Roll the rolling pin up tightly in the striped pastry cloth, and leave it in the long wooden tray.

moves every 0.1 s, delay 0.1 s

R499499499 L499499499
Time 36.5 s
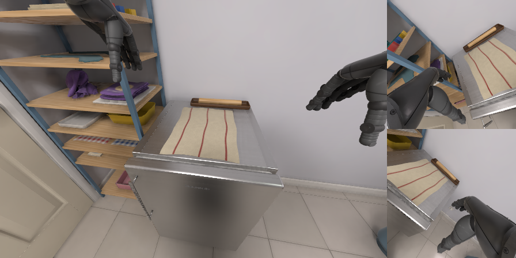C537 R568535302500600500503500600096t515488623i521606624m504606625r487607622l472604602e625525241 L459519335500600500498500400096t515512623i521394624m504394625r487393622l472396602e402511272

hold
Li501500500r500511501l500502501
Li502500500m501500500r500542494l502524507
Li502500500m502500500r502563467l506554496
Lr503549448l507560468
Ll505537455
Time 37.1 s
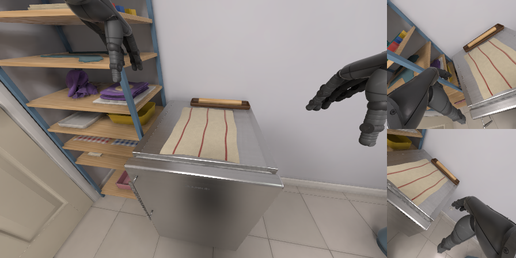C537 R568535302500600499503501600096t515488623i521606624m504606625r487607622l472604602e625525241 L459519335500600500498500400096t515512623i523395624m505394625r489451601l476439605e402511272

Lr501503481l501510466
Ll500500486
Lr500500498l500498495
Lr500499496l500499497
Ri501500500r500489501l500498501
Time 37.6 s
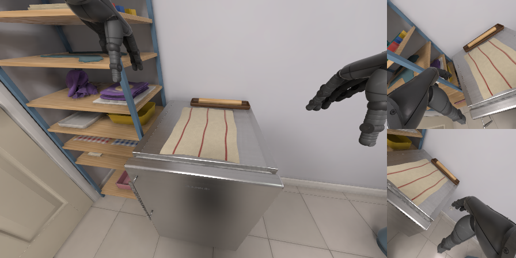C537 R568535302500600499503501600096t515488623i521606624m504606625r487607622l472604602e625525241 L459519335500600500498500400096t515512623i523394624m506394625r490460569l479461561e402511272

Ri502500500m501500500r500458494l502476507 Lr500500498
Ri502500500m502500500r502437467l506446496 Lr500500499
Rm502500500r503451448l507440468
Rl505463455
Rl501490466
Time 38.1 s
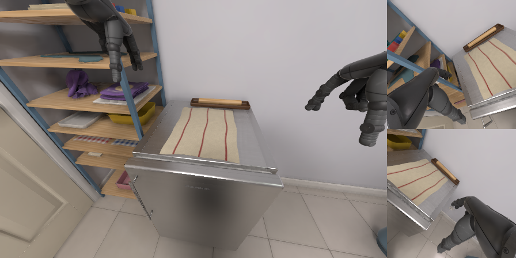C537 R568535302500600499503501600096t515488623i523605624m506606625r490540580l478541585e625525241 L459519335500600500498500400096t515512623i523394624m506394625r490460566l478461560e402511272

Rl500500486
Rr500500498l500502495
R499494498r500501496l500501497e500503506 L500494497e502504506
R499486496501500500500e498503515 L500485496501500500500e505507514
R499476496r500500498e496500519 L500476495e510505518
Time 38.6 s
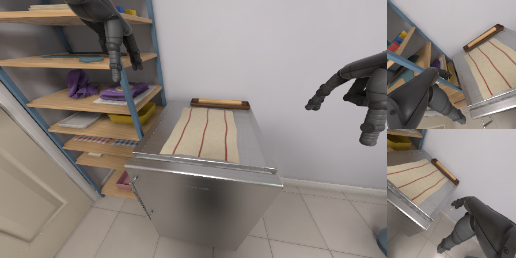C536 R568534302500600500503500600096t515488623i523606624m506606625r490540568l478539560e625526242 L459518335500600500498500400096t515512623i523394624m506394625r490460566l478461560e403512273

R500472497r500500499e494496520 L499471497501500500500e514502517
R500474499e492494519 L499474498e517501516
R499479501e493493515 L499479501e517500514
R499488503e494497512 L499490503499500500500e515506513
R499497502e495504510 L499499503e513509512
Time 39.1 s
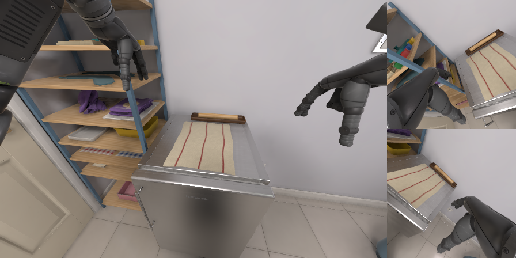C532 R568538311500600500503500600096t515488623i523606624m506606625r490540566l478539560e623539260 L459521344500600501497501400096t515512623i523394624m506394625r490460566l478461560e409528290

R499501501499500500500 L499503502e508510508
hold
hold
L499496497500500500500
R500498498t500502501i500495501m500498500 L499498497t500498501i500505501m500502500
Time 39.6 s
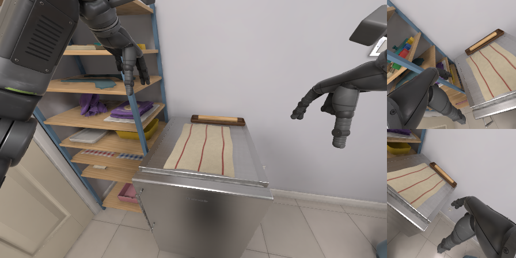C532 R568539312499600499503501600096t515488623i523606624m506606625r490540566l478539560e622541263 L459523346500600500497500400096t515512623i523394624m506394625r490460566l478461560e412532293

R501503505t500507501i500489501m500492500e502499497 L499504496t500493501i500511501m500508500e495502498
R503508514501502499500t500511501i500486501m500488500e503498495 L499512494t500489501i501514501m500512500e488502495
R505515526501503499500t500512501i501488500m500488500e504497493 L499522491501501500500t500488501i501512500m500512500e479505491
R508521534501504500500t500512500i501489500m500488500e502502497 L500530488t500488500i500511500m500512500e473508489
R510526542501505500500t500512500i500489500m500488500e500508504 L500536485t500488500i500511500m500512500e470509486
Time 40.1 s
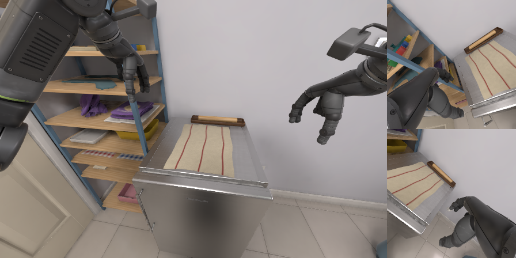C532 R570543319500600500505500600075t515501625i524589626m506593625r490540566l478539560e623541262 L459529344500600501497501400075t515499625i524411626m506407625r490460566l478461560e408533292

R511528545502505500500t500512500i500489500m500488500 L500539484500501499500t500488500i500511500m500512500e471508485
R511529547502505499500t500512500i500495500m500489500e498508507 L500540484500502498500t500488500i500505500m500512500e474513487
R511529546502506499500t500503500i500496500m500495500e493513514 L500540483t500491500i500505500m500505500
R510529547502506500500t500503500m500496500e491514517 L500541483500502499500t500497500m500505500
R510529547502505500500t500499500i500499500m500499500 L500540483t500498500
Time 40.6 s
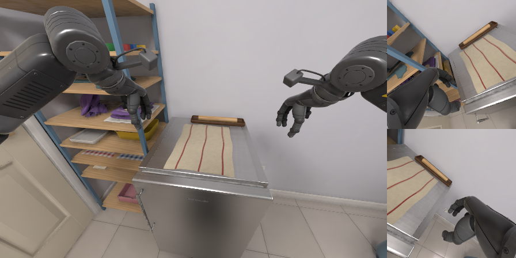C532 R576558342501600501514499599047t515515625i524577626m506577625r490540566l478539560e621545265 L460549336501600501495501400044t515482625i524424626m506423625r490460566l478461560e395539286

R511530548502505500500t500509499i500495499m500495499r500500499l501500499 L501541484500502499500t500494499i500504499m500505499r500500499l501500499
R511528547503506499500t500501500i500499500m500499500r499500500l501500500 L501539484t500499500i500501500m501500500r499500500l501500500
R511529547503506499500t500506499i500497499m500497499r500500499l500500499 L500540484r499500500
R511529547503506499500t500499500i500502500m500501500r500500501l500500501 L500540483501501500500t500502500r500500501
R511530547502505500500t500499500l501500500 L501541483501502499500
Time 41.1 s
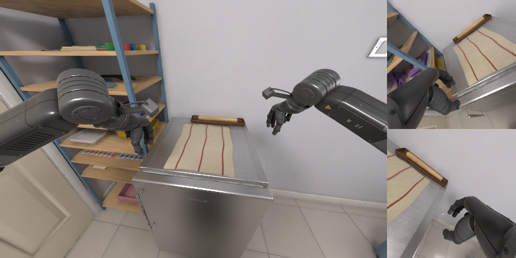C532 R581572365502600504523496597038t515520624i524573625m506574625r490540566l479539559e615551274 L460569329502600502493502400040t515481624i524426626m507426625r490460566l479461560e388550282

R511529547502505500500l501500500 L501541483e488518489
R511529548502505500500 L500541484500502499500
R510528547502506499500r500500499 L500539484r500500499
R509526541502505499500 L500535486e493522493
R507520533503504499500 L501528488500501500500
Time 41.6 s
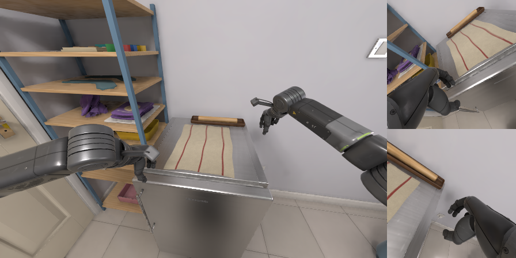C532 R587587388502600505531495595042t515519624i524575625m506575625r490540566l479539560e602555286 L461589322503600502490503401040t515481624i524426626m507425625r490460566l479461560e382559277

R505514523502503500500 L501519491
R503508514 L501511494
R501502506501501500500 L500505497
R500500501
hold
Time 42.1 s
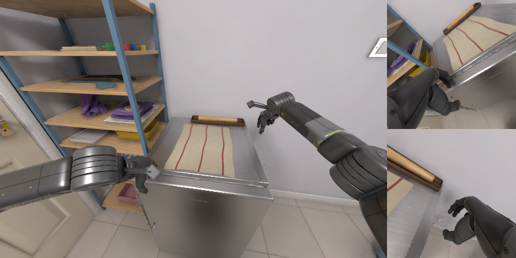C532 R590592397503600507535493594042t515519624i524575625m506575625r490540566l479539559e592557293 L461597319503600503489503401040t515481624i524426626m507425625r490460566l479461560e381565275

hold
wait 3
R500497498 L500497498
hold
hold
hold
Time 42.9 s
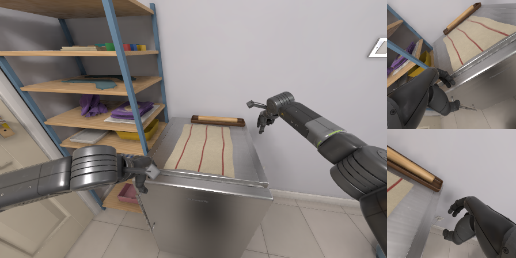C532 R589592396503600507535492594042t515519624i524575625m506575625r490540566l479539559e592557292 L461596319503600503489503401040t515481624i524426626m507425625r490460566l479461560e381564275

hold
B506501504
B517503510
L500500501500500499500 B530506519
B541509525
B549511531
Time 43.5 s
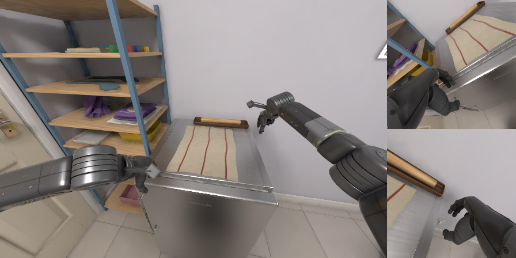C532 R589592397503600507535492593042t515519624i524575625m506575625r490540566l479539559e591557295 L461596319503600503489503401040t515481624i524426626m507425625r490460566l479461560e380565277

B554512533
B554512534
L499498498 B551511531
B545510528
B535507522
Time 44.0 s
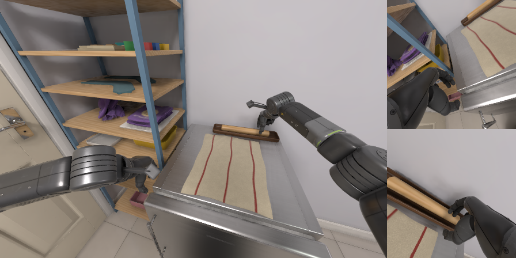C532 R589592396503600507535493594042t515519624i524575625m506575625r490540566l479539559e591556295 L461596318504600503489503401040t515481624i524426626m507425625r490460566l479461560e379564275

B522504514
hold
hold
hold
hold
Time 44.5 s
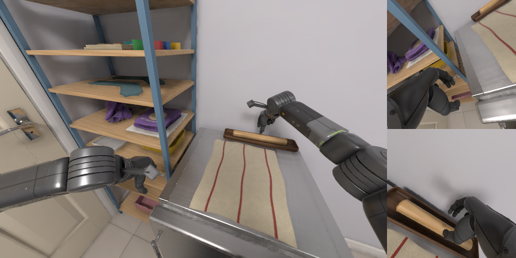C532 R589592396503600507535493593042t515519624i524575625m506575625r490540566l479539559e593556291 L461596318504600503489503401040t515481624i524426626m507425625r490460566l479461560e380564274

hold
hold
hold
hold
hold
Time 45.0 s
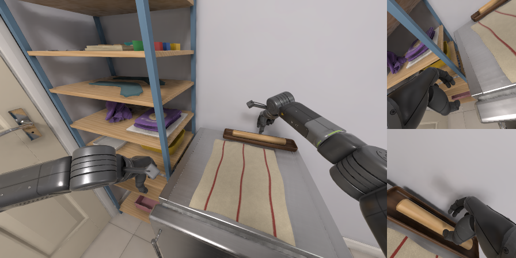C532 R589592396503600507535493594042t515519624i524575625m506575625r490540566l479539559e592557292 L461596319504600502489503401040t515481624i524426626m507425625r490460566l479461560e380565275

hold
hold
R498508498
R496517497
R496522497500499501500
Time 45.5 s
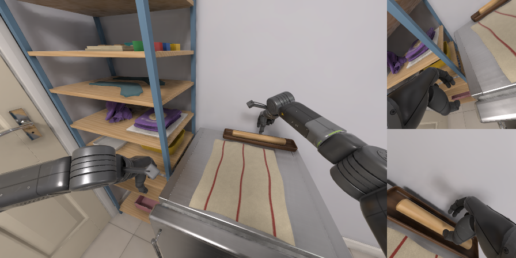C532 R589593396503600507535492594042t515519624i524575625m506575625r490540566l479539559e592557292 L461596319504600503489503401040t515481624i524426626m507425625r490460566l479461560e380565275

R497520498
R499517498
R499517498
R500515499
R500513499
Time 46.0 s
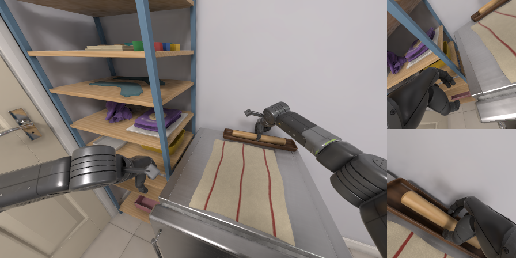C532 R588603396502600507534493594042t515519624i524575625m506575625r490540566l479539559e594562292 L461596319504600503489503401040t515481624i524426626m507425625r490460566l479461560e380565275

R500509498
R499504498
Rt500496501m500502501
Rt500497501i500498500m500499501
Ri500496501m500497501
Rt500498500i500496500m500501500
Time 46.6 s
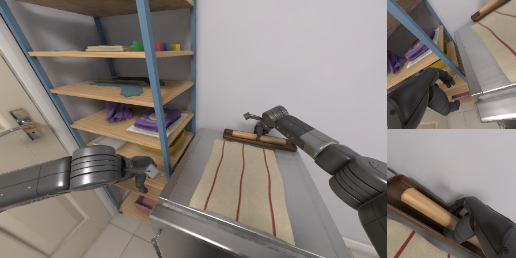C532 R588606396502600507534492594038t515522624i524575625m506574625r490540566l479539559e594564292 L461596319504600503489503401040t515481624i524426626m507425625r490460566l479461560e381565275

Ri500495500
Rt500503500i500498500m500499500
Rt501508499i499496499m500496500r500500498l500500499
Rt501514497i499493498m500493499r500500497l500500497
Rt501514497i499492498r500500497
R500502499499500500500r500500497l501500497
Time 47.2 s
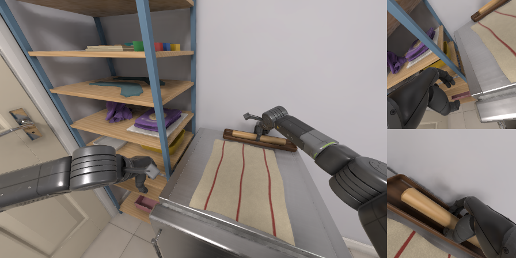C532 R588606396502600507534492594034t515523624i524572625m506572625r490540564l479539557e594564292 L461596319504600503489503401040t515481624i524426626m507425625r490460566l479461560e380565275

Rr500500497
Rr500500497l501501498
Rr500500497l500500498
hold
Rr500501497l500500498
R500496499
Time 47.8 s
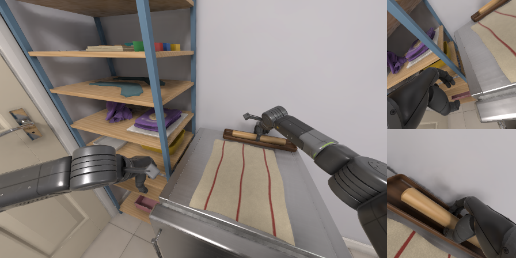C532 R588606396503600507534492594033t515523624i524572625m506572625r490540559l479539553e594564292 L461596319504600503489503401040t515481624i524426626m507425625r490460566l479461560e381565275

R500487499
R500477498r499501499l500501499
R499469497
R494472489
R486479478r500502499l500501499
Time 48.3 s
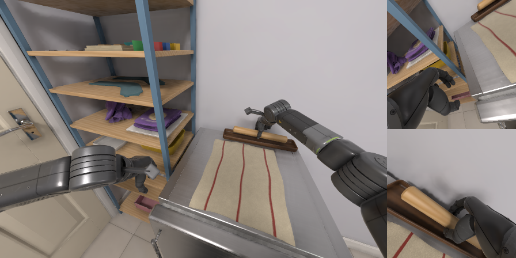C532 R588598395502600506534493594033t515523624i524571625m506572625r490541557l478541552e594560291 L461596318504600503489503401040t515481624i524426626m507425625r490460566l479461560e380565275

R479489465499500500500
R473494455
R468497449498501501500
R466499447
R466499447498501501500
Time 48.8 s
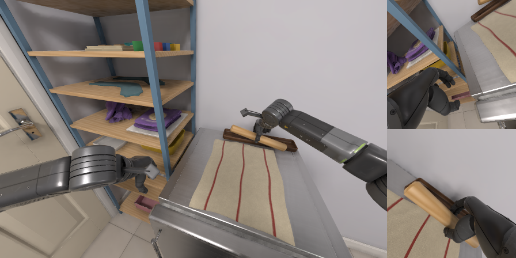C532 R576595377502600506535494594032t515524624i523570625m506572625r490543556l478542551e605559284 L461596319504600503489503401040t515481624i524426626m507425625r490460566l479461560e380565275

R466499447497500501500
R466499447
R466499447
R466500447498501501500
R467501449
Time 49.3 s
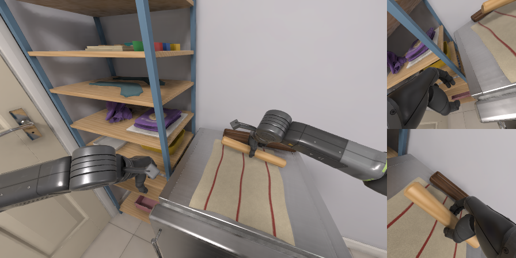C532 R559595352501600504535496594032t515524624i523570625m506572625r490543556l478542551e612559278 L461596319504600503489503401040t515481624i524426626m507425625r490460566l479461560e380565275

R470503453
R471505455498500500500
R475505461
R480505469
R488503481
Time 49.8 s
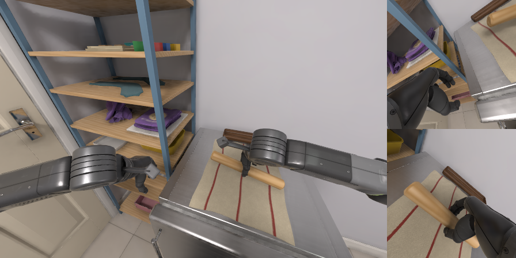C532 R546597331501600502536498593032t515524624i523570625m506572625r490543556l478542551e611560279 L461596319504600503489503401040t515481624i524426626m507425625r490460566l479461560e380565275

R494501490
hold
Ri500495499m500493498
hold
R500500499500499500500
R500507496500496500500
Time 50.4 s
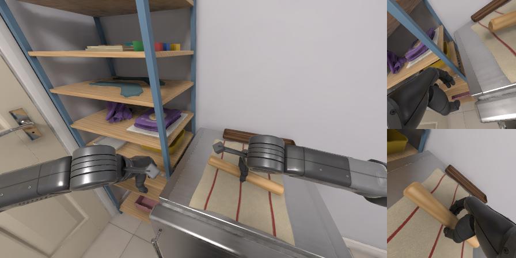C532 R544598328501600501536498593032t515524624i524570625m506571625r490543556l478542551e610561281 L461596319504600503489503401040t515481624i524426626m507425625r490460566l479461560e380565275

R501515493500494500500
R501517493500494500500
R501514495500495500500
R501511497
R500509498
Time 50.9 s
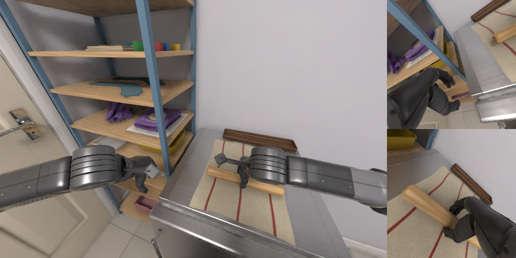C532 R544605326501600501528499596032t515524624i524570625m506571625r490543556l478542551e612564278 L461596319504600503489503401040t515481624i524426626m507425625r490460566l479461560e380565275

R500506499
hold
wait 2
Rt501510498i499496499m500495498
Rt500503500i500499500m500498500
Rt500499500i500501500m500501500
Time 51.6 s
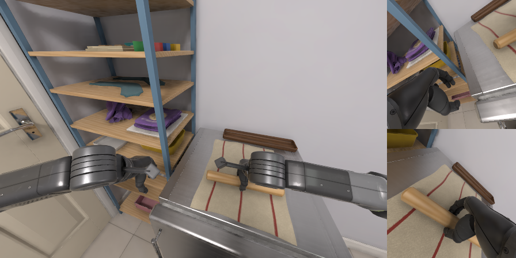C532 R544607326501600501528499596032t515524624i524571625m506571625r490543556l478542551e613565278 L461596319504600503489503401040t515481624i524426626m507425625r490460566l479461560e380565275

Rt500499500i500501500m500501500
Rt500499500i500502500m500502500
Rt500498500i500502500m500502500
Rt500495500i500505500m500505500r500499501l500499501
Ri500504500m500504500r500499502
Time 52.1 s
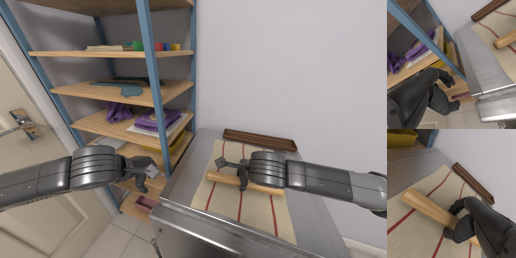C532 R544607326501600501528499596038t515521625i524574625m506574625r490543556l478542551e613565278 L461596319504600503489503401040t515481624i524426626m507425625r490460566l479461560e380565275

Rr500498506l501498505
Rr500499504l501499504
R500498499
R500490499r500498503l500500502
R500481499r500498503
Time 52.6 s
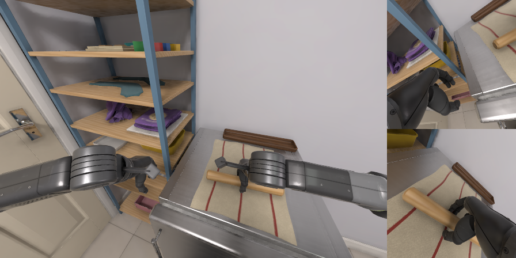C532 R544607326501600501528499596046t515517624i524577625m506577625r490541561l479540555e613565278 L461596319504600503489503401040t515481624i524426626m507425625r490460566l479461560e380565275

R499474499r500499503l500500502
R497474497500499500500t500502500i500497500m500497500r500501503l501500503
R487479495501495501500t500504500i500498500m500498500r500501502 L501499499
R476487492501491501500t500509499i499496500m500496500r500501499l501500500 L502500499
R463495489501486501500t500502500i500499500m500499500r500500501l500500501 L503501500
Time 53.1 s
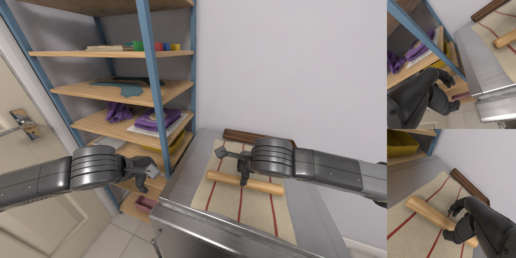C532 R541597325500600502524498597041t515519624i524575625m506575625r490540566l479539559e612560279 L461596319504600503489503401040t515481624i524426626m507425625r490460566l479461560e381565275

R456500487501484501500t500498500r500500501 L503501500
R455503486501483502500 L503501500
R459503487501485502500 L503501500
R469502489501488501500 L503500500
R478501492501492501500
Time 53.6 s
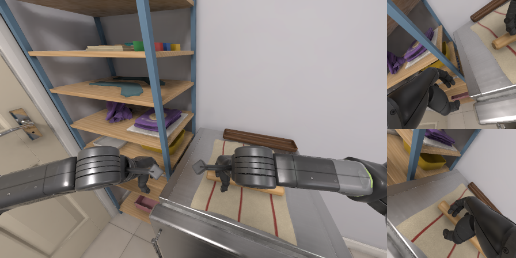C532 R520597319497600503498497600040t515519624i524574625m506574625r490540566l479539560e601561288 L463597319504600503489503401040t515481624i524426626m507425625r490460566l479461560e382565277

R489500496500496501500 L502499499
hold
hold
R501499499
L500499499
hold
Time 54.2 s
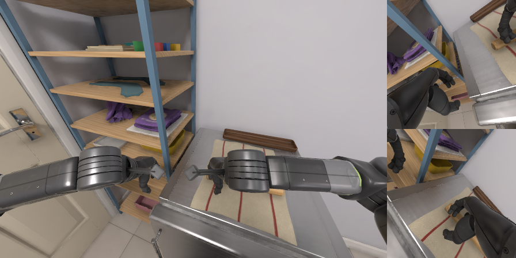C532 R517597318496600503494497600040t515519624i524574625m506574625r490540566l479539560e599561289 L463597319504600503489503401040t515481624i524426626m507425625r490460566l479461560e382565277

hold
R501499499
hold
R501500499
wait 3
B499499496
B496497483
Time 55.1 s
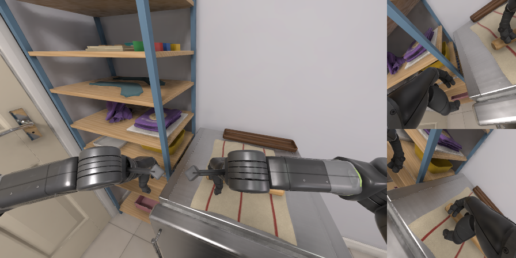C532 R517598318496600503494497600040t515519624i524574625m506574625r490540566l479539560e599561289 L463597319504600503489503401040t515481624i524426626m507425625r490460566l479461560e382565277

B491494466
R502498498 B486492449
B482490438
B480488430
B481488431
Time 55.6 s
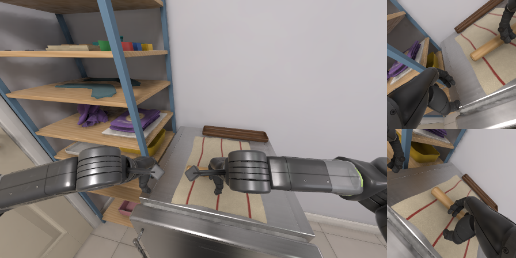C532 R517597318496600503494497600040t515519624i524574625m506574625r490540566l479539560e597561292 L463597319504600503489503401040t515481624i524426626m507425625r490460566l479461560e380565275

B483490438
B486492449
B491494465
B496497483
hold
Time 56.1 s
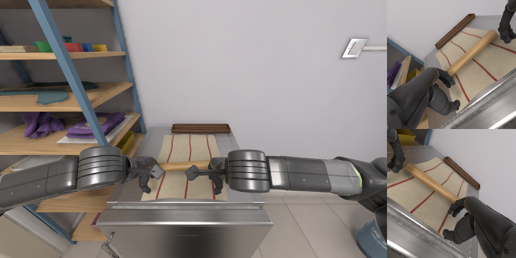C532 R517598318496600503494497600040t515519624i524574625m506574625r490540566l479539560e598561290 L463597320504600503489503401040t515481624i524426626m507425625r490460566l479461560e381565277

hold
hold
L500498498501501500500
L501498498
hold
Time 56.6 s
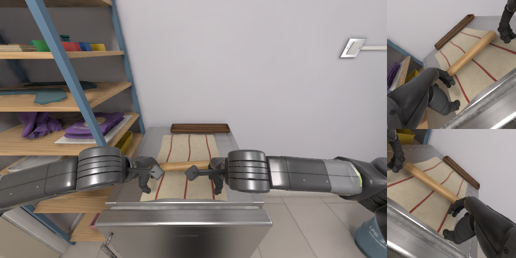C532 R517598318496600503494497600040t515519624i524574625m506574625r490540566l479539560e599561289 L463597319504600503489504401040t515481624i524426626m507425625r490460566l479461560e382565277

hold
hold
R501498511500499500500t500496500i500505500m500504500 L501498509500499500500t500504500i500495500m500496500
R502497525500497500500 L503497520500497500500
R504496539500496500500 L504497531500496500500
R505497546501495500500i500501500 L505497537500495500500
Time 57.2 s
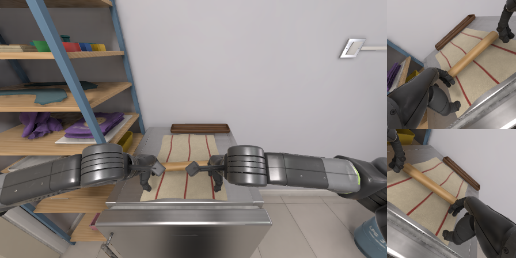C532 R517597322497600503492497600046t515516624i524578625m506577625r490540566l479539560e600561289 L463597323504600503490504401046t515484624i524422626m507422625r490460566l479461560e383566278

R505497548501496500500t500499500m500501500 L504497539500495500500
R504499546501496501500 L504499538500495500500
R502506535501497501500 L502507530
R500514524 L501514521e506505505
R499518512 L500518511
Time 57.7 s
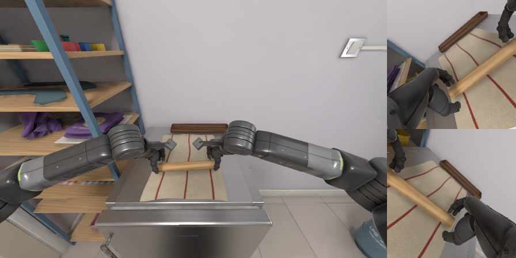C532 R519597344496600503486497599049t515515624i524579625m506579625r490540566l479539560e598562289 L465598340504600502497502400048t515485624i524421626m507421625r490460566l479461560e391567285

R499518505 L499517504
R500516501 L500517500
R501515499500500500500 L500515499
R501510499 L501509499
L500503499
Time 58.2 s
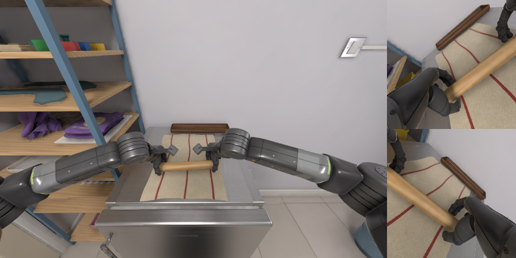C532 R519606347496600503485496599049t515515624i524579625m506579625r490540566l479539560e597566289 L465606344504600503497503400048t515485624i524421626m507421625r490460566l479461560e391570285

hold
Rt500503500i500497500m500497500 Lt500496500i500503500m499503500
Rt500505500i500495500m500495500 Lt500494500i500505500m499505500
Rt500505500i500495500m500495500 Li500506500m500505500
Rt500504500i500495500m500495500 Lt500496500i500506500m500505500
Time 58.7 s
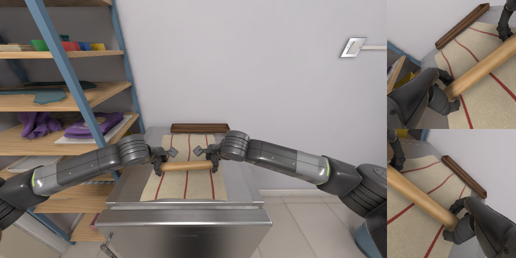C532 R519607347496600503485496599042t515518624i524575625m506575625r490540566l479539560e597567289 L465607344504600503497503400040t515480624i524425626m506425625r490460566l479461560e391571284

Rt500504500i500495500m500495500 Lt500497500i500506500m500505500
Rt500504500i500495500m500495500 Lt500497500i500506500m500505500
Rt500501500i500499500m500495500 Lt500502500i500501500m500505500
Ri500499500m500499500 Lm500505500
Rt500506499i499496499m500498499r500500499l500500499 Lt500495499i499504499m500501499l500500499
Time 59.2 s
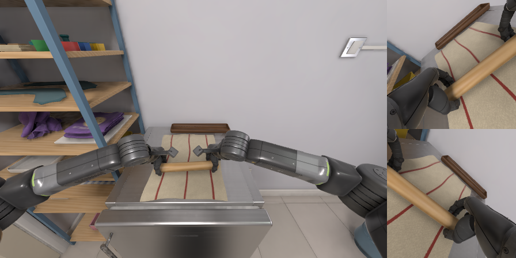C532 R519607347496600503485497599035t515521625i524571626m506569626r490540566l479539560e597567289 L465607344504600503497503400034t515480624i524430626m506432626r490460566l479461560e391571284

Rt501513497i499494498m500496498r500500497l500500497 Lt500488498i499507498m500502498r500500498l500500498
Rt501516497i499492499m500494498l501500497 Lt501483497i499509498m500504498r500500497l500500497
Ri499493499r500500497 Lm500505498r500500497l501500497
Ri499492499m499494498r500500497l501501498 Lr500500497
Ri499492498r500500497l500500498 Li499509498m500506498r500500497l501499498
Rr500500497l500500498 Lr500500497l500500498
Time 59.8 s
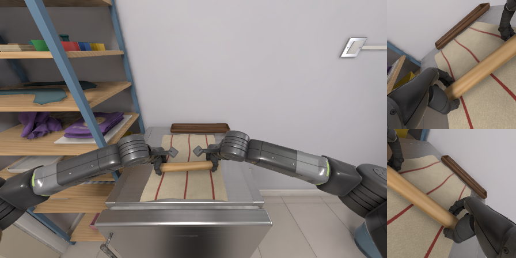C532 R519607347496600503485496599032t515523624i524570626m506569625r490540562l479540556e597567289 L465607344504600503497503400031t515478624i524431626m506432625r490460562l479461556e391571284

Rr500500497l500500498
Lr500499497l500500498
Rm500494498r500501497l500501498
R500497498 L500497499
R500494498500501500500 L500494500501501500500r500499498l500499498
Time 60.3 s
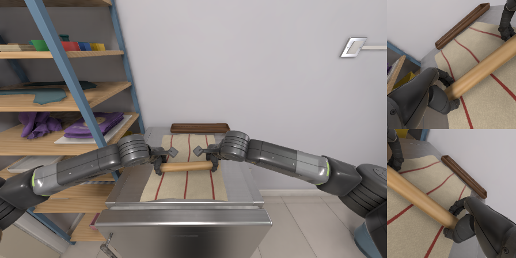C532 R519607347496600503485496599032t515523624i524570625m506569625r490541558l479540553e597567289 L465607344504600503497503400031t515478624i524431625m507432625r490459558l479460553e391571284

R500492496500503500500r499501499l500501499 L500492503501503500500
R500494495500506500500 L500494506501506500500
R500499494500506500500 L499499507500506500500r499499499l500499499
R499504496500504500500r500502499l500500499 L499503504500504500500
R500505497t500507498i500496499m500497499r500501500 L500504501500502500500t500493499i500504499m500503499r500499500
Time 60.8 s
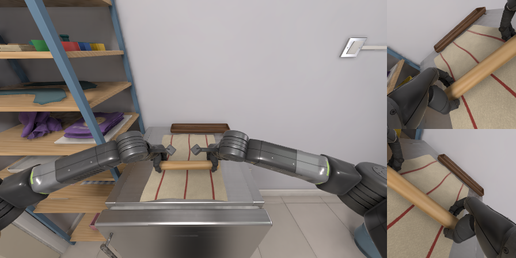C532 R519606346496600503492496600032t515523624i524570625m506569625r490542556l478542552e597566290 L465606346504600503491503400031t515478624i524431625m507432625r490458556l478459551e390570284

Rt499500500i500499500m500499500r500499500l500500501 Lt501500500i499500500m500501500r501501500l500501501
Rt500499500i500501500m500501500l500500501 Lt500501500i500499500m500499500
Rt500499500i500502500m500502500 Lt500501500i500498500m500498500
Rt500499500i500503500m500503500 Lt500501500i500498500m500497500
R500499500t500498500i500503500m500503500 Lt500502500i500497500m500497500
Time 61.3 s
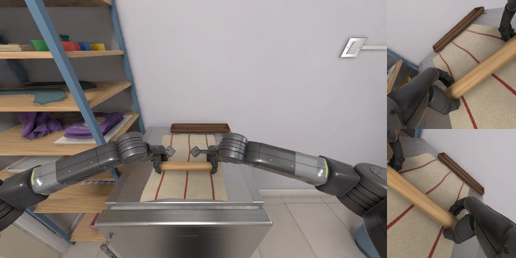C532 R519607345496600503493497600036t515520625i524572625m506570625r490541557l478542552e597567290 L465607346504600503490503401036t516480624i524429626m507430625r491459556l478460552e390571284

Rt500495500i500505500m500506500r500500502l501499502 Lt500506500i500493500m500493500r499500503l501501502
Rt500496500m500506500r500499506l501499503 Lt500504500r499501503l501501505
Ri500503500r500500505l501497504 Li500497500r500501507
Rr500500503l501498503 Lm500498500
R500493498r500500502l501499503 L501493499r500500503l500500502
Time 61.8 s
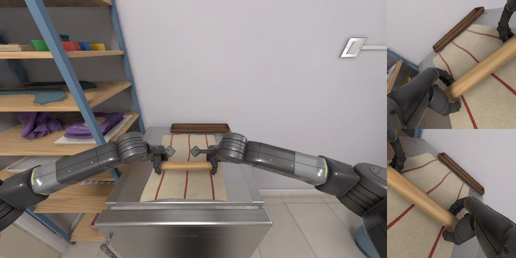C532 R519607345496600503493497600047t515516625i524577625m506578625r490541562l478539556e596567290 L465607346504600503490503401047t515484624i524422626m507423625r490460562l479461556e390571284

R500483498r500500502 L501483499r500500502l500500502
R500473496t500502500i500499500r500500504l500500503 L500474497t500498500i500501500m500501500r500500503l500500503
R501471492t501506500i500497500m500498500r500500502l500500501 L500471492t500493499i500503499m499503499r500500501l501500501e499485501
R500477481t500502500i500498500r500500502l500500501 L500478480t500498500i500503500m500502500r500500501l501500501e495487497
R500488466t500503500i500498500 L500487465t500497500i500502500
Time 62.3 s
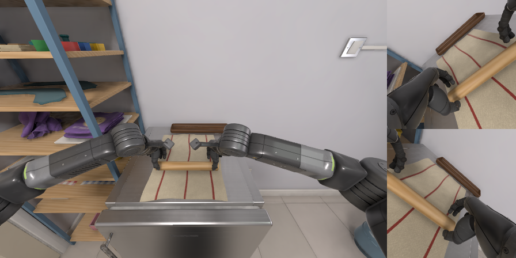C532 R519598344496600503493496600043t515519625i524576625m506577625r490540565l479539559e596563290 L465598345504600503490504401042t515481624i524424625m506424625r491460565l479461559e390567284

R499498455t500508498i500495499m500496499r500500499l500501499 L499497454t500493499i499504500m500504500r500499499l500500499
R499501450t500502500i500499500m500499500r500499500l500501500 L499500450t500499500i500501500m500501500r499500500l500500501
R499501455t500498500m500499500r500500501l500500501 L499501456t499502500l500500501
R500500464r500500501 L499501465r500500501l500500501
R500500478 L499501477i500499500
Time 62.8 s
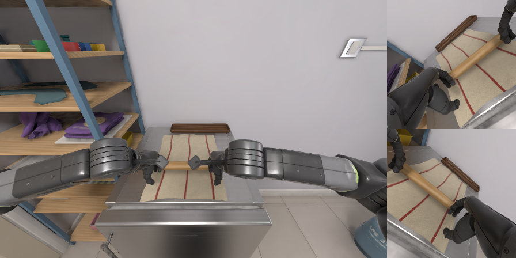C532 R518597324496600504493496600038t515521624i524574625m506574625r490540566l478539559e600562288 L464597325504600504490504401038t515479624i524427625m506426625r490460566l479461560e385566279

R500500490 L500500489t500501500
hold
hold
R501499499
R501500499 L501500499
R501507498 L501507498
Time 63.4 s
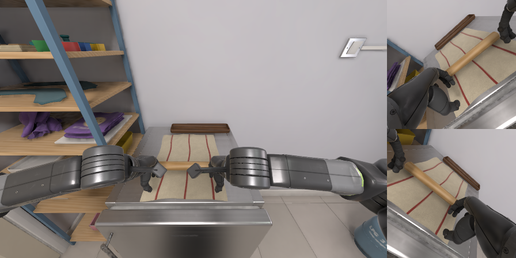C532 R518597320496600503493497600040t515520624i524574625m506574625r490540566l478539560e600562288 L464597320504600503490503401040t515481624i524426625m507425625r490460566l479461560e383566278

R500515498 L501515497
R500520498 L500520497e498507496
R500520498 L500520498
R500516499 L500515498
R501512499 L500511498
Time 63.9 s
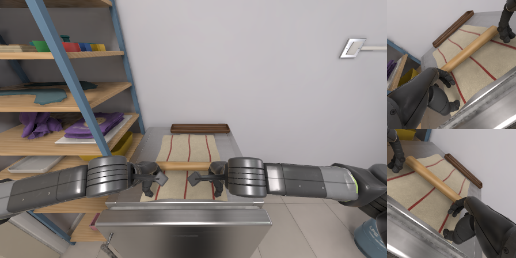C532 R518605319496600503493497600040t515520624i524574625m506574625r490540566l478539560e601566287 L464605320504600503490503401040t515481624i524426625m507425625r490460566l479461560e383569277

R501509499 L500509499
R501507499 L501508499
R500505499 L500505499
hold
Lt501500501
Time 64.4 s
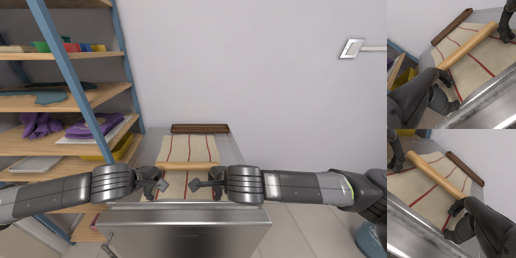C532 R518609320496600503493496600039t515520624i524574625m506574625r490540566l478539560e601568287 L464609320504600503490504401040t514481624i524426625m507425625r490460566l479461560e382571277

Rt501499501
hold
Rt501501500i500499500 L500503499t501499500i500501500
R500502499t501506500i500497500m500498500r500500498l501500499 L500502499t501494499i500503499m500503499r500500499l500500499
Rt500503500i500496500m500496500r500500499l501500500 L500501500t501490498i500505499m500505499r500500497l500500497
R500501500t501503500i500498500m500499500 Lt501490498i500505499l501500497
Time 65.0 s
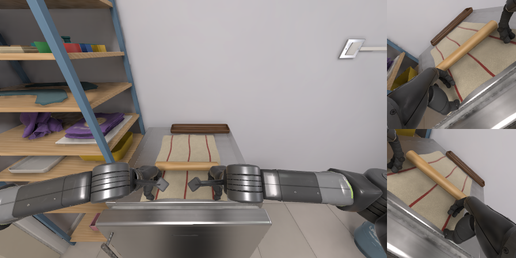C532 R518609320496600503493497600036t515522624i524572625m506573625r490540565l479539559e601568288 L464609320504600503490503401035t515478624i524428625m506427624r490460565l479461559e382571277

Ri500499500m500499500r500500501 Lt501492499i499504500m500504500r500500497
Rt501502500i500498500 L501500499t499506502i500498501m500498501r500500503l500500502
R501501499t501506499i500496499m500497499r500500498l500501498 Lt500502501i500500501m500500501r500500502l500500502
Rt500502500i500498500m500497500r500501500l500501500 Lt500497500i500503500m500503500r500499499l500500499
Rt500503500i500499500m500499500r500501500 Lt500493499i500506499m500506499r500500497
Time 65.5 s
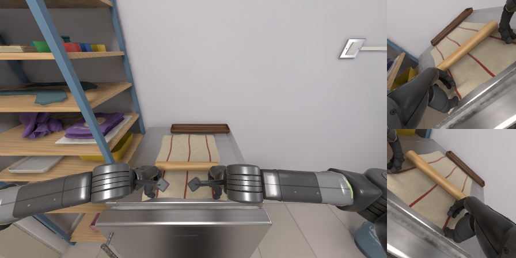C532 R518609320496600503493497600029t515525624i524568625m506570624r490540565l479539559e601568287 L464609320504600503490503401026t515471623i523431625m507430625r490460565l479461559e383571277

Rt500499501m500500501r500500501l500499501 Lt500493499i500505499m500506499r500500497
Rt500501500i500499500 Lt500495499i500504499r500500497l501499498
Rt500506499i500497499m500497499r500500498l500500498 Lt500496499m500503499l501499498
Rt500499500i500501500m500499500r500499500l501500500 Lt500499500i500502500m500502500r499500497l500499498
Rt500503500i500499500m500499500 Lt500502501i500500501m500500501l500500498
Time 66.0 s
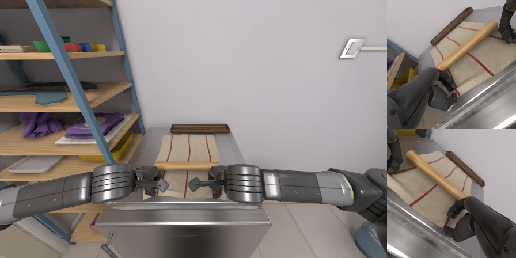C532 R518609320496600503493497600024t515528624i524566625m506568625r490541565l479539559e601568287 L464609320504600503490503401010t516463622i523437624m506437624r491459560l479460555e383571277

Rt501506499i499497500m500497500r500500498l500500498 Lt500504502r500499498l500500498
Rt500499500i500499500m500499500r500501501l500500501 Ll500500499
Rt500500501m500499500r500500501l500500501 Lr500499501l500500501
Rt500503500i500498500m500498500r500500499l500500499 Lt500503501r500500502
Rt500508498i499495499m500495499r500500497 Lt500505501i500499500m500499500r500500504
Rt501508498i499495499l501500497 Lt500506501r500501503l501502503
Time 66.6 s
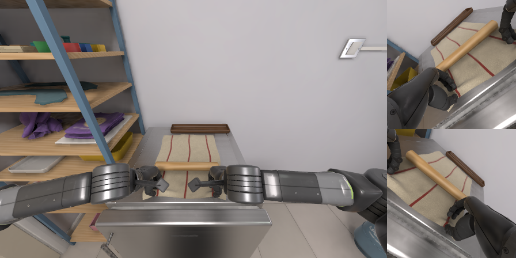C532 R518609320496600503493497600019t515532624i524565625m506566625r490540565l479539559e601568287 L464609320504600503490503401013t515465623i523437625m506437625r490459559l478460554e383571277

Rt499497502i501500501m500500501r500500502l500500502 Lt500504501i500501500m500501500r500501506l500501505
Rt499494502i501502501m500501501 Lt500499500r500501504
Rt500499500i500499500m500499500r500500501l500500501 Lt500494499i500503499m500503499r499500500l500499500
Rt501507498i499495499m500495499r500500497l501500497 Lt501491498i500504499m500504499r500500497l501499497
Rm500495498
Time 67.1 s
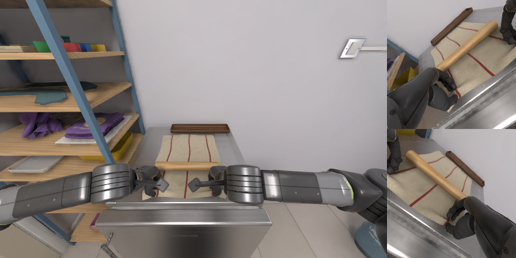C532 R518609320496600503493497600013t515535623i524562625m506563625r490540565l479539559e601568287 L464609320504600503490503401012t515465623i523438625m506438624r490460565l478461558e383571277

Ri500497499r500500497 Lt500495498r500500497l501499498
Rt500504499i500498499m500497499r500500497l500500498 Lt500497499i499502499m499502499r500500497l500500498
Rl500500498 Ll500500498
Rm500498500r500500497l500501498 Li500502500r500500497l500500498
Ri500498500r500500497l500501498 Lm500501500l500499498
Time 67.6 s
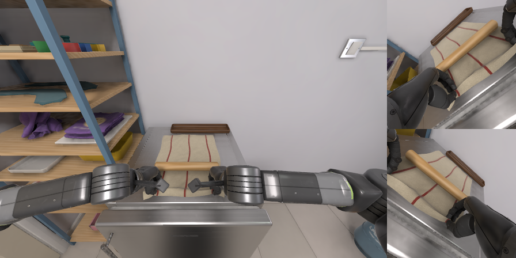C532 R518609319496600503493497600000t516543621i523558624m506558623r491540560l479539555e601568287 L464609320504600503490503401000t516457621i523442624m506442623r490460560l479460554e382571276

Rm500498500l500501498 Lr500499498l500499498
Rt500502500r499501498l500501498 Lt500498500r500499498
Rt500503499i500498499m500498499 Lm500501500l500499499
Ri500497499m500498499r500501499l500501499 Li500502499r499499499
Rt500504499m500497499r500502499l500501499 Lt500497499i499503499m500502500
Lr500498499
hold
Rr500501500
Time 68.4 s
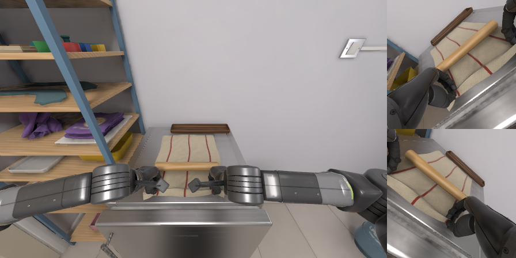C532 R518609319496600503493497600000t516543622i524557624m506556624r490542556l478542551e601568287 L464609320504600503490503401000t516457622i523443624m506444623r490457556l478458551e382571276

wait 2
R500496496 L500496496
R500493492 L500493493499500500500
R500491488497500500500 L500492488497500501500
R500493485495500500500 L500493485495500501500
R500495483493500499500 L501494483494500501500
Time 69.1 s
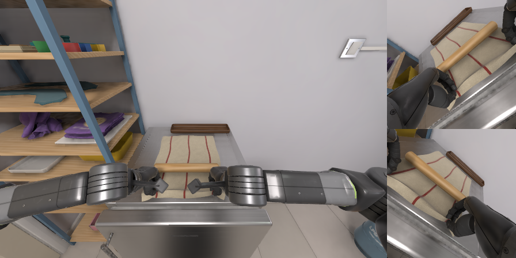C532 R518607316496600501493499600000t516543622i524557624m506555624r490543556l478542551e601567287 L464607317503600500490501401000t516457622i523443624m506444623r490457556l478458551e382570276

R500496482493500499500 L501495483493500500500
R500496482492500499500 L500496482492500501500
R500495482492500500500 L500496481492500501500
R500495482492500499500 L500495482492500501500
R501496482492500499500 L501495482493500501500
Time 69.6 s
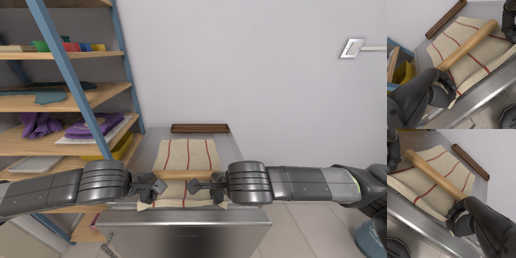C532 R518605308497599489493511599000t516543622i524557624m506555624r490543556l478542551e600565288 L464605308502599489490489401000t516457622i523443624m506444623r490457556l478458551e383569277

R500496482492500499500 L500495482493500501500e501493502
R500494484494500500500 L501494484493500501500
R500488494 L500488495497500500500
R501481507502500500500 L501481508502500500500
R501477518506500500500 L500477518506500499500
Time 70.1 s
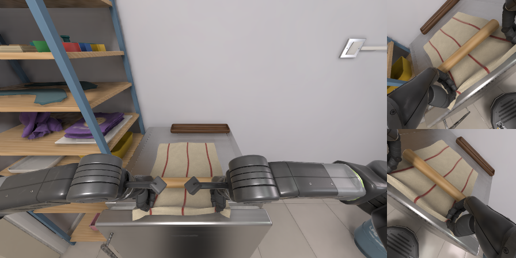C532 R518602302498598480493520598000t516543622i524557624m506555623r490543556l478542551e599564289 L464602303502598480490480402000t516456622i523443624m506444623r490457556l478458551e383566278

R501477524508500501500 L501477523508500499500
R501480528510500501500 L500480528509500499500i500502500
R501482531511500501500t500504499 L501482532511500499500
R501486534511500501500 L500486534511500499500
R501491535510500501500i499497500 L500491534510500499500t500497499i500502499m500502499
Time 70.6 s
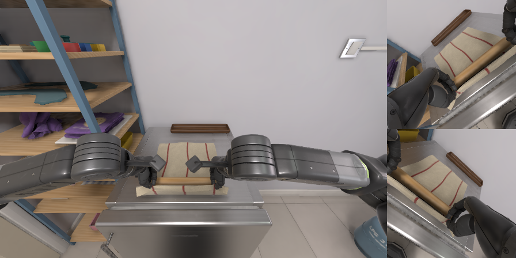C532 R518592315497600494493505600000t516543622i524557624m506555623r490543556l478542551e599559289 L464592316503600494490494401000t516456622i523444624m506444623r490457556l478458551e384563280

R501497534507500501500 L501498533507500500500e503501504
R501503531505500500500t500504498i499496499m500498499 L501504531504500500500
R501508527t500505498m500497499 L501508528m500501500
R500511524 L500510524
R500512519 L500511519501500500500
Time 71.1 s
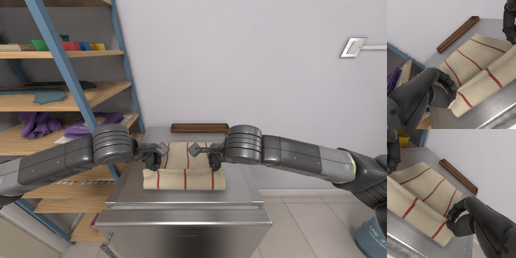C532 R518593331497600503493497600000t516543622i523556625m506555623r490543556l478542551e599560289 L464593332504600502490502401000t516456622i523444624m506444623r490457556l478458551e386563281

R501512516 L500512516
R501512513 L501513513
R501513511 L501514511
R500514508 L500514508
R501514505 L500514504
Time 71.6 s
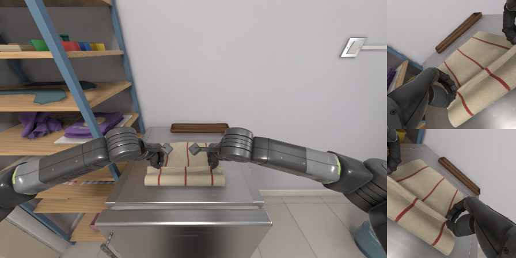C532 R518600339497600503493497600000t516543622i523556625m506555623r490543556l478542551e597563289 L464600339503600502490503401000t516456622i523444624m506444624r490457556l478458551e388567283

R500513502 L500513502
R501512500 L500512501
R500508500 L500508500
R501503500
hold
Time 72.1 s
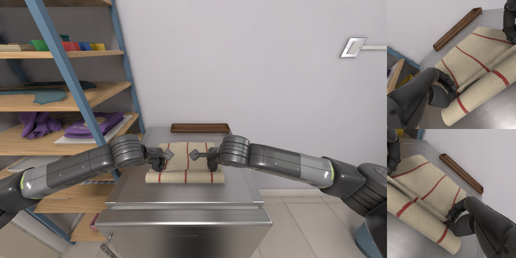C532 R518605340496600503493496600000t516543622i523556625m506555623r490543556l478542551e597566289 L464606341504600503490503401000t516456622i523444624m506444624r490457556l478458551e388570282

hold
hold
R500499500t500504499i500497499m500499500l500500501 L501499500t500498500i500501500r499500501
R500499501t499497501i500502500m500503501r499500503 L501499501t500505501i500497500m500497500r500502503l500501501
R500499502t499489502i500507501m500508502r500497506l501498504 L501499502t499512502i500493501m500493501r500501505l501501504
R501499503t499487502i500508501m500509501r500498505l501497507 L500499503t499514502i501492501m500492501r500501505l501502505
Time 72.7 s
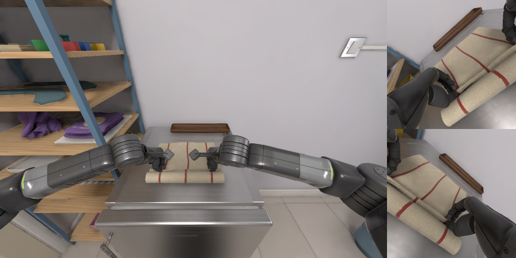C532 R518606340497600503493497600000t516542623i523557625m506556624r490542558l478542552e597566289 L464606341504600503490503401001t516458622i523442624m506443624r490458558l478459552e388570282

R501499503t499488501 L500498503t499511502m500495501r500501504l500501503
R501499504t500491500r500500502 L500498505t500508502r500500502l500500502
R500496509t500494500r500500502l500500502 L501496509t500505501r500500502l500500502
R500492513t500496500r500500502 L501493513t500502500r500500502e505494505
R500483513t500500501r500500502 L501483512t500499499r500500502l500500502
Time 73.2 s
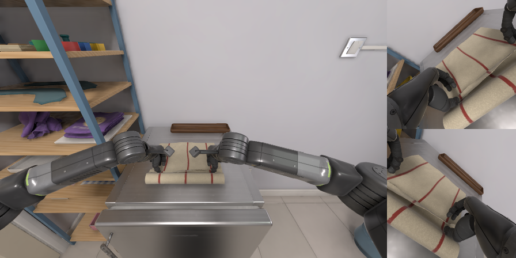C532 R519605345497600503493497600023t515526624i524564626m506564625r490541564l478539559e596566290 L464605345504600502490503401022t515473625i524435625m506436625r490459564l478460558e390570284

R502475510t500499500i500504500m500504500r500500502 L502475508501500499500t500498499r500500502
R512472512500503500500t500494500i500510500m500509500 L511474497504499498500t500498500l500500501
R524475518500507500500t500488500i500514500m500514500 L521479486507498497500r500501501
R537483526500510499500t500486500i500515500m500515500 L534489475510496495500l501501501
R545489532500512499500t500490500 L542497469512495493500
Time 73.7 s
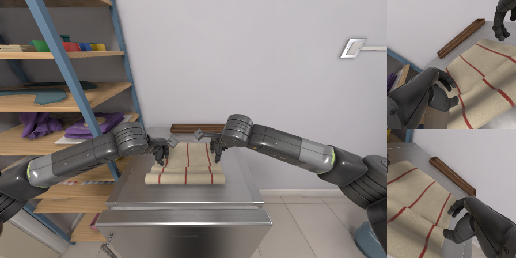C532 R524595351497600503498497600044t515518625i524576626m506576625r490541566l478539559e596561290 L469596345506599508492509401020t515471624i524435625m506436625r490460566l478460559e392567286

R549494534500513499500 L546504465514495492500
R550494534500514499500 L546505465514496492500e528515517
R549494534501514499500 L546505465514496492500e536515519
R548494534501514499500 L545504465513495492500e544516521
R545494532501513499500 L543504467512495493500e549517519
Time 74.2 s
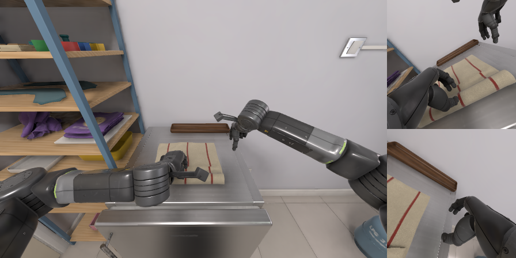C532 R548592368499600503520497598058t515510625i524583626m506583625r490541566l478539559e600559288 L492597329518593532502532405020t515471624i524435625m506436625r490460566l479461560e403573293

R540495528500511499500 L538504471511496494500e549517516
R530495521500508499500 L529502478509497495500e539512510
R520497513500506499500 L519502484506498497500
R508497506501503499500 L508500492
hold
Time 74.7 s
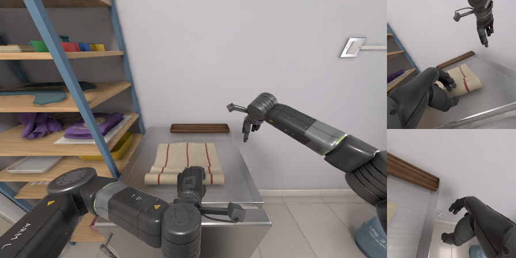C532 R563591380501600503535497594058t515510625i524583626m506583625r490541566l478539559e597557289 L507599318523585547511545412020t515471624i524435625m506436625r490460566l479461560e424580300

hold
hold
hold
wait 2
R498498499
hold
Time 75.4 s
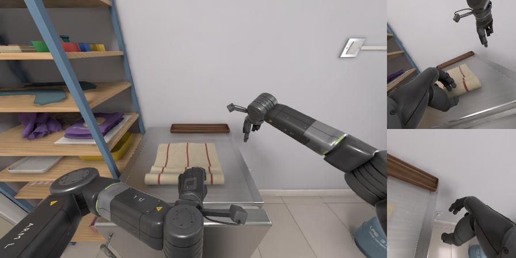C532 R563591380501600503535497594058t515510625i524583626m506583625r490541566l478539559e597557289 L507599319523586546511545411020t515471624i524435625m506436625r490460566l479461560e425580300

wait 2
L499499499
Lt515494500i501489502m501494502r500500501
Lt538477491i503459498m501471506r499500517l500501504
Lt548459476i502442487m500439497r496473548l496493529
Lt534447462i501440472m498430482r491421545l487460544
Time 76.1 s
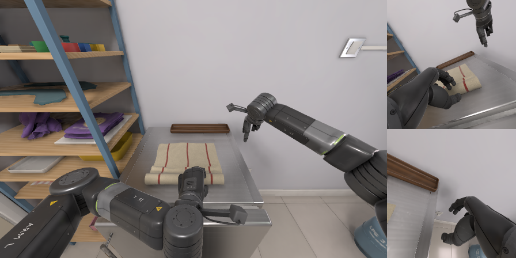C532 R563591380501600503535497594058t515510625i524583626m506583625r490541566l478539559e597557289 L507599319523586546511545411026t534463624i526419627m507426629r490461571l479461561e424580300

Lt502446458i500462475m497449477r494403513l478425523
Lt493466471r496427482l484427495
Lt487484489i500494493m499490491r500469481l494460484
L499499499t492496499m500493493r500490491l501489491
L499501499t495498500r500496496l502495495
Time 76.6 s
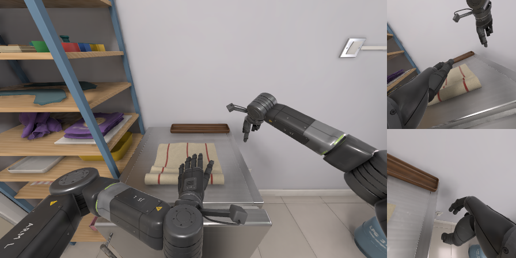C532 R563591380501600503535497594058t515510625i524583626m506583625r490541566l478539559e597557289 L507599319523586546511545411028t561398574i527358598m504352607r482359601l458382590e424580300

L499508500
L499517500r500499499
L499525501
L499528501e495514495
L499526501e496511496
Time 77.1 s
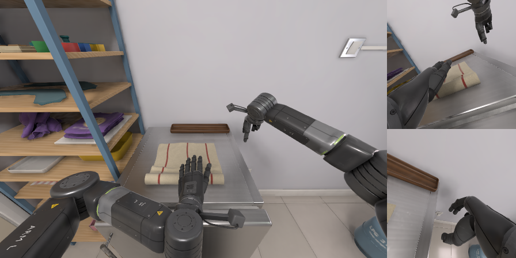C532 R563591380501600503535497594058t515510625i524583626m506583625r490541566l478539559e597557289 L506605319523586546511545411029t556396574i527357596m504347602r482355597l460378585e423583298

L499521500e497509496
L500515500e498508496
L500512501e498506497
L499507509e496501499
L499505519e493498499
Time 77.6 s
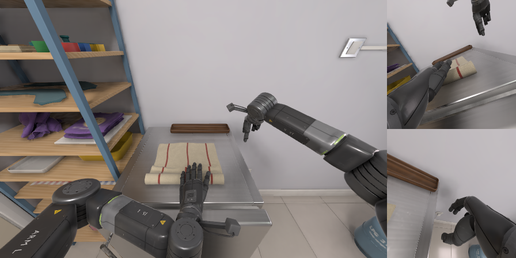C532 R563590380501600503535497594058t515510625i524583626m506583625r490541566l478539559e597557289 L507614320523585547511545412029t556396574i527357596m504347602r482355597l460376584e422588297

L499503528l499502503e492495499
R499498499 L499502530l499502503e493494499
L499502531l499503504e494495500
L500503531l499504505e495496500
L500504531e496497500
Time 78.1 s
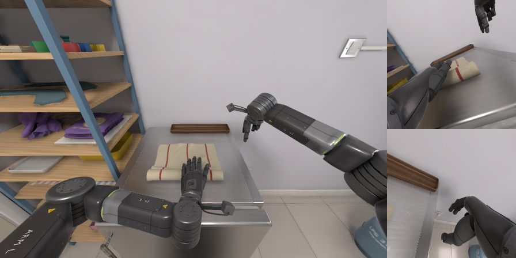C532 R563591380501600503535497594058t515510625i524583626m506583625r490541566l478539559e597557290 L507616334522585547510546412029t556396574i527357596m504347602r482355597l460375583e419585297

L500504531499500498500l499504504e497497500
L499504531l500505504e498498501
L499504531e499498501
L499502531l500500499e501498501
L500502531l500499499e503498501
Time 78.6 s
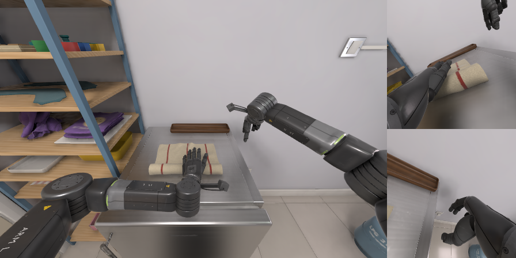C532 R563590380501600503535497594058t515510625i524583626m506583625r490541566l478539559e597557290 L507616347522586546510545411029t556396574i527357596m504347602r482355597l460381588e419582298

L500503531l500498499e504499501
L500503531e505499502
L500502531l500498498e505499502
L499502531e506500502
L500502528e507501501
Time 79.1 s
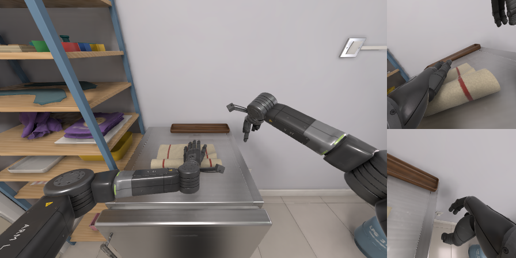C532 R563590380501600503535497594058t515510625i524583626m506583625r490541566l478539559e597557290 L507616362522586546510544411029t556396574i527357596m504347602r482355597l460378586e422580299

L500501522e506501501
L500494512
L500487503
L500482491
L499482480
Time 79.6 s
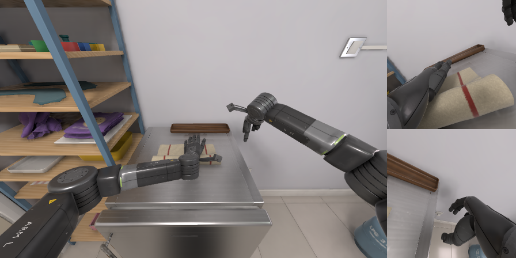C532 R563591379501600503535497594058t515510625i524583626m506583625r490541566l478539559e597557289 L507615371523586545511544411029t556396574i527357596m504347602r482355597l460377585e424578300

L499487466e491497498
L499492456e491500497
L499496452e493502497
L499497456e495504498
L499498465e498503499
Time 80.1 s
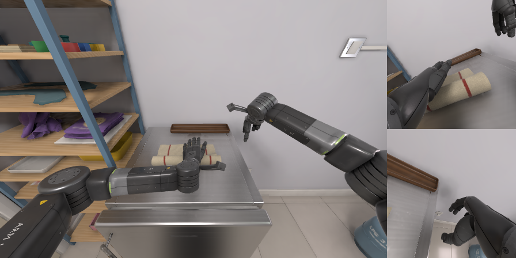C532 R563590380501600503535497594058t515510625i524583626m506583625r490541566l478539559e597557289 L507609356524585547511545411029t556396574i527357596m504347602r482355597l460377585e419578299

L500498475e500502500
L499498487
L500499495
hold
hold
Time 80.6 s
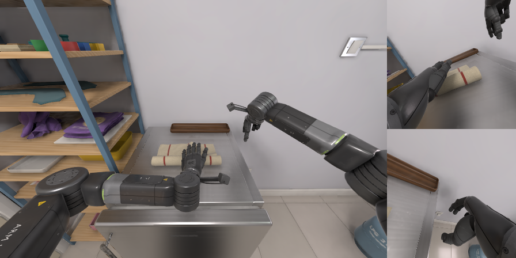C532 R563590379501600503535497594058t515510625i524583626m506583625r490541566l478539559e597557289 L507608345523585546511545411029t556396574i527357596m504347602r482355597l460377585e419578298

hold
hold
hold
hold
L499499499
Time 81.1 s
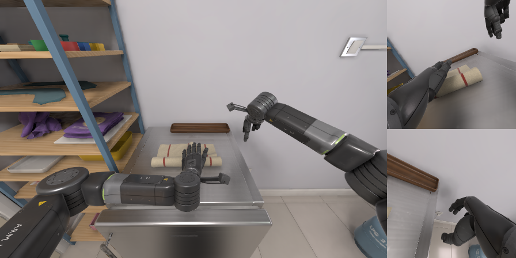C532 R563590379501600503535497594058t515510625i524583626m506583625r490541566l478539559e597557289 L507608345523586546511545411029t556396574i527357596m504347602r482355597l460377585e419578298

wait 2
L500506492500499500500
L500513486
L500516486
L499514494
L500509508
L500507521e501498500
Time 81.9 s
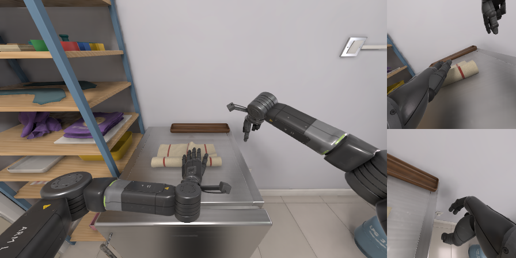C532 R563590379501600503535497594058t515510625i524583626m506583625r490541566l478539559e597557289 L507613341523585547512545412029t556396574i527357596m504347602r482355597l460376583e419582297

L499505531l500503504e502495501
L499504534l500504505e502495502
L499504535l499505506e504498502
L500504536l499505506e505499502
L499504536e507499502
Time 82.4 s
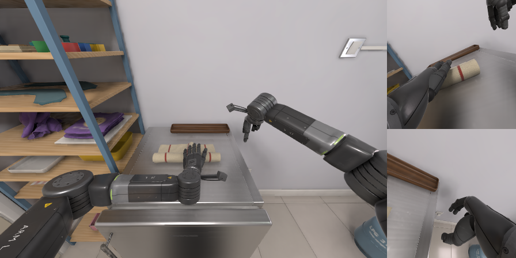C532 R563591380501600503535497594058t515510625i524583626m506583625r490541566l478539559e597557290 L507615355522586547511546412029t556396574i527357596m504347602r482355597l461376583e421580299

L499504536l500504504e508499503
L499504536e510499503
L500503536e511499503
L499501535l499500501e513499503
L499502536e515498504
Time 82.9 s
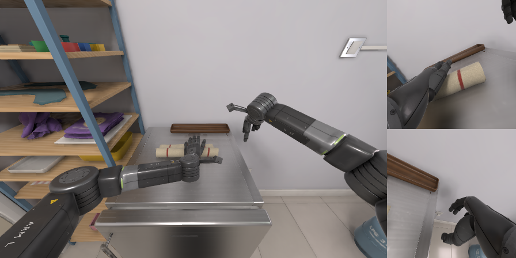C532 R563590380501600503535497594058t515510625i524583626m506583625r490541566l478539559e597557289 L507616373521586546511545411029t556396574i527357596m504347602r482355597l460380588e425579300

L499503537l500498498
L499503536l501498497
L499502531
L499502524
L499495513
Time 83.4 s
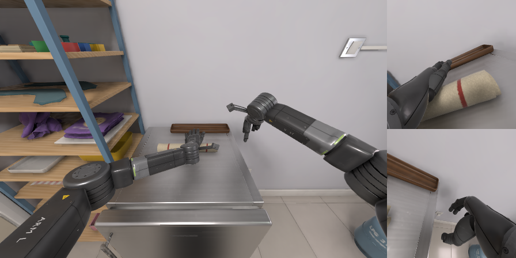C532 R563590380501600503535497594058t515510625i524583626m506583625r490541566l478539559e597557290 L507616390521586545511544411029t556396574i527357596m504347602r482355597l460378586e433577302

L499488503
L499483491e492493500
L499482480e487493500
L499487466e482496498
L499493457e481501497
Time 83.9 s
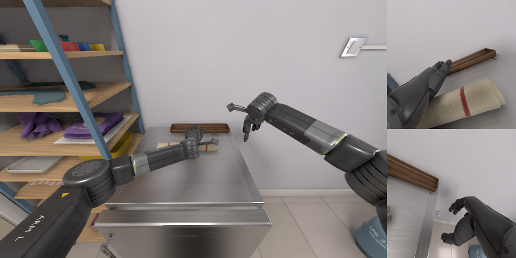C532 R563590379501600503535497594058t515510625i524583626m506583625r490541566l478539559e597557289 L507611389523586546512545411029t556396574i527357596m504347602r482355597l460377585e432574302

L499495454500499500500e482502496
L499497456e486503496
L500498466e491502497
L500498476
L500499487
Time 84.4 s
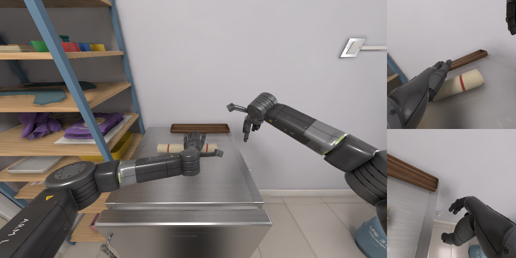C532 R563590380501600503535497594058t515510625i524583626m506583625r490541566l478539559e597557289 L507609369523585547513545412029t556396574i527357596m504347602r482355597l460377585e423575300

L499499494
hold
hold
hold
hold
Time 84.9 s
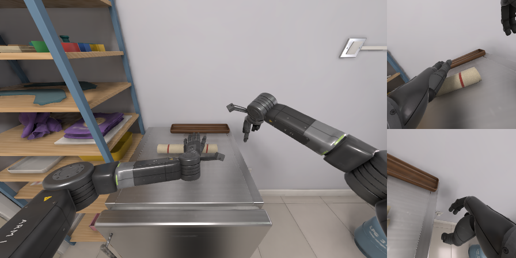C532 R563591380501600503535497594058t515510625i524583626m506583625r490541566l478539559e597557289 L507609367522586547513545412029t556396574i527357596m504347602r482355597l460377585e423575300

hold
hold
hold
L499507493503501500500
L499514487504501500500
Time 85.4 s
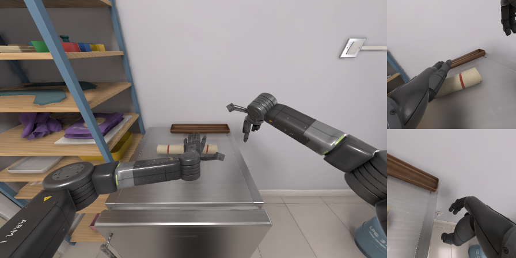C532 R563591380501600503535497594058t515510625i524583626m506583625r490541566l478539559e597557289 L507609367522586547513545411029t556396574i527357596m504347602r482355597l460377585e423575300

L499519487504501500500
L499514496
L499510510e503503500
L499507523e507499503
L500504532l499503504e510497504
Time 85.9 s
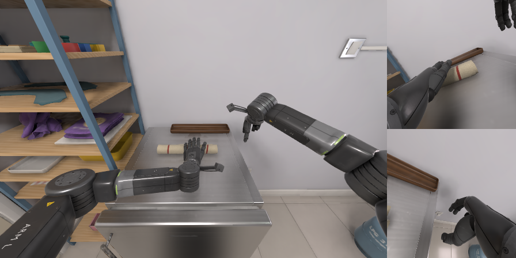C532 R563590380501600503535497594058t515510625i524583626m506583625r490541566l478539559e597557290 L507615366522583551511550414029t556396574i527357596m504347602r482355597l461375582e423579300

L500504536e512499504
L500503538l498504505e515498504
L500503538l499504505e517499503
L500503538l499504505e519499503
L500503537l499503504e521499503
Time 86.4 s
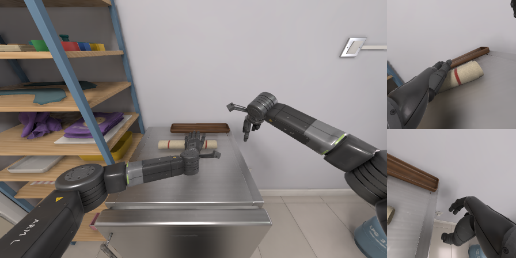C532 R563590380501600503535497594058t515510625i524583626m506583625r490541566l478539559e597557289 L507615382522583551511549414029t556396574i527357596m504347602r482355597l460377584e428578301

L500503537e524499503
L500503538l500502502
L500502538
L500502537l501499499
L500502532l501498497
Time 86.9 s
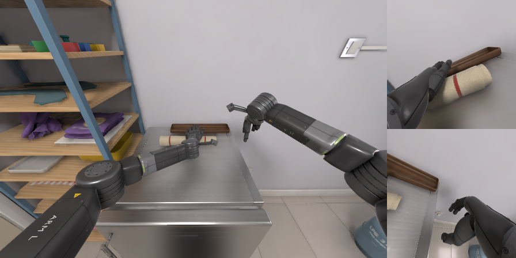C532 R563590380501600503535497594058t515510625i524583626m506583625r490541566l478539559e597557290 L507616401521584550510549413029t556396574i527357596m504347602r482355597l459380589e440576303

L499501525l501498497
L499502515
Ll500499499
hold
hold
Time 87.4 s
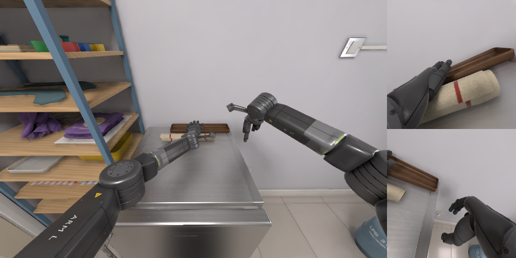C532 R563591380501600503535497594058t515510625i524583626m506583625r490541566l478539559e597557289 L507615411522584549510548413029t556396574i527357596m504347602r482355597l460377585e453575302

hold
L499492499
L499483497501500498500
L496477489500502499500e475488504
R499498497 L494478477499504501500e461486504
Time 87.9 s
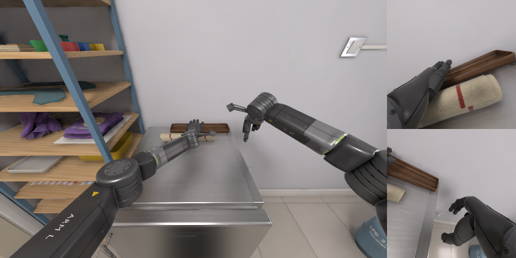C532 R563590379501600503535497594058t515510625i524583626m506583625r490541566l478539559e597557289 L507612411522584549511548413029t556396574i527357596m504347602r482355597l460377585e452574302

R498498496 L488482461497506503500e447486502
R498498496 L487486448495508505500e443487497
R498498497 L485488442494509506500e445485494
R498499496 L485489439493510506500e449484491
R498500496 L485491441492510506500e456484490
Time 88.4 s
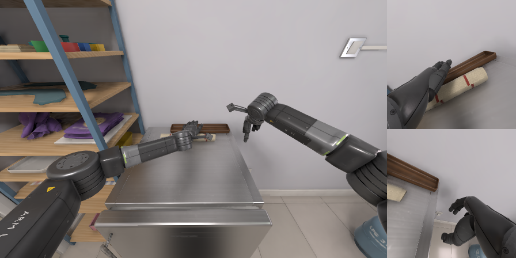C532 R563590378501600503535497594058t515510625i524583626m506583625r490541566l478539559e598557289 L502605390522588542498544410029t556396574i527357596m504347602r482355597l460377585e428567302

L485490441492510506500e460483488
R498499497 L486490441493510507500e464483487
R498498496 L485489440493510507500e467482486
L486489440493510506500e470483485
R499499496 L485489440493510506500e471483484
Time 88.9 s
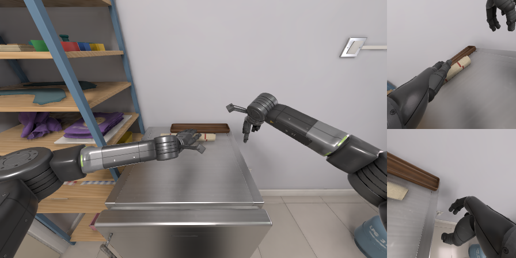C532 R562590377501600503535497594058t515510625i524583626m506583625r490541566l478539559e599557288 L495600361518594530480533408029t556396574i527357596m504347602r482355597l460377585e408560296

R499499497500499500500 L486490441493510507500e474484484
R499500496 L486490440493510507500e477484484
R499498497 L486489440493510507500e477484483
R498499496 L486489440493509507500e480484484
L486490440492509507500e481485484
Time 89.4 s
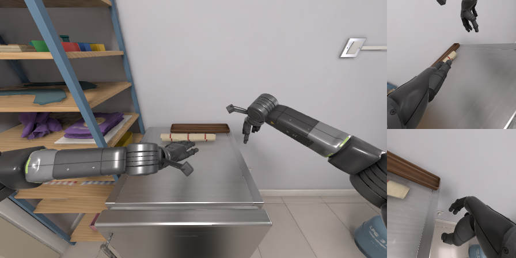C532 R562590376501600503534497594058t515510625i524583626m506583625r490541566l478539559e599557288 L488596333512598518463521410029t556396574i527357596m504347602r482355597l460377585e395552289

R499499497 L487490442493510506500e485486484
R500499497 L488491449494509506500e487488486
R499499497 L490492457495507505500e489488488
L493494470496505504500e495493493
R499499498 L496496481497503502500e497494495
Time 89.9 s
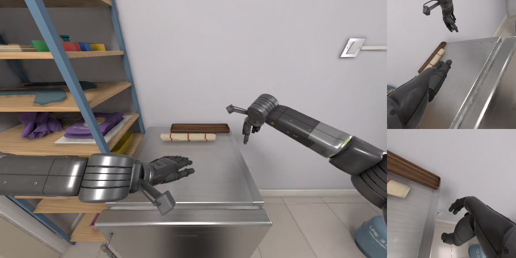C532 R562590375501600503534497594058t515510625i524583626m506583625r490541566l478539559e600557288 L482592309505600508450510414029t556396574i527357596m504347602r482355597l460377585e388546282

Le499497498
hold
hold
hold
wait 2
B501501504
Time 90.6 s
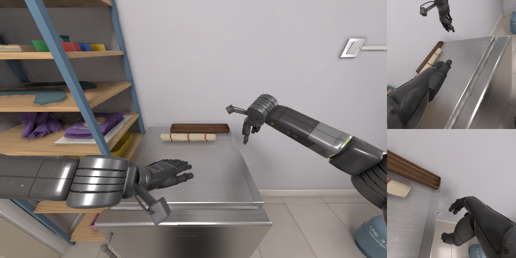C532 R561590375501600503534497594058t515510625i524583626m506583625r490541566l478539559e600557288 L481592306504600506448507415029t556396574i527357596m504347602r482355597l460377585e387544280

B504503516
B508505534
B512508551
L498500500 B515511563
B516512568
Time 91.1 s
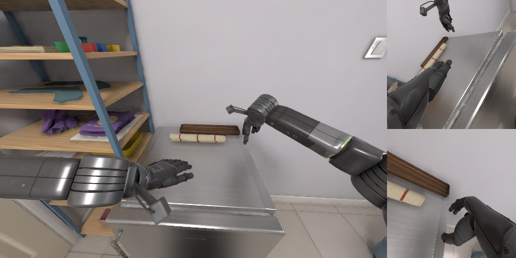C532 R561590376501600503534497594058t515510625i524583626m506583625r490541566l478539559e599557289 L481592306503600506448507415029t556396574i527357596m504347602r482355597l460377585e386545281

B516512570
B514511563
B512509552
B508506537
B504503518
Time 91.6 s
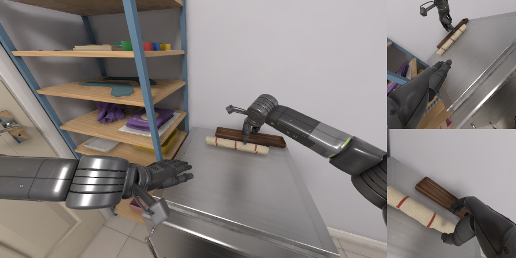C532 R561590375501600503534497594058t515510625i524583626m506583625r490541566l478539559e600557287 L481592305504600506448507415029t556396574i527357596m504347602r482355597l460377585e387544280

hold
hold
hold
hold
hold
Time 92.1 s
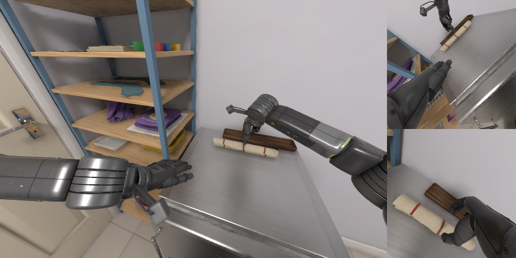C532 R561590375501600503534497594058t515510625i524583626m506583625r490541566l478539559e600557288 L481592306504600506448507415029t556396574i527357596m504347602r482355597l460377585e387544280

hold
hold
hold
R500510499
R500521499500501500500
R500527498
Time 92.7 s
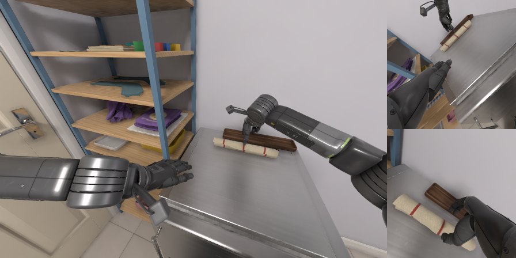C532 R561591375501600503534497594058t515510625i524583626m506583625r490541566l478539559e600558288 L481592306504600506448507415029t556396574i527357596m504347602r482355597l460377585e387544280

R500523499
R500521499
R500519499
R500518499
R499516499
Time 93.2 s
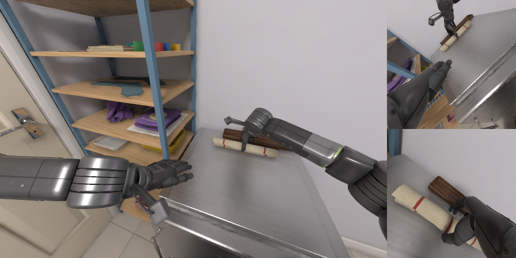C532 R561603375501600503535497594058t515510625i524583626m506583625r490541566l478539559e601563287 L481592306504600506448507415029t556396574i527357596m504347602r482355597l460377585e387544280

R500510499
hold
hold
Rt500504500i500498500m500497500
Rt500510500i500492500m500492500
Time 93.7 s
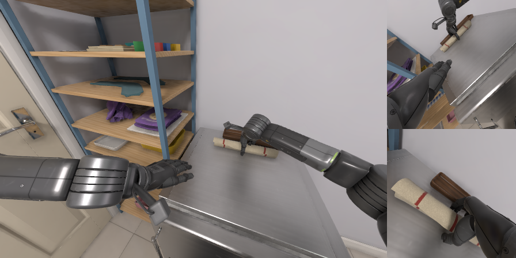C532 R561608375501600503535497594058t515510625i524583626m506583625r490541566l478539559e601565287 L481592306504600506448507415029t556396574i527357596m504347602r482355597l460377585e387544280

Rt500511500i500488500m500489500
Rt501511498i500495499m500495499r500500499l501500499
R499499499t500500499i500498500m500499500r500500501l501500500
Rt500501500i500497500m500499500
Rt501519496i499488498m500489498r500500499l500500499
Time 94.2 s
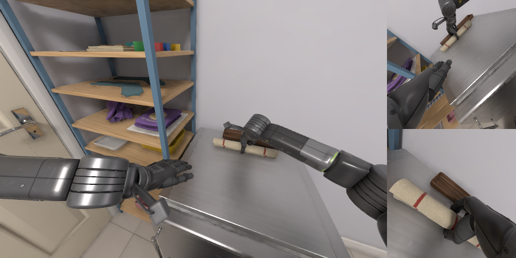C532 R561608375501600503535497594040t515520624i524575625m506575625r490540566l479539559e601565287 L481592306504600506448507415029t556396574i527357596m504347602r482355597l460377585e387544280

Rt503536488i498480495m499482494r500500497l500500497
Rt504541483i498477493m499479492
R500498499t504536486i498479494m499481493r500500497l501500497
Rt503531490i498482496m499483495r500500497
Rt503526492i498484496m499485495r500500497l501501498
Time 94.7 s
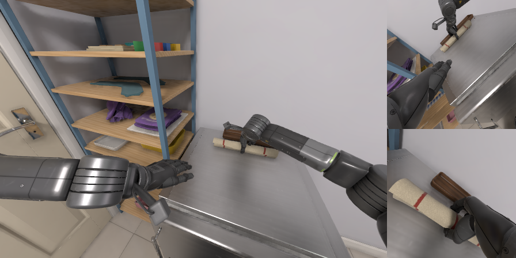C532 R561608375501600503535497594034t515524623i524573625m506574625r490540562l479539556e601565287 L481592306504600506448507415029t556396574i527357596m504347602r482355597l460377585e387544280

Rt502521495i499486497m500487497r500500497l500500498
Rt502516497i499488498m500489498l500500498
Rt501512498i499491498m500492498r500501497l500500498
Rt501510499i499493499m500494499l500501498
R500497499t501508499i500494499m500495499
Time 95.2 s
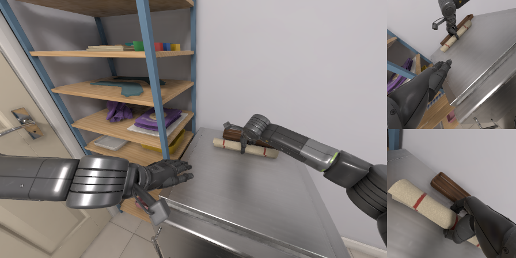C532 R561608375501600503535497594036t515521624i524572626m506572625r490541558l479539553e601565287 L481592306504600506448507415029t556396574i527357596m504347602r482355597l460377585e387544280

Rt501507499i500495499m500496499r499502500l500501500
Rt501506499i500496499r499501501l500501501
Rt500505499m500497499r500500502l500500502
Rt500505499r500499503l500499503
Rt500504500i499497500r500499503l501499503
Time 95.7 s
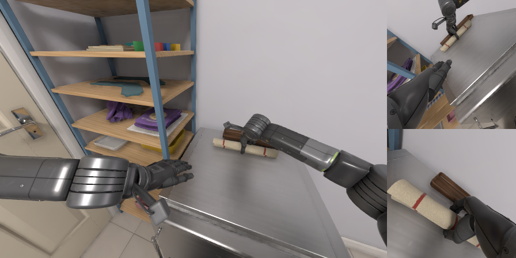C532 R561608375501600503535497594037t515520625i524571626m507572625r490542559l478540553e601565287 L481592306504600506448507415029t556396574i527357596m504347602r482355597l460377585e387544280

R500498499t501506499i499496499
R500493499t501509499i499495499m499496499
R500484499t501508499i500496499r500500499l500501499
R500476499t500507499m500497499
R500472499t500506499
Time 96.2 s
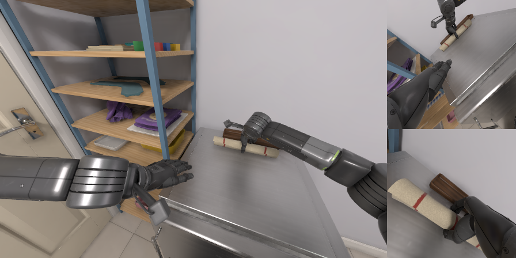C532 R561605375501600503535497594037t515520625i524571626m506572625r490541561l479540555e601564287 L481592306504600506448507415029t556396574i527357596m504347602r482355597l460377585e387544280

R504473502r500500501l500500501
R509477507i499497499
R518484514501500500500
R526492521t501508499i499496499
R533497525t501510498i500495499m499496499r500500499l501500499
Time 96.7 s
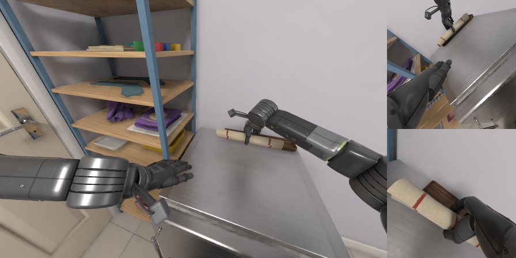C532 R566595379501600503535496594037t515520625i524571625m507572625r490541562l478540556e600559288 L481592306504600506448507415029t556396574i527357596m504347602r482355597l460377585e387544280

R536499527501500499500t501512498i500494499m499495499r500500497l501501498
R535499527
R534499526r500501497l500500498
R530499523502500500500l500500498
R523499518t501510498r500501498
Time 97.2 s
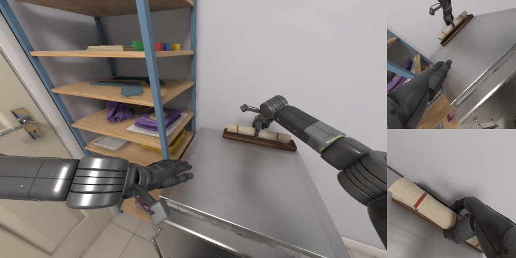C532 R583596392502600504535496594036t515521624i524571625m506572626r490542558l479541553e595559291 L481592305504600506448507415029t556396574i527357596m504347602r482355597l460377585e387544280

R514499511
R506498504t501509499
Ri499494499
Rt501510498
Rt501510498
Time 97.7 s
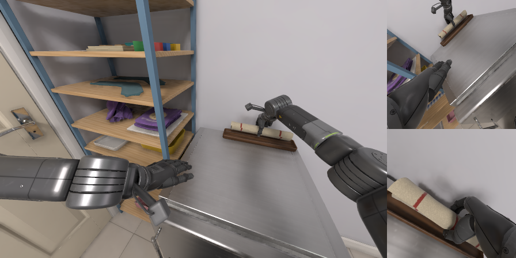C532 R588596396501600505535495594036t515520625i524571625m506572626r490542557l478541552e591558293 L481592305504600506448507415029t556396574i527357596m504347602r482355597l460377585e387544280

Rt501509499i500495499m500496499
Rr500500501l500500501
hold
R499499498
Rt500508499i499496499m500497499
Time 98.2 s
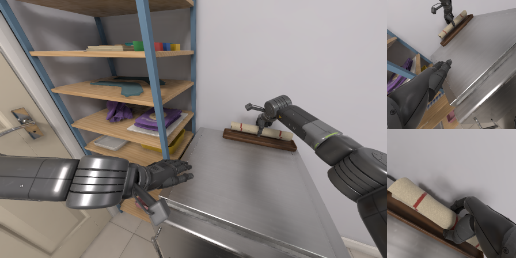C532 R588596396502600505535495594037t515520625i524571626m506572626r490542558l478541553e591558293 L481592305504600506448507415029t556396574i527357596m504347602r482355597l460377585e387544280

Rt500506499r500500501l501499501
R500497499r500499502l501499502
Rt500505499m500498499r500499503l501499502
R499497499t501506499m500497499l500500502
Rt501509499
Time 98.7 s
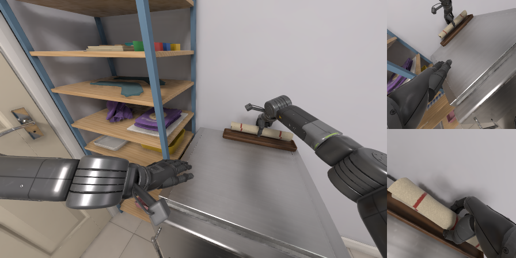C532 R588596396502600505535495594037t515519625i524571625m506572625r490541561l479540555e591558293 L481592305504600506448507415029t556396574i527357596m504347602r482355597l460377585e387544280

Rt501511499i500495500m500496499r500500499l500500499
Rt501513498i500493499m500494499r500501497l500501498
R500503498t501511498i499494499m500495499
R500509498t501509499i499495499m500496499l500501498
R500513499t500507499
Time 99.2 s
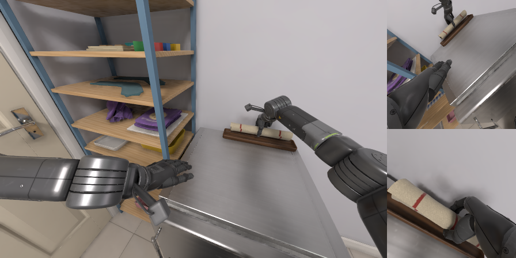C532 R588597396502600505535495594036t515520625i524571626m507572626r490542559l478541554e591558293 L481592305504600506448507415029t556396574i527357596m504347602r482355597l460377585e387544280

R499511499t500506499i500496499m500497499r500500501l501499500
R499509499t500505499r500499502l501499502
R500509498r500499503l501499503
R500508499t501505499
R500508499i499497499m500498499r500500502l500500502
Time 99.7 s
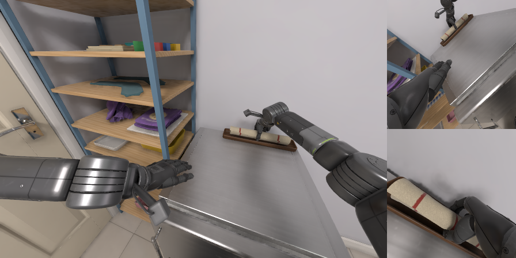C532 R588604396502600505535495594037t515520625i524571626m507572626r490541561l479540555e592562292 L481592305504600506448507415029t556396574i527357596m504347602r482355597l460377585e387544280

R499505499
Rt501508499i499496499m499496499
R499499498t501511498i499494499m499495499r499500499l500500499
Rt501515497i499492498m500493498r499500497l500500498
Rt501514498i500492499
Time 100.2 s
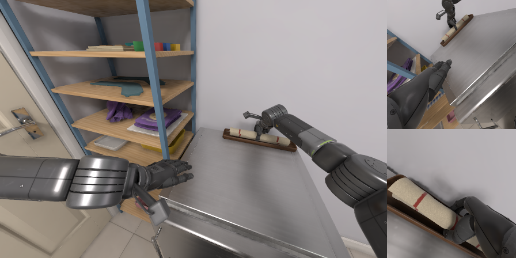C532 R588606396502600505535494594036t515521624i523571625m506572626r490541562l479540556e592563292 L481592306504600506448507415029t556396574i527357596m504347602r482355597l460377585e387544280

Rt501513498m500494498r500501497l501501498
Rt501512498i499493499r500500499l500500499
Rt500507499i499497499m500497499r500500502l501500501
Rt500499500i499503500m500503500l501498503
R500497499t500497500i500505500m500504500r500499506l501498504
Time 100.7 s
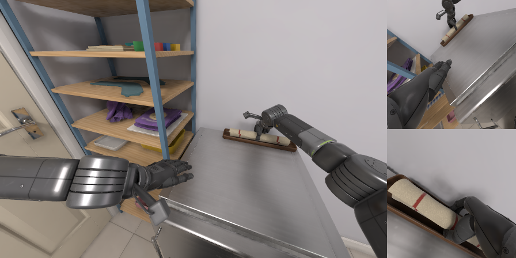C532 R588606396502600505535495594036t515521624i524572626m507572625r490541560l479540555e592563293 L481592306504600506448507415029t556396574i527357596m504347602r482355597l460377585e387544280

R500496499t500496500m500505500
R500494499t500493500i500505500m500508500r500499503
R499493499i500502500m500506500r500500502l500500501
R499491498t500492500i500502500m500507500
R499486498t500493500l500501501
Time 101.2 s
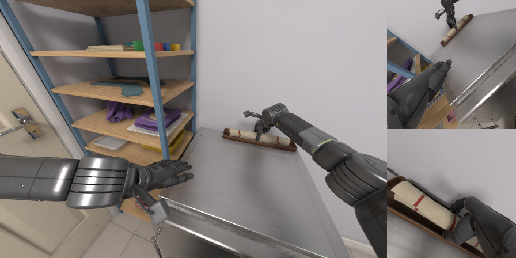C532 R588604396502600505535494594047t515517624i524578626m506579625r490540566l479538558e592562293 L481592306504600506448507415029t556396574i527357596m504347602r482355597l460377585e387544280

R500478498t500494500m500502500
R501471495t500497500m500498500
R503469488t500502500
R507470477t500503500
R511476463t500503500m500499500
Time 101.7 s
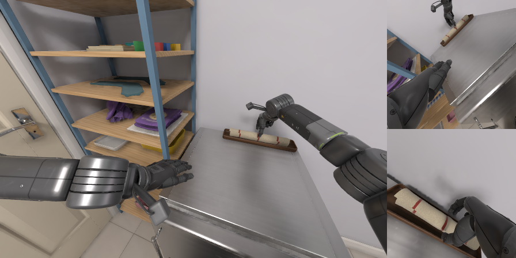C532 R588593394502600505535494594053t515512624i524579626m506580625r490540566l479539559e594558292 L481592305504600506448507415029t556396574i527357596m504347602r482355597l460377585e387544280

R514480452
R516483447
R516483447
R515483447
R513484449
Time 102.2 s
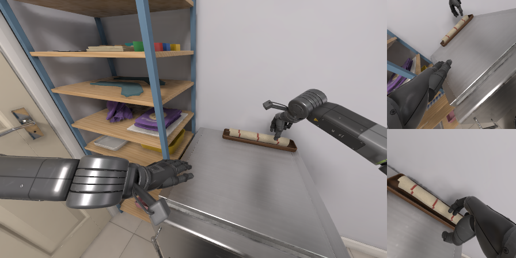C532 R596583369502600506535494594051t515514624i524579626m506580625r490540566l479539559e617556272 L481592306504600506448507415029t556396574i527357596m504347602r482355597l460377585e387544280

R512485453
R511487460
R508490470
R504494482
R501496492
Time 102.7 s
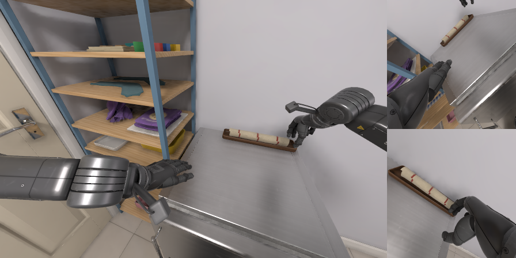C532 R600578353502600506535494594051t515514624i524579626m506580625r490540566l479539559e625555261 L481592306504600506448507415029t556396574i527357596m504347602r482355597l460377585e387545281

hold
hold
R499499499
hold
hold
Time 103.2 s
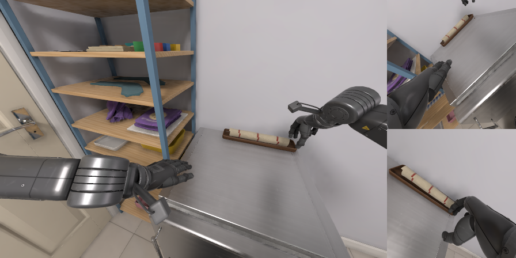C532 R600578352501600505535495594051t515514624i524579626m506580625r490540566l479539559e626555259 L481592306504600506448507415029t556396574i527357596m504347602r482355597l460377585e387545280

hold
hold
hold
hold
hold
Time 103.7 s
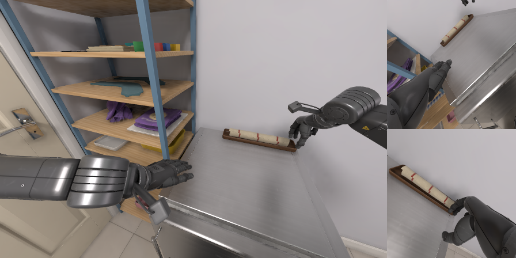C532 R600578352501600505535495594051t515514624i524579626m506580625r490540566l479539559e626555259 L481592306504600506448507415029t556396574i527357596m504347602r482355597l460377585e387544280

done
